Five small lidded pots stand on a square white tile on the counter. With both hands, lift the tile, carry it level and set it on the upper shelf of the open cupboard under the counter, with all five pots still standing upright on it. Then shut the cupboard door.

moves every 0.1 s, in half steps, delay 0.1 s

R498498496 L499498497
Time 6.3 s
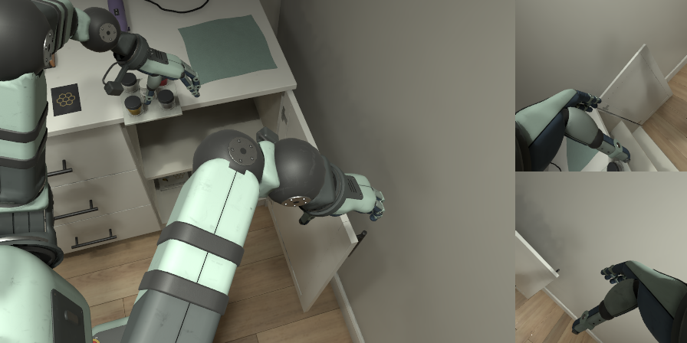C560 R533636314500600500596500529081t513490603i518589604m503590605r489590602e478590248 L460665391499600500404499471081t513510603i518411604m503410605r489410602e434577333

R498502496 L499500497
R498510496e501512503 L498508496e501512503
R499518497e501524503 L498518496e502522501
R499528497e500534504 L499528497e502532501
R499538497e501540503 L499536497e501538503
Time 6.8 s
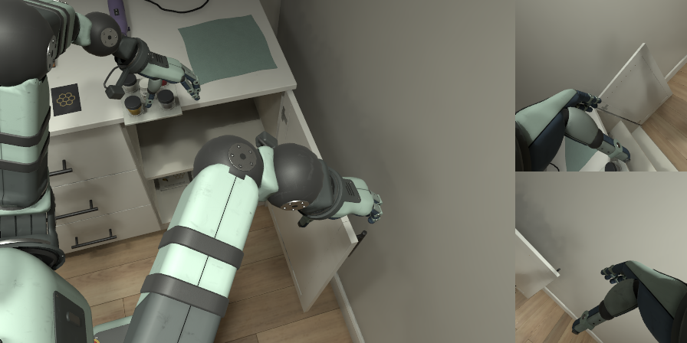C560 R533640314500600500596500529081t513490603i518589604m503590605r489590602e478594248 L460669391499600500404499471081t513510603i518411604m503410605r489410602e434581333

R498546496e504544500 L499544497e501542505
R498550496e505544499 L498550496e504544509
R498544496e502542501 L498544496e503542506
R499538495e501542503 L498538499e501542503
R498536496e501542503 L498536499e502542501
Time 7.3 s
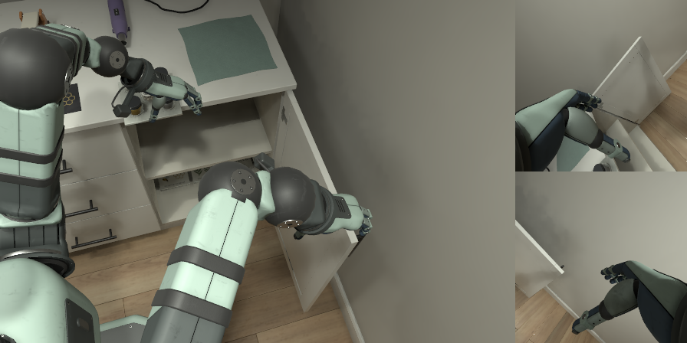C560 R533652314500600499596500529081t513490603i518589604m503590605r489590602e479603247 L460680391499600499404499471081t513510603i518411604m503410605r489410602e435590334

R498538496e501542503 L498538496e503542502
R499538497e500542504 L499538497e502542501
R499540497e501544503 L499538497e501542503
R499538497e501542503 L499536497e500542500
R498540496e501542503 L498538499e501542503
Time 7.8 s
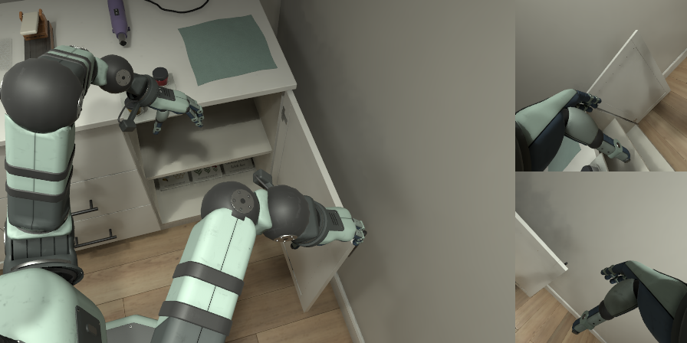C560 R533663314500600500596500529081t513490603i518589604m503590605r489590602e479614247 L460691391499600499404499471081t513510603i518411604m503410605r489410602e435601334

R498538496e499542502 L498538499e501542503
R498540496e501544503 L498540496e502542501
R499540497e501544503 L498540496e502542501
R499538497e500544504 L499538497e502542501
R499536497e498542503 L499536497e502542501
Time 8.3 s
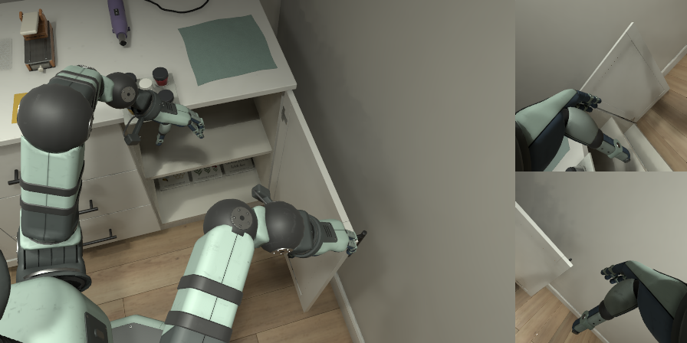C560 R533674314500600500596500529081t513490603i518589604m503590605r489590602e479626247 L460703391499600500404499471081t513510603i518411604m503410605r489410602e435612334

R498540496e501542503 L499538497e501542503
R498540496e501544503 L499540497e501542503
R498540496e501544503 L499538497e502542501
R499540497e501542503 L498538499e502542501
R499540497e501542503 L497538498e501542503
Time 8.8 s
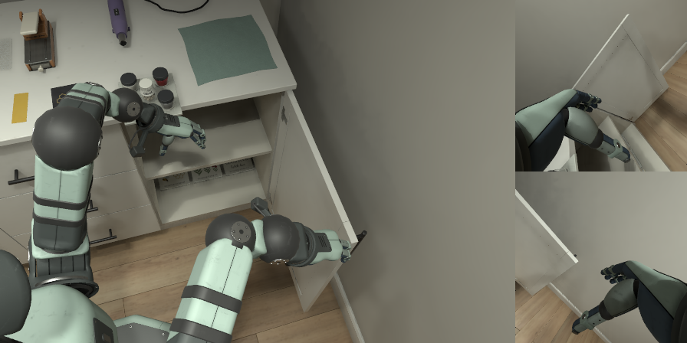C560 R533685314500600499596500529081t513490603i518589604m503590605r489590602e479637247 L460713391499600500404499471081t513510603i518411604m503410605r489410602e435624334

R497538498e500542504 L499538497e502542501
R497532498e497542505 L499532497e499540497
R499522497e494538506 L499524497e499536495
R499514497e497524505 L497512498e499522497
Re501510503 Le502508501
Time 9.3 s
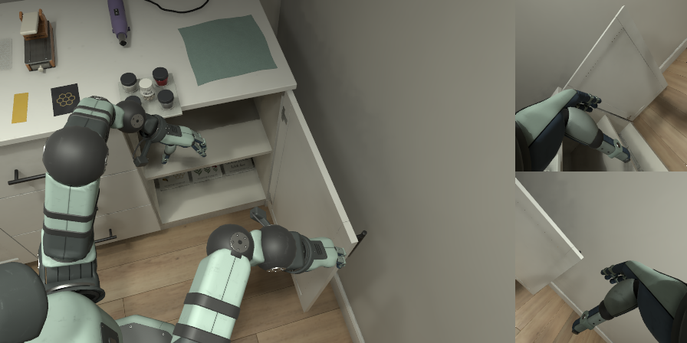C560 R533694314500600500596500529081t513490603i518589604m503590605r489590602e478647248 L460722391499600499404499471081t513510603i518411604m503410605r489410602e434634333

L499500497
hold
hold
hold
R497502498502500501500t500502501i500498501m500498500r500498500 L496508502504500500500t500498501i500502501m500502500r500503500
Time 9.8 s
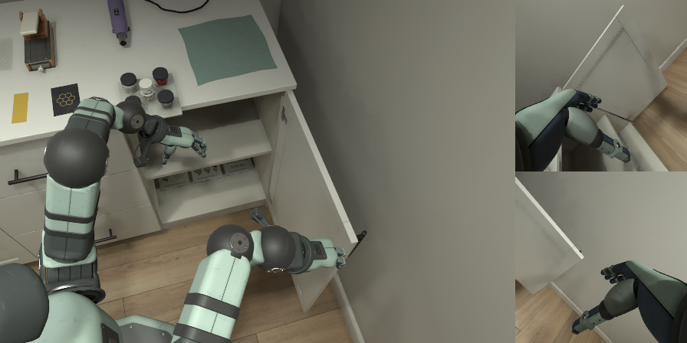C560 R533694314500600500596500529081t513490603i518589604m503590605r489590602e478648248 L460723391499600500404499471081t513510603i518411604m503410605r489410602e435635333

R495504501504502505500t500506501i500494501m500494500r500494500 L492520509509502501500t500495501i500506501m500506500r500506500e521512515
R493506505507504509500t500509501i500491501m500491500r500491500 L487540518516502500500t500491501i500509501m500509500r500509500e537524528
R489510507508506510500t500510500i500490500m500489500r500490500 L484558528522502501500t500490500i500510500m500511500r500510500e533528543
R484512511511508513500t500511500i500490500m500489500r500489500 L480572535529504503500t500489500i500510500m500511500r500511500
R482514515513508517500t500511500i500490500m500489500r500489500 L477580535535504504500t500489500i500510500m500511500r500511500
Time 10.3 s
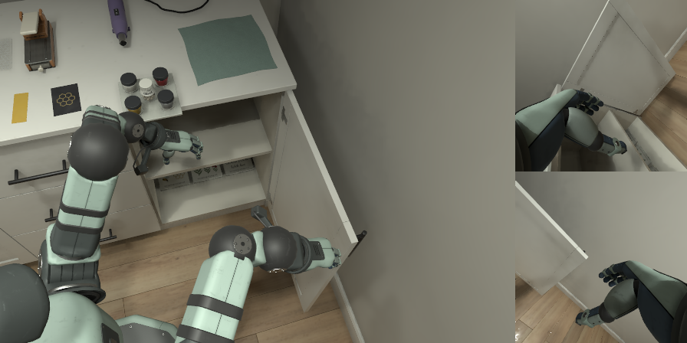C560 R530696317492599507597506525063t513501604i518577605m503577605r490578602e480650248 L457735398498599517403502474063t513499604i518423605m503423605r490422602e441641342

R482514515513508517500t500506500i500490500m500489500r500489500 L478582534536504505500i500506500r500507500
R482514515513508517500t500511500i500494500m500497500r500494500 L479582532537502508500t500489500i500506500m500503500r500505500
R481514517513508517500t500501500i500500499r500499500 L483578529536502510500t499500500i500501500m500501500r500501500
R481514517513510517500t500503500i500499500m500498500r500499500 L485572526535502511500t500498500i500503500m500504500r500504500
R481514517512510519500t500508499i500494499m500496499 L489568523534500513500t500494500i500504500m500503500r500503500
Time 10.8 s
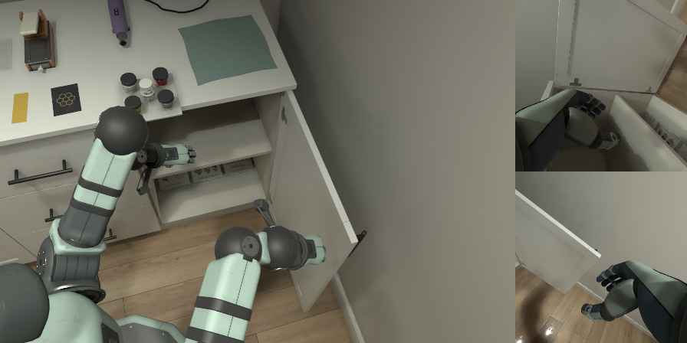C560 R526700322479596519597517519046t513511605i518569605m503570605r490569602e483652247 L452756407493589545403504478047t512489605i518431605m503429605r490430602e443651357

R481514517512508519500t501523496i500485499m500491499r500498500 L493564519534500513500t502478496i500512499m500506499
R483514518512508519500t499500500i500499500m500499500 L495560516533500515500t500499500i500501500m500502500
R482514519514510520500t500493501i500504501 L496556514532500516500
R479514520513510521500 L499552513528502519500
R479514520513510521500 L500548512527502521500m500499500
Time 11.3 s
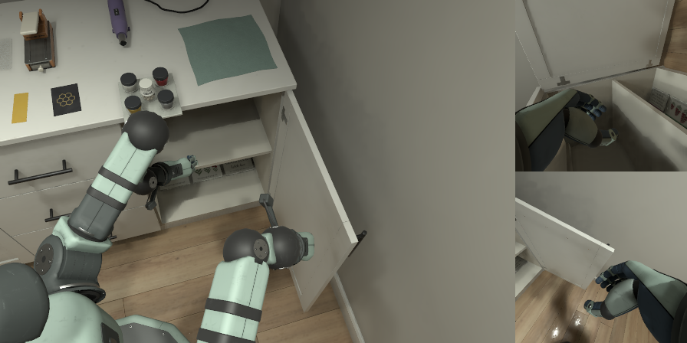C560 R521704328465588533594533513038t512515604i518565605m503566605r490567602e488656247 L450772413482569570402497479038t513484604i518434605m503434605r490433602e449669369

R477514524513512521500t500498500 L504540509525504524500e505528512
R476514525515512522500 L505530507523506528500t500501500e467514529
R476514525515512522500 L508514507520508530500e441506537
R479514525514512524500 L509502505516508532500e438506535
R479512525514510524500 L510490503509506536500
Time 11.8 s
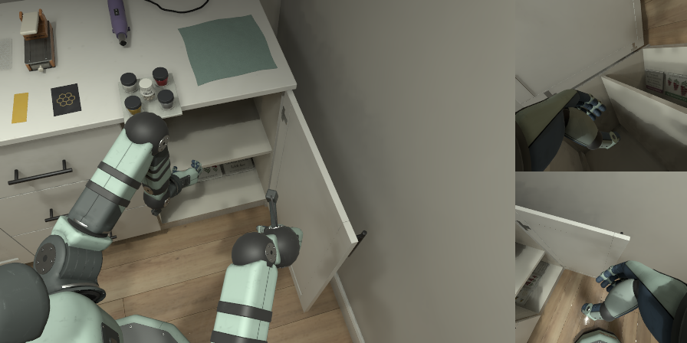C560 R514708337451572549585552509042t513512605i518566606m503567605r490567602e494663248 L453780416472545585405475482042t512488605i518433605m503433605r490433602e444677376

R479512525515510522500 L510478503504504537500
R480512523513510521500 L509466501501502538500e489484498
R480512523511510520500 L508456498499500537500e506474485
R480512523511510520500 L507450495496498535500e518464473
R480510523511510520500 L508446491493498535500e519456467
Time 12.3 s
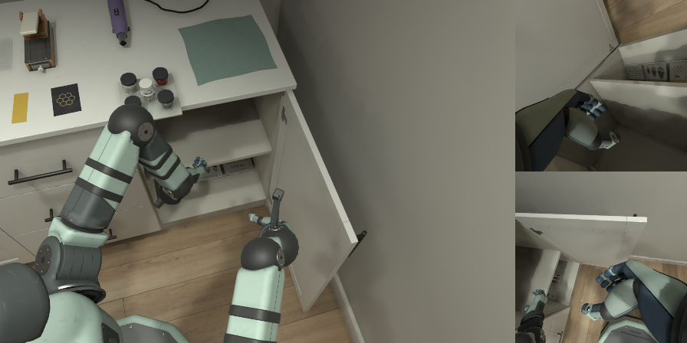C560 R509711344444556561575566508042t513512605i518566606m503567605r490567602e498669248 L455772417461535585417447483042t512488605i518433605m503433605r490433602e440673376

R482508522511510520500 L505442487490498536500e515454462
R482508519509508519500 L504438486490496536500e511454462
R481508521510508518500 L502434485490496533500
R481508521510510518500 L500432484488496532500
R481508521509510519500 L497428485487496534500
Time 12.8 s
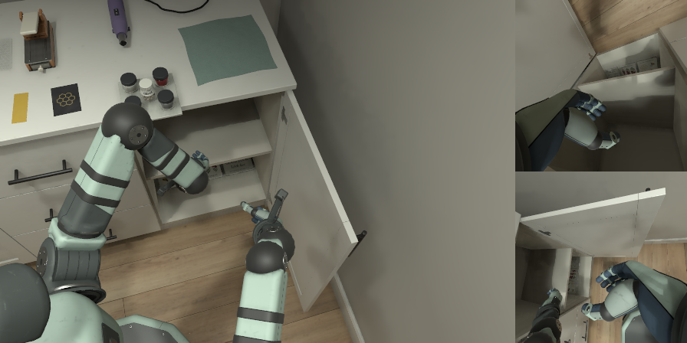C560 R505713351441539570562578509042t513512605i518566606m503567605r490567602e501676249 L456755413449528581438422488042t512488605i518433605m503433605r490433602e442660366

R482508519511510520500 L494426483487496534500
R482508519511510520500 L490426482485496533500
R481508521511510520500 L486424485485496533500
R479508525511510520500 L479422488485498533500e499474467
R476510525512510523500 L476422490485498533500e499478469
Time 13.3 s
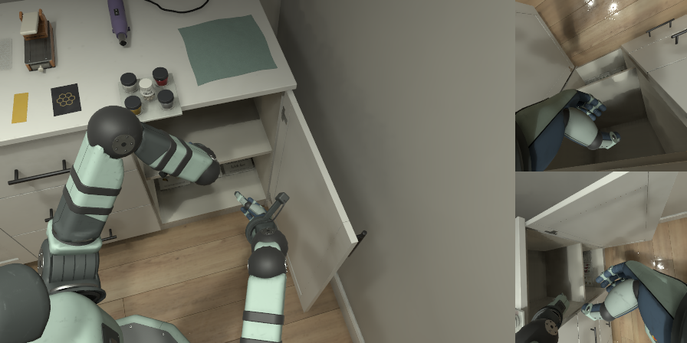C560 R500715358442520579547587512042t513512605i518566606m503567605r490567602e504685250 L454735409439521577466406498042t512488605i518433605m503433605r490433602e441648355

R476510525512510523500 L470428496488496532500e506484471
R478508522512512523500 L467438501490496529500
R483506518509510519500 L473454503494498522500
R488502512507506511500 L481472501496500514500
R494500503 L488486500
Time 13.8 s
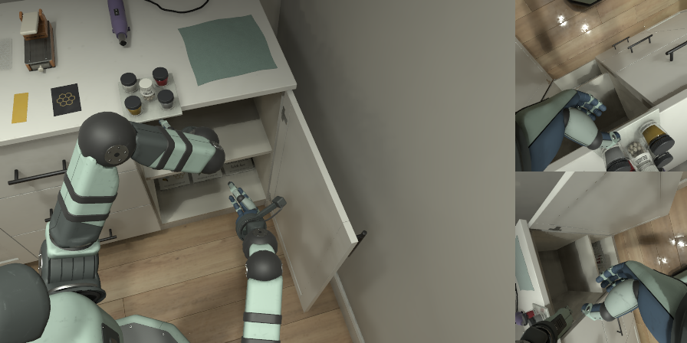C560 R495717365448500586530593518042t513512605i518566606m503567605r490567602e505697252 L446719409434512574492401508042t512488605i518433605m503433605r490433602e441643347

hold
R499498497500500500500
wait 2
L499498497
R498498496
R496498495 L498496496
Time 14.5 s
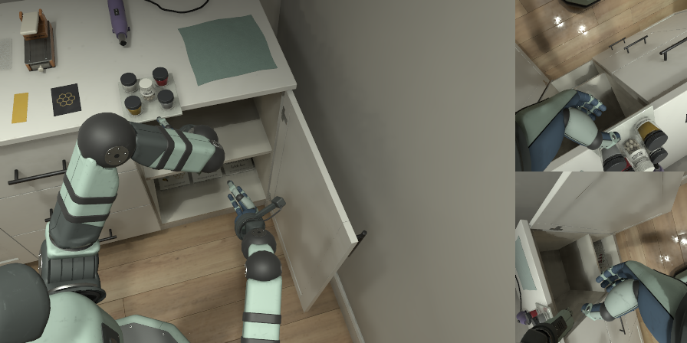C560 R495717366448500586530594518042t513512605i518566606m503567605r490567602e505697252 L446718409434511574492401508042t512488605i518433605m503433605r490433602e441643347

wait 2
L499498497
hold
Rt500504500i500496500m500497500r500496500 L496500500501500503500t500496500i500504500m500503500r500504500
R498500499501500503500t500505500i500497500m500499500 L490502506502498504500t500495500i500505500m500505500r500505500
R497500501501502503500t501518497i500490498m500495499 L484506516506498506500t500495500i500505500r500505500
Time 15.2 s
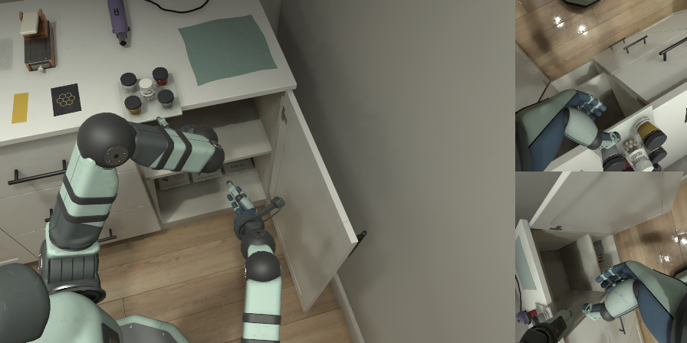C560 R495717365448500586530593518041t513512605i518566606m503566605r490566602e505697252 L445718409434511574493401508041t512487605i518434605m503433605r490433602e441643347

R494500503502504504500t500502500i500499500m500498500 L474512524508498507500t500495500i500505500m500505500r500505500
R491500504503504506500m500498500 L469512528508500507500t500496500i500505500m500505500r500505500
R493500505503502506500 L469508528504500505500t500496500i500505500m500505500r500505500
R491500507505502507500 L474502524t500496500i500505500m500505500r500505500
R491502507504504509500 L481498517502500501500t500495500i500506500m500505500r500505500
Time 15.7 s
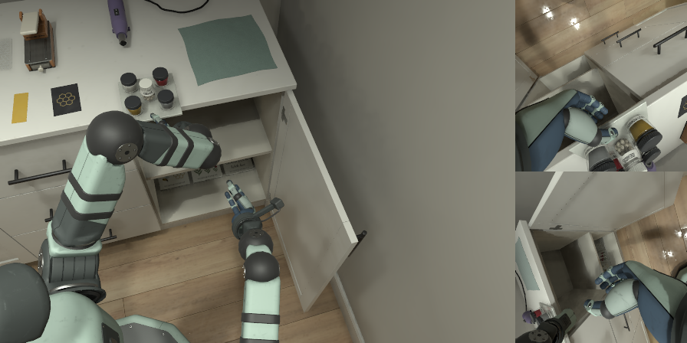C560 R494718367451495587526595520033t513517605i518562606m503563605r490563602e505700253 L438721417432503574498400503025t513480605i518443605m503442605r490442602e442646351

R490502506504504509500t500499500 L488498509t500495500i500506500m500505500r500505500
R491500504505504507500 Lt500495500i500506500m500505500r500505500
R493500505503504506500 Lt500495500i500506500m500505500r500505500
R491500507503504506500 Lt500495500i500506500m500505500r500505500
R490502506504504509500 Lt500499500i500506500m500505500r500505500
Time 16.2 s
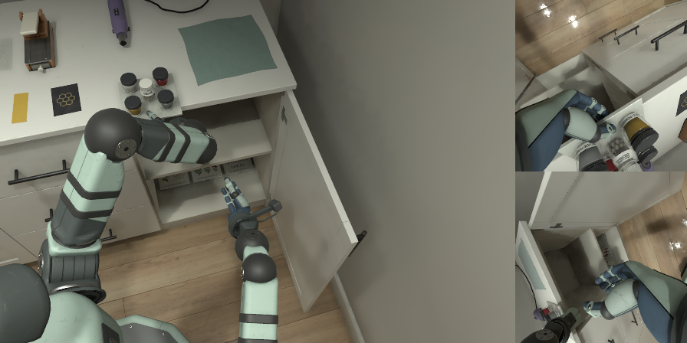C560 R492718369455489588519596522034t512516605i518563606m503563605r490563602e504704254 L437721419433502574499400502011t513474605i518451606m504450605r490449602e441646352

R490502506504504509500 Li500506500m500505500r500505500
R491500507505504507500 Lt500500499m500505500r500505500
R491500507505504507500 Lm500505500r500505500
R491502504503506506500 L499498497502500501500t502482494i499509496m500503498r500507500
R491500504503506506500 L503498495503502502500t504468485i498517491m500506495r499505500
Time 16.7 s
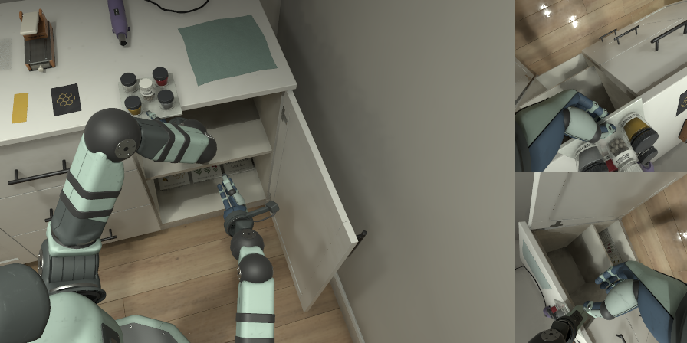C560 R490719372459482590513596525034t512516605i518563606m503563605r490563602e504708254 L437721419433502574499400502005t513474605i518457606m503456606r490456602e442647352

R490500506504504509500 L509498489507508504500t506459476i498523486m501509493r501505498
R490500506504504509500 L514500480511512509500t506461477i498522487r501507497
R491500504505504507500 L521500473513514510500r502508496
R492500502505504507500 L524500470511518509500r501507496
R494500503505504507500 L525500469509522505500i498522487r502508496e517500482
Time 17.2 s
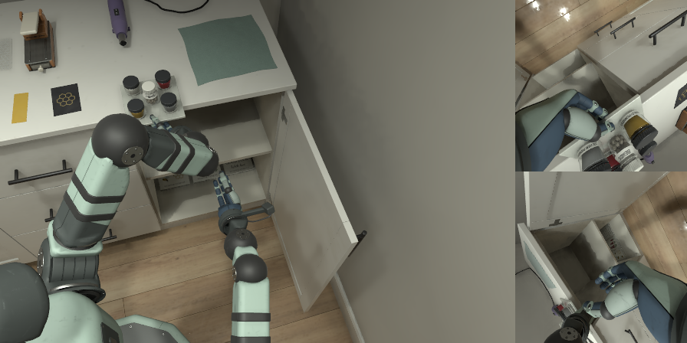C560 R487719374465476590507596528034t512516605i518563606m503563605r490563602e503712255 L440721415440492580505400494001t513471604i518458605m507457604r489457603e447647347

R491500504502504508500 L525498469507524504500m497508496e510496483
R490500506502504508500 L527498470503524502500
R490500506505504507500 L527498470502524501500
R491502504505504507500 L527498470502526501500
R489500503503504506500 L527498470502526501500m502507496r501507496
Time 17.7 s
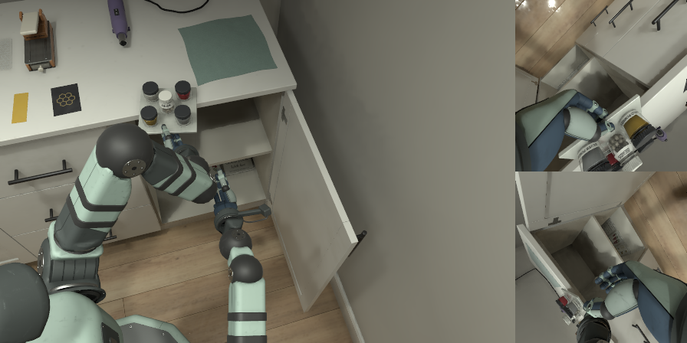C560 R486720376470470591501595532034t512516605i518563606m503563605r490563602e501716256 L449721407460487591506401489001t513471604i517458605m502457604r490458603e448644341

R489500503503504506500 L527496470501524498500
R491500504504504509500 L526496471501524498500
R491500504504506509500 L526498471500524500500
R492500502505506507500 L526498471500526500500
R492500502503504506500 L526496471501524498500
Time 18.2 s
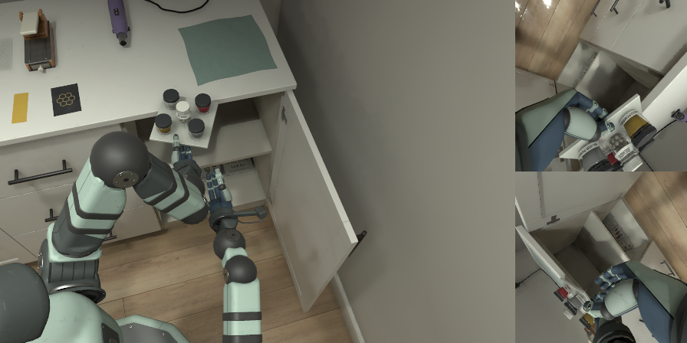C560 R484720378476466591496594534034t512516605i518563606m503563605r490563602e500719257 L456721401480488597503401488001t513471604i517458605m504457604r490457603e448642337

R492498502503502506500 L522496474503522499500
R493498500501502505500 L519496479502518501500
R496500500501502503500 L513498486500512500500
R496498500502502501500 L505498491
L500496496501504498500
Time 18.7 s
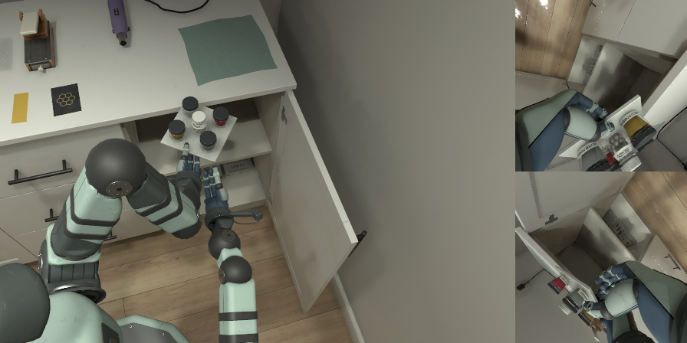C560 R482720379480463591492593536034t512516605i518563606m503563605r490563602e499721258 L463721395498487599501401487001t513471604i517458605m504457604r490457603e448641332

hold
hold
hold
Lm500507496r501509495
hold
Re505486499
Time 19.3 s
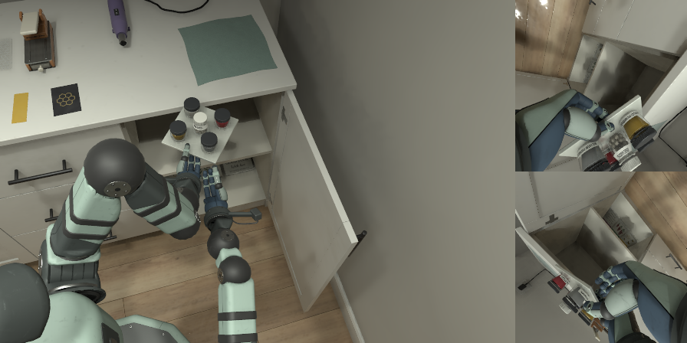C560 R482720379481462591492593537034t512516605i518563606m503563605r490563602e499722258 L463721395499487599501401487001t512471604i517458605m504457604r489457603e447640332

Re513464498
R498498496e515454495
R498500496e512452495 Lm500506497r503509495
Re508450498
R499500497t500501500i500498500r500499500e503450502
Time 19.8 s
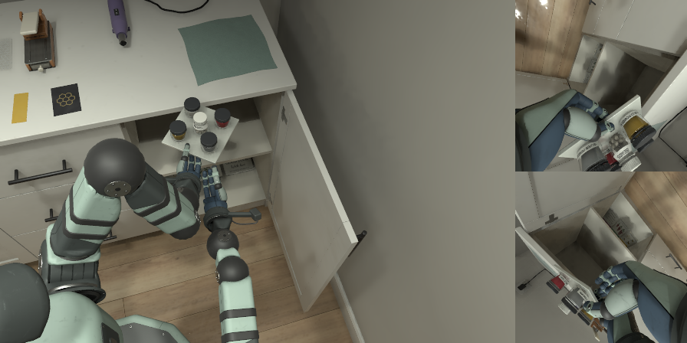C560 R482720379481462591492592537034t512516605i518563606m503563605r490563602e501713257 L463721395499487599501401487001t512471604i517458605m503457604r489457602e447640332

R498500503t500505500i500494500m500496500r500495500e496464511
R495500513500498500500 Lr500508495
R492502521t500505500i500494500m500496500r500495500
R493502528t500505500i500494500m500496500r500495500
R493502528t500504500i500494500m500496501r500495500 L499498497501500498500
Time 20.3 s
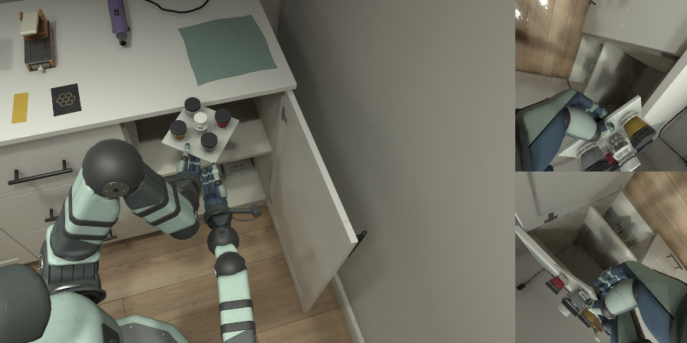C560 R482721382480462590492592537025t513521605i518557606m503559605r490559602e500705260 L463721395499487599501401487001t512471604i517458605m502457604r489457602e447641332

R492500521t500504500i500494500m500496501r500495500
R495500509t500504500i500493500m500495500r500495500
Rt500505500i500493500m500494500r500495500
Rt500505500i500493500m500494500r500495500
R499498497t500505500i500494499m500494500r500494500
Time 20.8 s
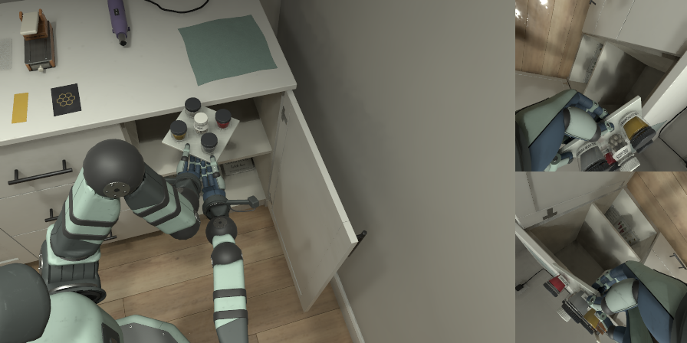C560 R481721387480462590492592537011t513527605i518548606m503552606r490551602e496706265 L463721395499487599501401487001t512471604i517458605m502457604r489457602e447641332

Rt500500499i500498499m500494500r500494500 Lt506462477m501505498
Rt500500499m500494499r500494500
Rt500507498i499495498m500498499r500495500
Rt502523492i499486495m500496497r500495500
R499494497t505536482i498478490m501492495r501494497 L499494497
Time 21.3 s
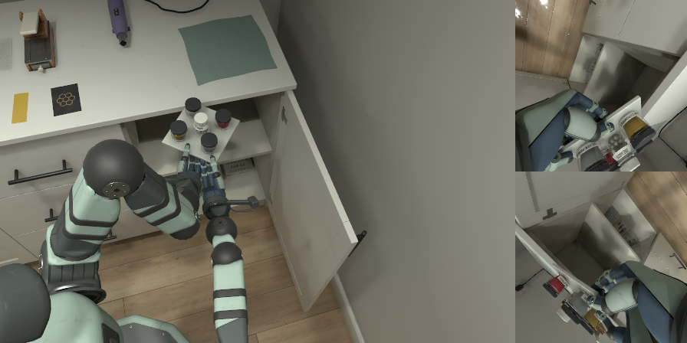C560 R481722387480462590492593537007t513526605i518545606m503545606r489543603e495706265 L463721395499487599501401487001t512471604i517458605m503457604r489457602e447641332

R500488496t506541476i497474486m501490494r502492496 L499488497e496494507
R501480494r502492496 L499480495
R502472492t505539476r501493497 L499472490
R506468485502496501500r501493496 L502470480501496498500
R510470476502492501500 L507472472501492498500
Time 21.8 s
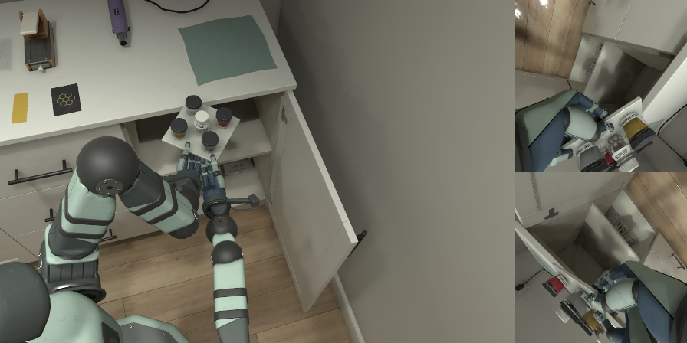C560 R481718386480463591492593536003t513530604i518544606m505545605r490542603e497703263 L463717394499487599501401487001t511471604i517458605m503456604r489456602e443638330

R513476473503490502500 L509478468501490498500
R512484475503490502500 L511486469501490498500
R508490482502492501500 L507492476501492498500r502510494
R505494487 L502496485500496500500
L500496493
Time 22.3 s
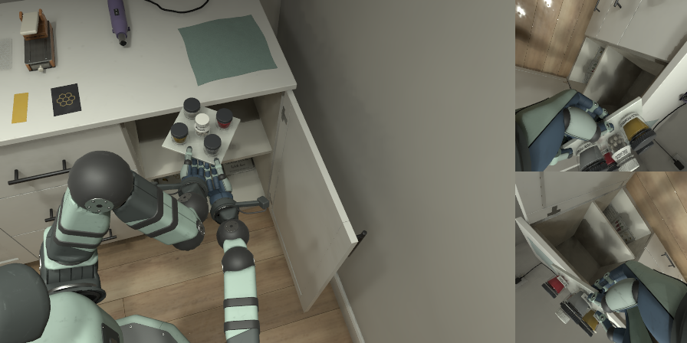C560 R484714381473463589489593535002t513530604i518544606m505545605r490543602e500701259 L466713387491487599501401487001t511471604i517458605m503456604r489456602e444637324

hold
R499496497503498502500 L498496496501500498500
R499496497
hold
hold
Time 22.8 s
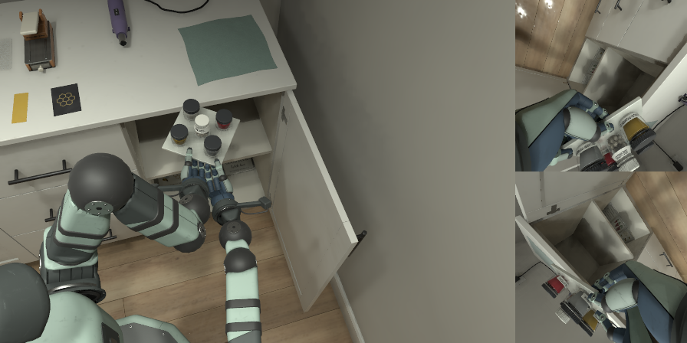C560 R484714380472463589488593535002t513530604i518544606m505545605r490543602e501701258 L466713386490487599502401488001t511471604i517458605m503456604r488456602e445637323

R499498497 L498500499
R499504497e499506502 L498506499e501510505
R499512497e499514502 L498512496e500518504
R499518497e499524502 L498518496e499524502
R499522497e500532500 L498524496e501528503
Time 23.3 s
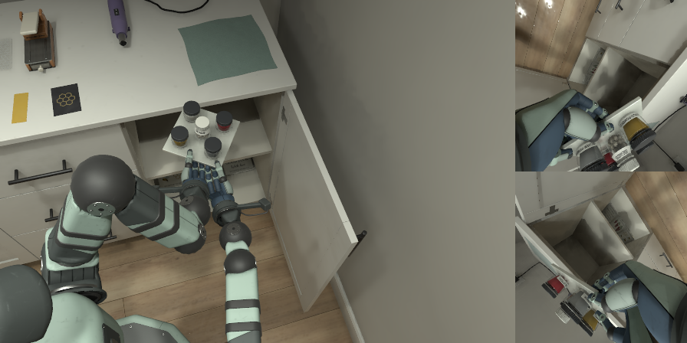C560 R484717380472463589488593535002t513530604i518544606m505545605r490543602e501703258 L466716387490487599501401488001t511471604i517458605m503456604r488456601e445640324

R499528497e499538502 L499530497e502534501
R499534497e499544502 L499536497e502540501
R499540497e499548502 L498542496e503544502
R498546499e499552502 L497546498e510546503
R498542499e499550502 L497544498e510544503
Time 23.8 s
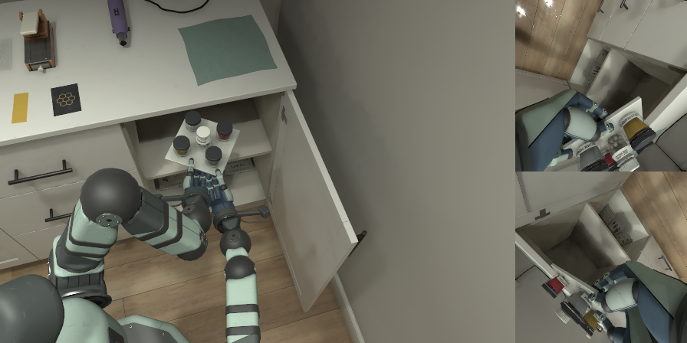C560 R484727380472463589488593535003t513530604i518544606m505545605r490543602e501711258 L466726386490487599501401488001t511471604i517458605m503456604r488456601e445649324

R499540497e499546502 L499540497e506542501
R499536497e500544500 L498536496e502542501
R499534497e500544500 L498536496e501542503
R499536497e499546502 L498538496e501542503
R499538497e500546500 L499538497e502542501
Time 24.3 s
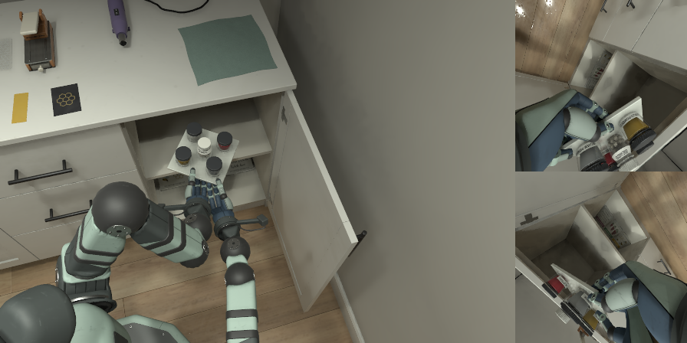C560 R484740380472463589488593535003t513530604i518544606m505545605r490543602e501725259 L466739386490487599501401487001t511471604i517458605m503456604r488456601e446662324

R499534497e499546502 L499536497e500542500
R498536499e499546502 L498538499e502542501
R498536499t506538477i497474485m499491496r501492495e499546502 L497536498e501542503
R499536497e500546500 L498538496e503542502
R499536497e500546500 L498538496e503542502
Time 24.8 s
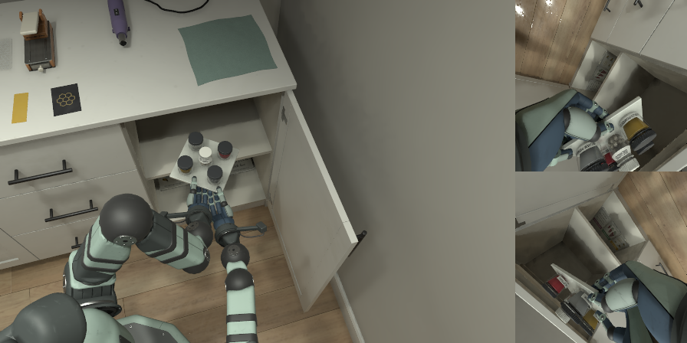C560 R484750380472463589488593535002t513530604i518544606m504545605r490543602e501734259 L466749387490487599501401487001t511471604i517458605m503456604r488456601e446671324

R499536497e500544500 L499536497e502540501
R498536499e499544502 L498536499e501540503
R499534497e499544502 L498536499e502540501
R499534497e500544500 L499536497e502540501
R499536497e500546500 L499536497e502542501
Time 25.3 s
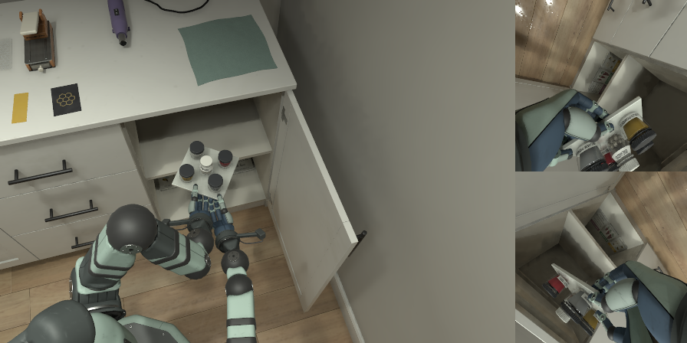C560 R484761380472463589489593535003t513530604i518545606m504545605r490543602e501744259 L466760387490487599501401487001t511471604i517458605m503456604r488456601e446682324

R498536499e499546502 L498536499e501542503
R498534499e499544502 L498536499e501540503
R499534497e500544500 L498536496e502540501
R499536497e500544500 L499536497e502540501
R499534497e500544500 L499536497e502540501
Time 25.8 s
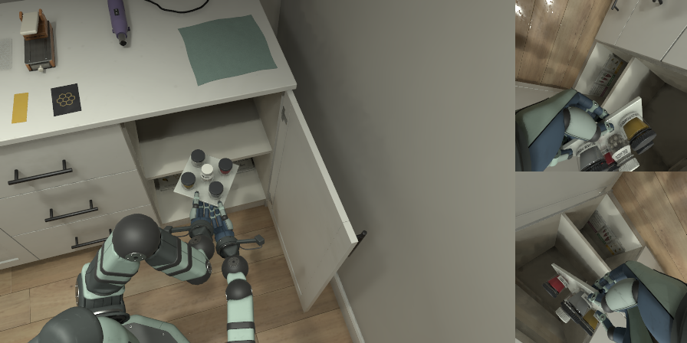C560 R484771380472463589489593535003t513530604i518545606m504545605r490543602e501755259 L466771386490487599501401488001t511471604i517458605m503456604r488456601e446693324

R498534499e499544502 L498536499e499540502
R498536499e499546502 L498538499t508462477m501505498r503511494e502542501
R498536499e500546500 L499538497e502542501
R501538498e500546500 L499538497e502542501
R499536497e500546500 L499536497e499542502
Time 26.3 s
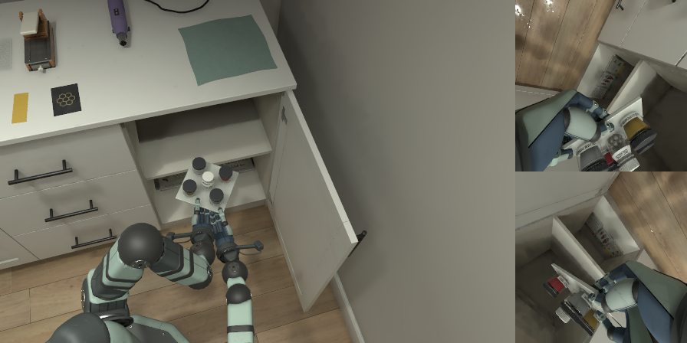C560 R484784380472463589489593535003t513530604i518545606m504545605r490543602e501768259 L466783386490487599501401488001t512471604i517458605m503456604r490456601e446706324

R499536497e500546500 L498536499r502509494e499542502
R499538497e500548500 L497540498e503542502
R500536500e499546502 L497538498e502540501
R500536500e499546502 L498538499r499506496e502542501
R501536498t505538478i497473485m500492496r501494497e500546500 L498538499e502542501
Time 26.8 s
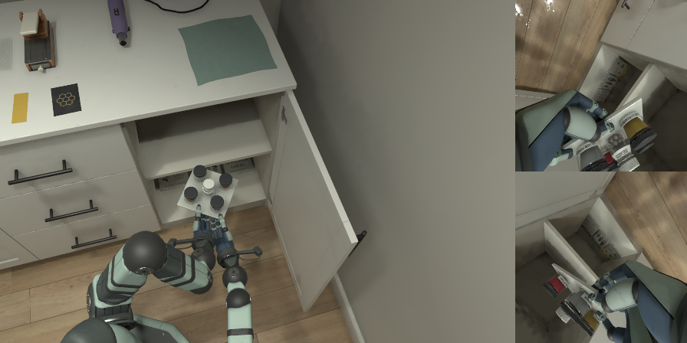C560 R484794380472463589489593535003t513530604i518545606m504545605r490543601e501780259 L466794387490487599501401487001t512471604i517458605m503456604r491456601e446717324

R501536498e500544500 L499536497e500542500
R501534498e500544500 L499536497e499540502
R499538497e500548500 L498538499e503542502
R498536499e500546500 L498538499e503542502
R498534499e500544500 L498536499e502540501
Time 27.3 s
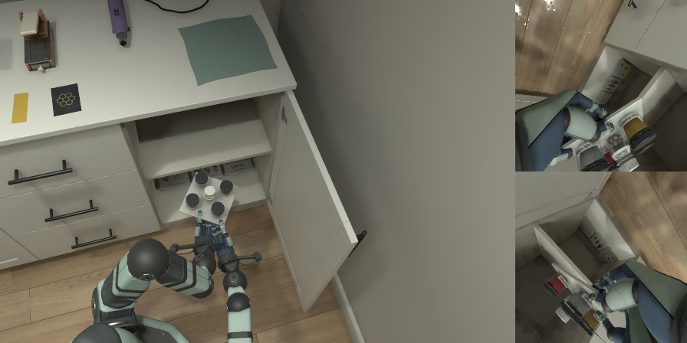C560 R484806380472463589488593535003t513530604i518545606m503545605r489543602e501791259 L466805386490487599501401487001t512471604i517458605m503456605r489456600e446728324

R498532499e500542500 L499532497e497538501
R501528498e500540500 L499528497e493538500
R501520498e500534500 L498522499e491532499
R498512499e500526500 L498514499e498522499
R498506499 L498508499e502512501
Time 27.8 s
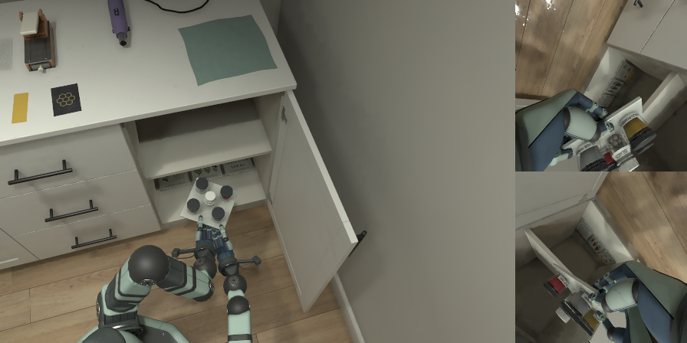C560 R484813380472463589488593535003t513530604i518545606m503545605r489543602e501798259 L466812386490488599501401488001t512471604i517458605m503456605r489456600e444736324

Rt505537478i497472484
hold
hold
hold
R496498502502502501500 L495500501
R491500507502504501500 L490502508500502500500
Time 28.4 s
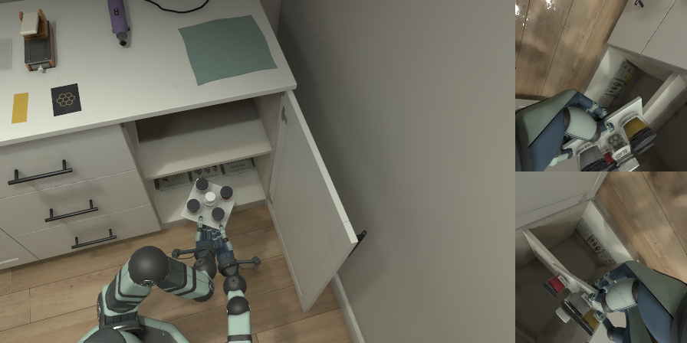C560 R484814380472463589489593535003t513530604i518545606m503545605r489543601e501800259 L466813387490487599501401488001t512471604i517458605m503456605r489456600e444737324

R483500513502506501500 L484504516500506500500
R475502518502508501500 L475504523498508499500
R471500522502508501500 L473504526499508497500
R473500522502508501500 L474506524501508498500
R479500516 L480504518500506500500
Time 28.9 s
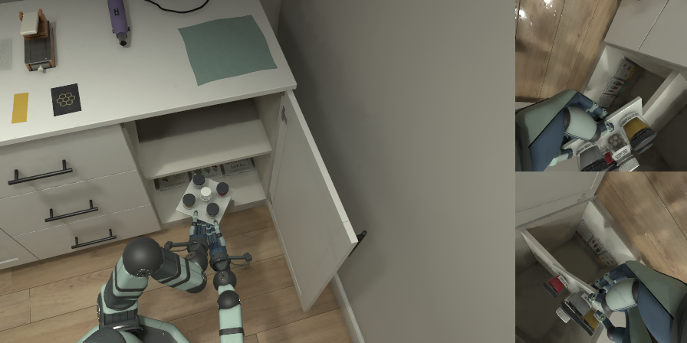C560 R478815385477464591491593535003t513530604i518545606m503545605r489543602e497800263 L461814393496488599500401488001t512471604i517458605m503456605r489456600e440736329

R487498511503504502500 L487502511500504500500
hold
L498498499
hold
hold
R500494500t503529486i498478489m501494497r501495498 L497498501505500499500
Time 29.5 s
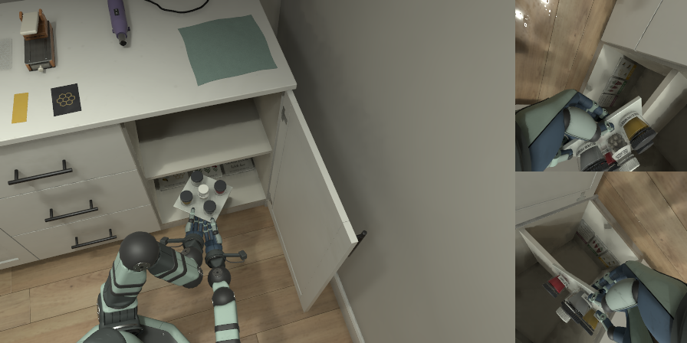C560 R476815387479464591492593535003t513530604i518545606m503545605r489543602e495800266 L458815395498488599500401488001t512471604i517458605m503456605r489456600e438736332

R499492502508500502500t501511497i499492497m500498499r500498499 L498500503510500499500
R498490503510500503500t500499500i500501500m500501500r500501500e502524501 L496500507513500501500
R499488502508500502500e499530502 L495500509513500501500t508462477i498523487r501504498e526512499
R500490500508500502500e500518500 L494498510514500499500e536518502
R500492500508500502500t501500499i500500499m500500499r500500499e499506502 L494496510514500499500
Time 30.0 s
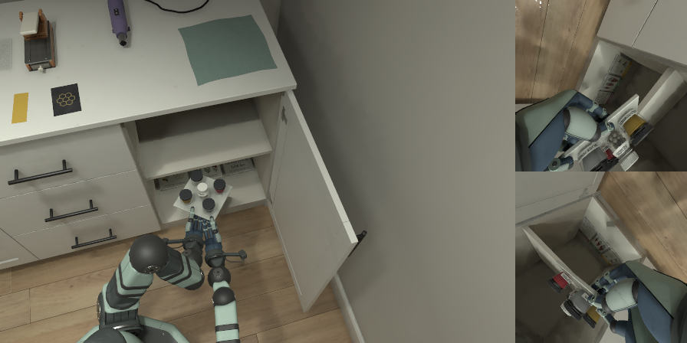C560 R476814388479460589491592539009t512527605i518548607m503549606r489546602e494804266 L458815397498480598500402480002t513471604i517457605m503457604r490458599e445740332

R503494499508500502500t501498499i500501499m500501499r500501499 L496496511t506461476i498525485r501502499
R502494501510500503500t501495499i500508499m500505498r500506499 L496498511504500500500
R500494500510500503500t501492500i500512498m501508499r501508499 L495498509r500501500
R497494498510500503500t500491500i499514497m501511498r501514500e500506500 L497496505
R497494498510500503500t500490501i499514497m501512499 L499494506
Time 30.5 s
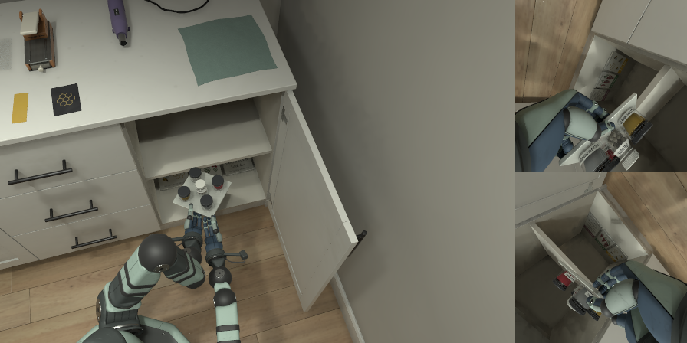C560 R476812388481452586489588546024t513522604i518557605m503558605r489553601e494806266 L457816400498476597500403476002t514471604i517457605m503457604r490458599e447741333

R498494499509500501500t500489500i500510499m501514498r500512501e497526501 L499494506
R498494499506500501500t500489500i500508501m501515498r500512500 L497494505
R499496497503500502500t500488500i500507502m501513499r500512500 L497496505
R498494499503500499500t500488500i500508501m500508501r500512500 L497496505m501507497
R498494499503500499500i500507501m499502502r500509500 L499498506
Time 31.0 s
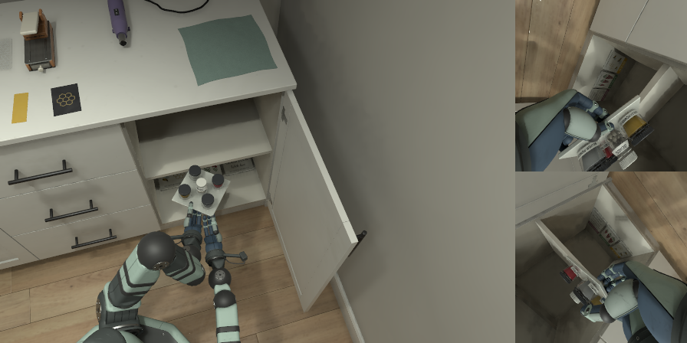C560 R476811388481447583488585551058t513506604i517573605m504578603r490572602e494809266 L456815401498476597501403476002t512471604i517457605m503456605r490456600e447741335

R499500497504500500500t500496500r500505500 L499502506498500499500
R499508497 L497508505496500500500
R499512497502500501500 L496510507494500499500
R499510497503500502500 L498510508494500499500
R501506498504500500500i500499500e496518502 L498506508495500497500
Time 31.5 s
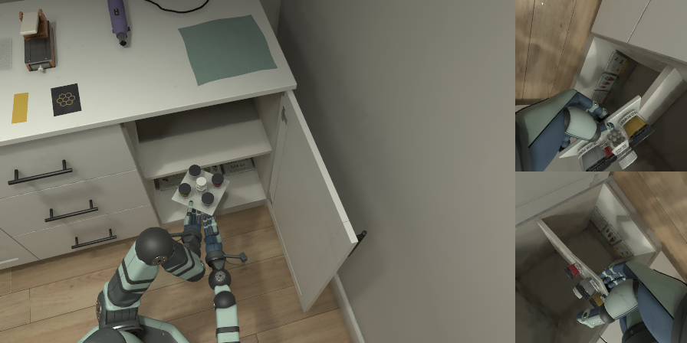C560 R476812388482446582488584553067t513500604i517579605m503579605r490579602e494811266 L456818403498480598501402480002t512471604i517458605m504456605r490456601e445741338

Re496516502 L498504508493500496500
R500498496i500498500 L497500510495496497500
R501500491 L499498513498492499500
R511504481 L502498520498486499500
R519506472 L503496527497480498500
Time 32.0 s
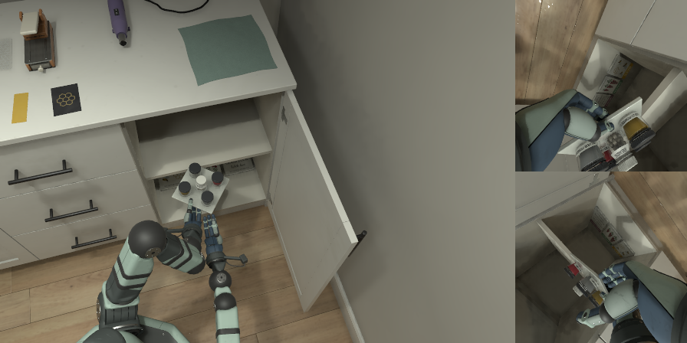C560 R477814387482444581488583555067t512500604i518579605m503579605r490579602e494814265 L455820406495485599500401485001t512471604i517458605m504456605r490455601e441741342

R523508465 L502494532495478497500
R525510461 L503496534495476497500
R527508462 L503496534495476497500
R524506468 L503496534497476498500
R516504477 L501494533497476498500
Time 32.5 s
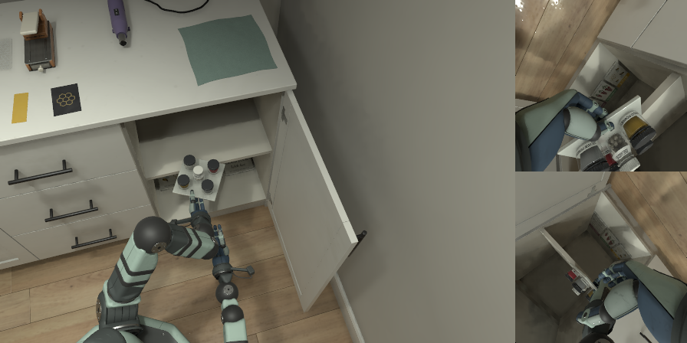C560 R483816378482444581488583554066t513500604i518578605m503579605r490579602e502816256 L456820415474490596501400490001t513470604i517457605m504456605r490456600e443744346

R508502486 L501496533497478498500
L503496534495478497500
L502496536495476497500
R501498498 L502496536497476498500
L503498534497478498500
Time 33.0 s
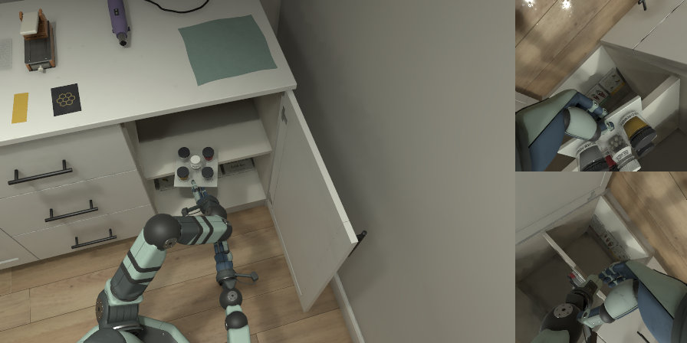C560 R485817375482444581488583554066t513500604i518578605m503579605r490579602e504816253 L456819425451496587501400496001t513470604i517457605m504456605r490456600e450751351

L503498534497478498500
R498498499 L501496533497478498500
L501498526497484498500
L502498517498490499500
hold
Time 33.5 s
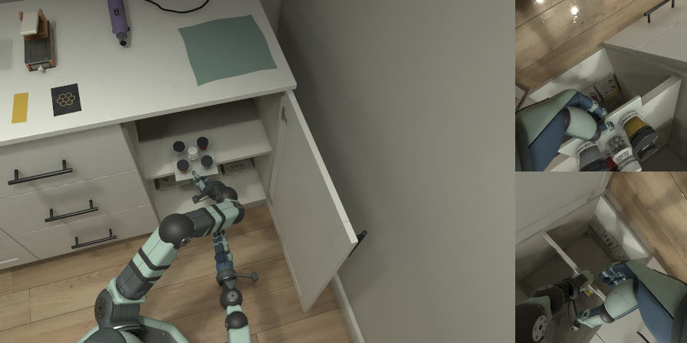C560 R485817375482444581488583554066t513500604i518578605m503579605r490579602e504816253 L456819433437500577500400499001t513470604i517457605m504456605r490456601e455758355

L499498502501498498500
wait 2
Lt507463477m500508496r501503499
hold
R500498500
L498498499500500500500
hold
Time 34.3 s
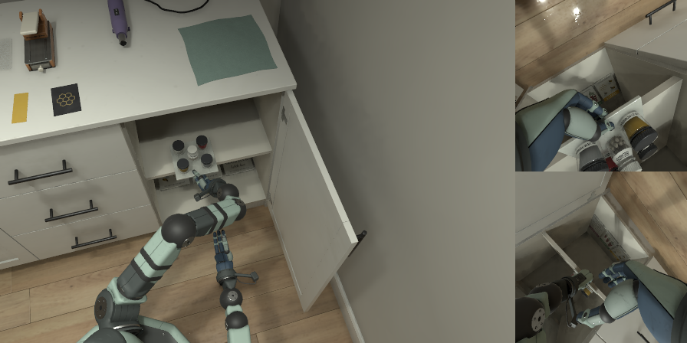C560 R485817375482444581488583555066t513500604i518578605m503579605r490579602e504816253 L456819434435500576500400500001t513470604i517457605m505456605r491456601e456760355

hold
R503498495t500504500i500497500m500496500r500496500 Lt503479491i499514494m500504498r500501500
R508498491t500507500i500493500m500493500r500493500 L498498499500500500500t500501500i500501500m500501500r500501500
R514498485498500499500t500510500i500490500m500490500r500490500 Li500499500m500499500r500499500
R519498479497500498500t500511500i500489500m500489500r500489500
R530498469498500496500t500511500i500490500m500489500r500490500 L500498496498502499500t500500499i500499500m500499500r500498500
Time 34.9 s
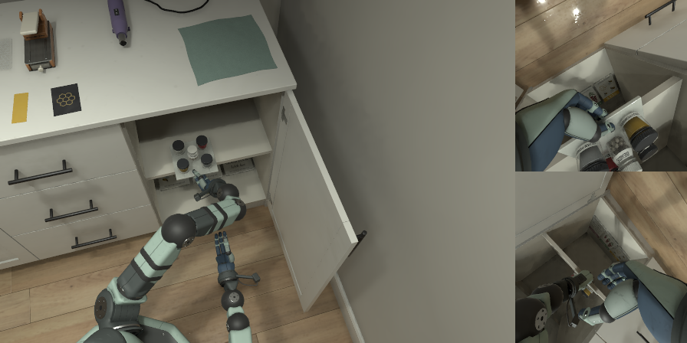C560 R487817374481445581488583554054t513506604i517572605m503573605r490572602e505816251 L456820434435500576500400500004t513473604i517456606m505456605r491455601e456760355

R537500461496498495500t500510500i500495500m500497500r500495500 L503500490495506497500m500498500r500498500
R542500455494498494500t500498500i500499500r500499500 L506500485491510492500t500503499i500495499m500495500r500495500e474482505
R550500450494498494500t500499500i500498500m500498500r500498500 L509502480487514490500t500506500i500490499m500491500r500491501
R557500443492498493500t500500499i500499500m500499500 L510504478485516489500t500510500i500487499m499488500r499488501
R559500439492498493500t501517496i500491498m500495499 L510504478486516492500t500512500i500487500m499488500r499487501
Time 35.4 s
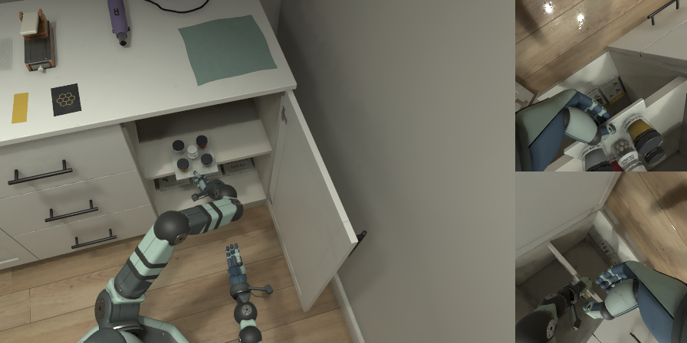C560 R499818361478450584491587549038t513514605i517563605m503564605r490563602e513811237 L458821431442510581495400508016t513478604i517449605m505449605r490448601e449754356

R562500441492498493500t500501500i500499500m500499500 L509504477488514493500t500508500r499492500
R566500443491500495500t500502500i500498500m500499500 L508506479491512492500t500501500
R565498445491500495500t500494502i500503501m500500501 L506510482494506494500t500497500r500499500
R566498443491500495500 L503514488497502498500
R566498443491500495500 L501512498
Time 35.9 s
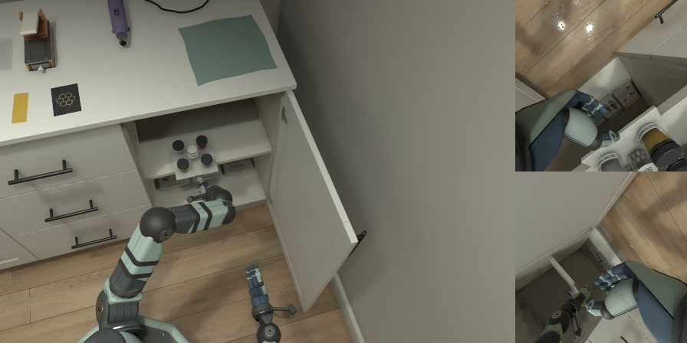C560 R514818347476457587495590543030t513519604i517560605m503562605r490562602e516806225 L460823426451520585490402518034t513485604i517439605m504439605r489438602e444750356

R565498445493502496500t500499500i500501500 L497506510
R567496449494504494500 L492500518
R570496451494504494500 L491496523
R570494455495506493500 L492494525
R575494456495508493500 L488494528t500501501
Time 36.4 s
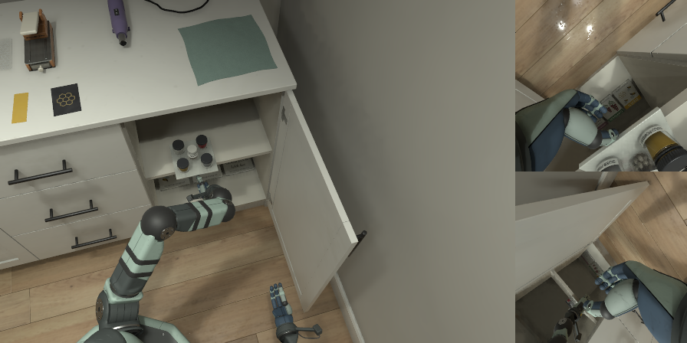C560 R534818331476465591501593536033t513517605i517562605m503562606r490562602e517800212 L460825430451521585490402518031t513482604i517439605m504438605r490438602e444752358

R574494457495508493500 L488494528
R573494459497508494500 L491494527
R574492469498510492500 L492494525
R577490480500514488500 L491492523t499504500
R578488497502516485500 L493494517
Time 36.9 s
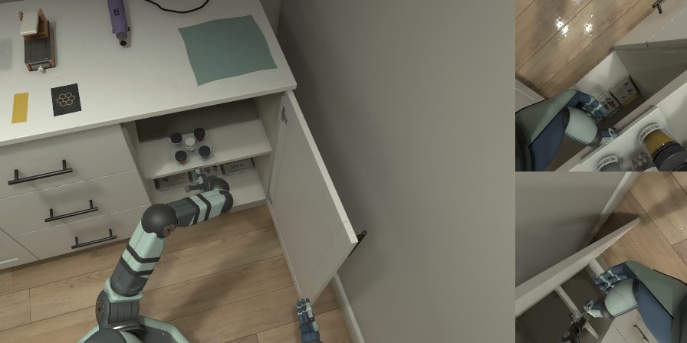C560 R555817320482470594511594532033t513517604i517562605m503562606r490562602e517797211 L457824437451521585490402518030t513482605i517439605m504438605r490438602e444754360

R576486512504518486500 L495496509t499503500
R567486523505520484500 L501498498
R556488528506518485500 L508496486
R544488532508516486500 L519492467
R532488533507514488500 L526490452t500499500e507490483
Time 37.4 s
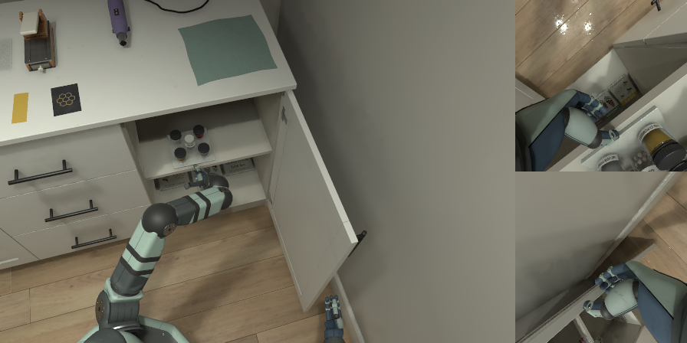C560 R574813325493468595529590532033t513517604i517562605m503562606r490562602e516799224 L458823437451521585490402518033t512484605i517439605m504438605r490438602e444753359

R523490528506512490500 L527488446
R517492522504510493500 L527490451
R513494514503506495500 L521492461
R507496509502504497500 L511494477
L504496489
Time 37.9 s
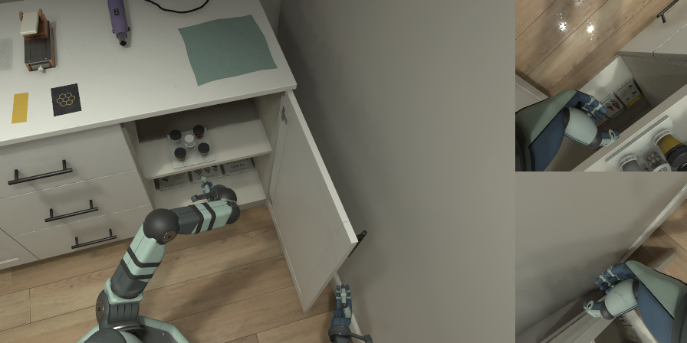C560 R580811331498465594538586533033t513517604i517562605m503562606r490562602e514801232 L464821426452521585490402518032t512484605i517439605m504438605r490438602e446751354

hold
hold
hold
hold
R496496502501500498500 L501498494
R495496509504500498500 L502498485499502502500
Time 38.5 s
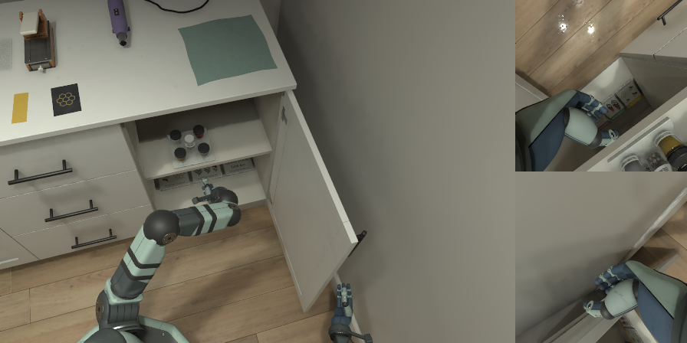C560 R580811332498465594539586533033t513517604i517562605m503562606r490562602e514801233 L465821424451521585490402518032t512484605i517439605m504438605r490438602e446751354

R493496517505500496500 L506494471496502502500
R490494524507500495500 L506492457496502502500
R486492531509498493500 L509492445495502504500
R482492536510496492500 L511492430494502506500
R475492527512490488500 L513490415493504508500
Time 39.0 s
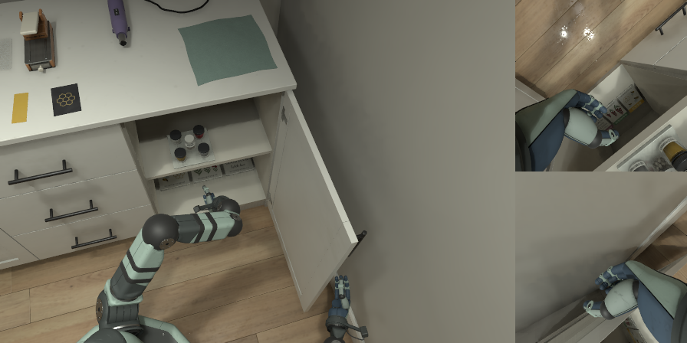C560 R578810338495460591543582538033t513517604i517562605m503562606r490562602e512803238 L467820414453523585493403522032t512484605i517439605m504438605r490438602e447748350

R468492516514482487500 L513486406493504508500e506482462
R459496504513474489500 L514486401492504509500e506484462
R450498498511468490500 L514490404493504508500
R441502493509464493500 L511490409494504506500
R434504494506464497500t499500500 L509490413494506506500e505486447
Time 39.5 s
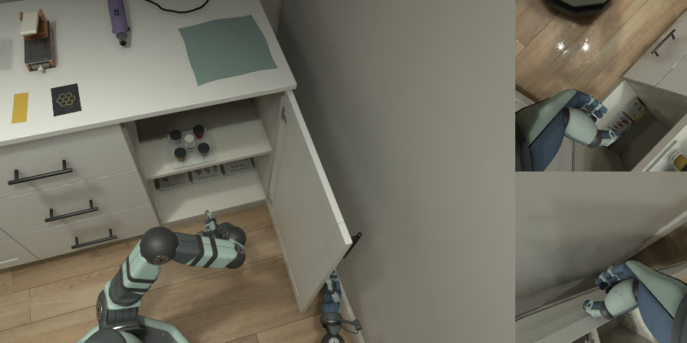C560 R565809341469451582538572558033t514517604i517562605m503562606r490562602e509809245 L471817386455525586502404529032t512484605i517439605m504438605r490438602e448742336

R427508499506466501500 L508490412496506507500e507486437
R420510506507466504500 L509490406497504505500
R414512517507468504500 L507490400497504505500
R408514527507474504500 L506490399497506505500
R405516535507480504500 L507490397498506503500
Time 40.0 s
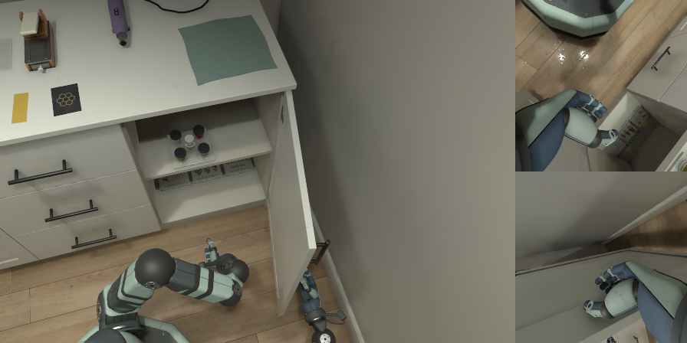C560 R545812344449446567519570569032t513517604i517562605m503562606r490562602e509812244 L473815362459525588509405531032t512484605i517439605m504438605r490438602e448739323

R405518539504484505500 L506490399499504502500
R406518542504488505500 L503492407
R406518545504492505500 L502492418
R406520549504498505500 L504492430
R406520549502502504500 L503492444499498497500
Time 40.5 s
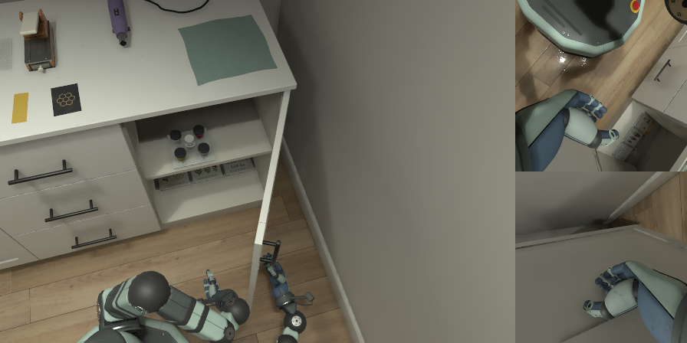C560 R517818358444441558507566575032t513517604i517562605m503562606r490562602e507818247 L475812335461525589511406532032t512484605i517439605m504438605r490438602e446738307

R408520550501504505500 L500492468502494497500
R409518549499504506500 L496490495504492498500
R410518547496506507500 L491490532506492501500e507502509
R414516544496506507500 L484492563510492503500
R428514536495506504500 L477494586511492504500
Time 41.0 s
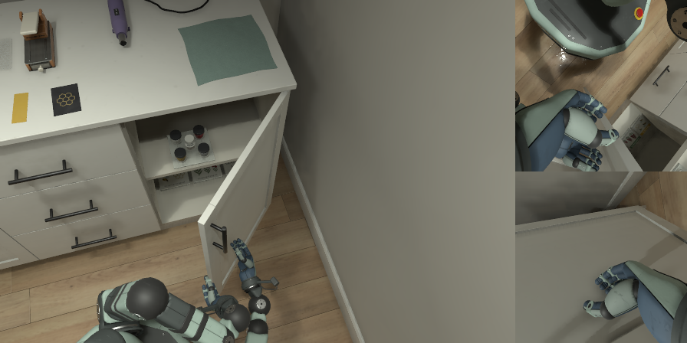C560 R493823372451438561506568573032t513517604i517562605m503562606r490562602e501822254 L473810338455521587508404528032t512484605i517439605m504438605r490438602e447738307

R440512527495504504500 L472492595511492504500
R453510521495504504500 L470492598513494505500
R460508516495502504500 L466494598513496505500e503502518
R471506511496502502500 L464494597510494506500e504502521
R474506508496502502500 L464492597509494505500
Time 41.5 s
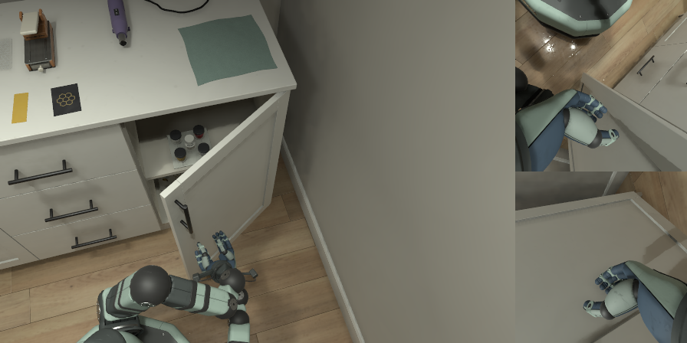C560 R481826378454439565506571570032t513517604i517562605m503562606r490562602e497824258 L465808363450510586511402518032t512484605i517439605m504438605r490438602e447738313

R480508507496502502500 L468494597511496502500
R478506506496502502500 L470494598512498500500
R482506503495502504500 L476494600511498497500
R485506503495502504500 L481494600510498494500
R487506502496500502500 L484494599511498493500
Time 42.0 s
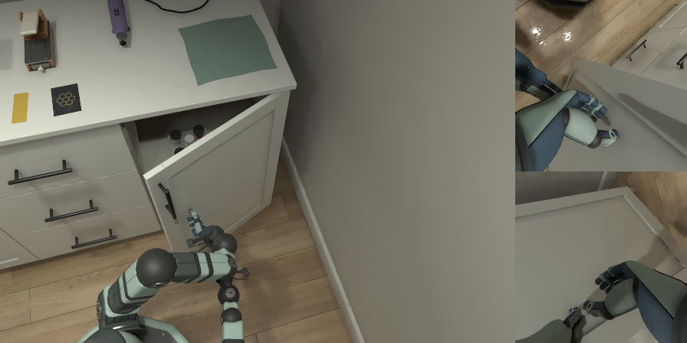C560 R476829380458441569505574567032t513517604i517562605m503562606r490562602e495825260 L457807393446502584510401509032t512484605i517439605m504438605r490438602e449740326

R488504500496498502500 L486494599512498491500
R492504498496500502500 L489494591511500490500e498516555
R492502498496500502500 L491496583511500490500e496514551
R494500499 L493496572511502490500e498514543
R497500498499498502500 L494496561511502493500
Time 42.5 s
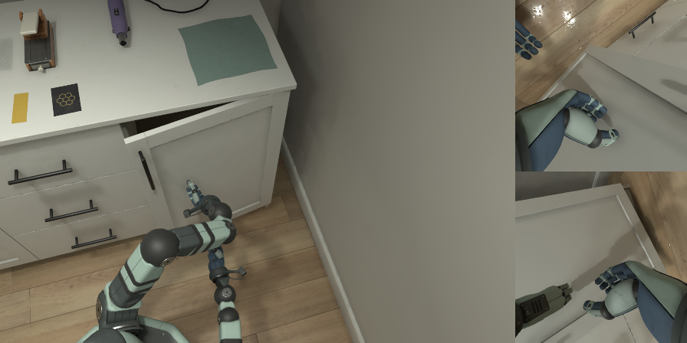C560 R474830380459442570503576565032t513517604i517562605m503562606r490562602e495825260 L454806416444499583503400500032t512484605i517439605m504439605r490438602e448743337

R497502498498498503500 L491496551509502493500
L492498542506502497500
R498500499 L494498529505502499500
L497498517504500498500
R498498499498500499500 L498496508
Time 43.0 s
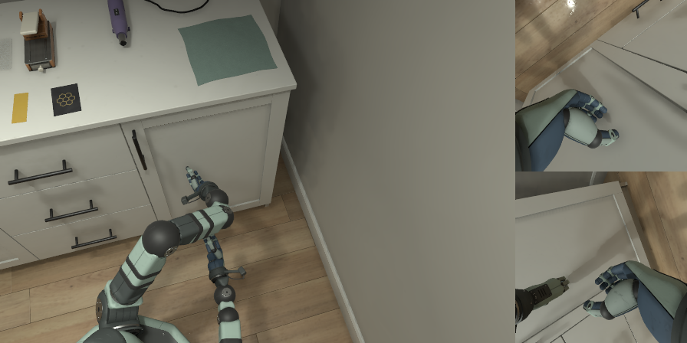C560 R473831380459442571501577564032t513517604i517562605m503562606r490562602e495825260 L453806427445496583499400494032t512484605i517439605m504439605r490438602e448745344

hold
R498498499500500500500 L498496503
Lm499500500r498500501
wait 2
L504496498500500500500
L509494484498502499500m500499501r498499502
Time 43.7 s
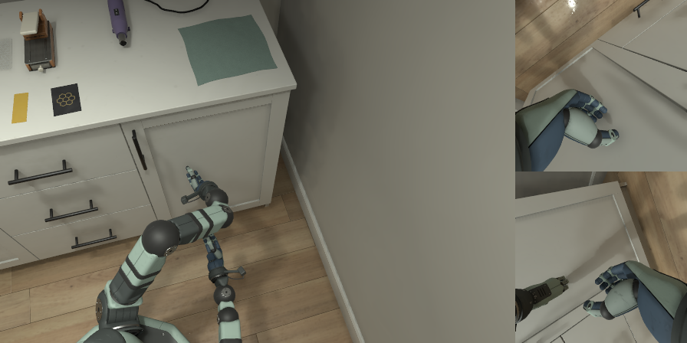C560 R473831380459443571502577563032t513517604i517562605m503562606r490562602e495825260 L453806428445496583498400494032t512484605i517439605m503439605r490438601e448746344

L518496464494502499500
L526496448492502498500r501500500
L530498441489502498500m500501500
L528498444489502498500
L521498457
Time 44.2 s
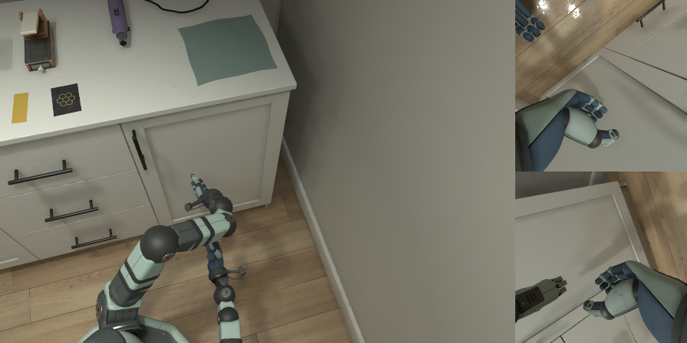C560 R473831380459443571502577563032t513517604i517562605m503562606r490562602e495825260 L458806418447502585497400501033t512484605i517439605m503438606r489438603e448743339

L512498472496500500500e500500496
L505498487
hold
hold
hold
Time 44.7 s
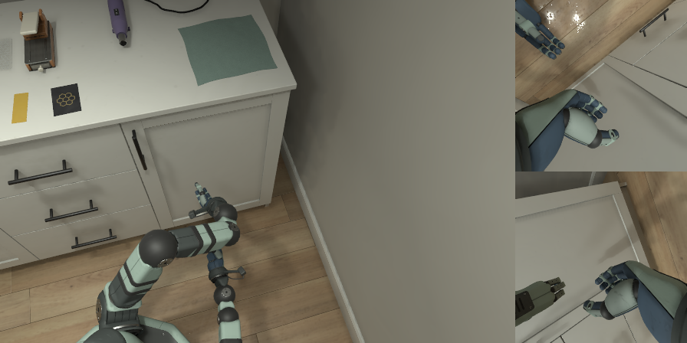C560 R473831380459443571502577563032t513517604i517562605m503562606r490562602e495825260 L462806411447506585497400505032t512484605i517439605m503439606r490438602e448742336

hold
hold
L500498500
hold
hold
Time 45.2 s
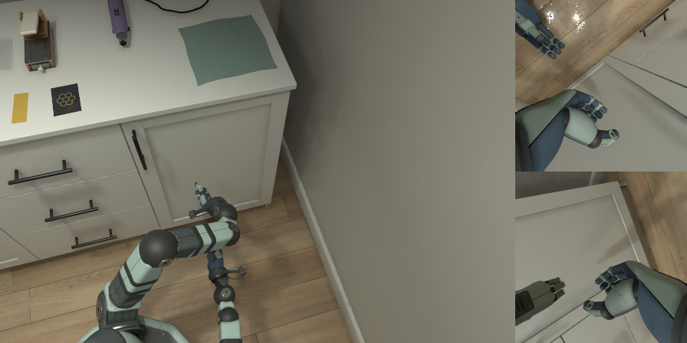C560 R473831380459443571502577563032t513517604i517562605m503562606r490562602e495825260 L462806412447506585497400505032t512484605i517439605m503439606r490438602e448742336

L498498499
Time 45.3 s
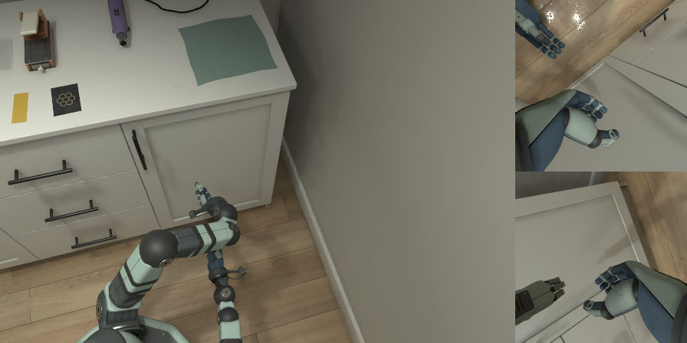C560 R473831380459443571502577563032t513517604i517562605m503562606r490562602e495825260 L462806412447506585497400505032t512484605i517439605m503439606r490438602e448742336

done
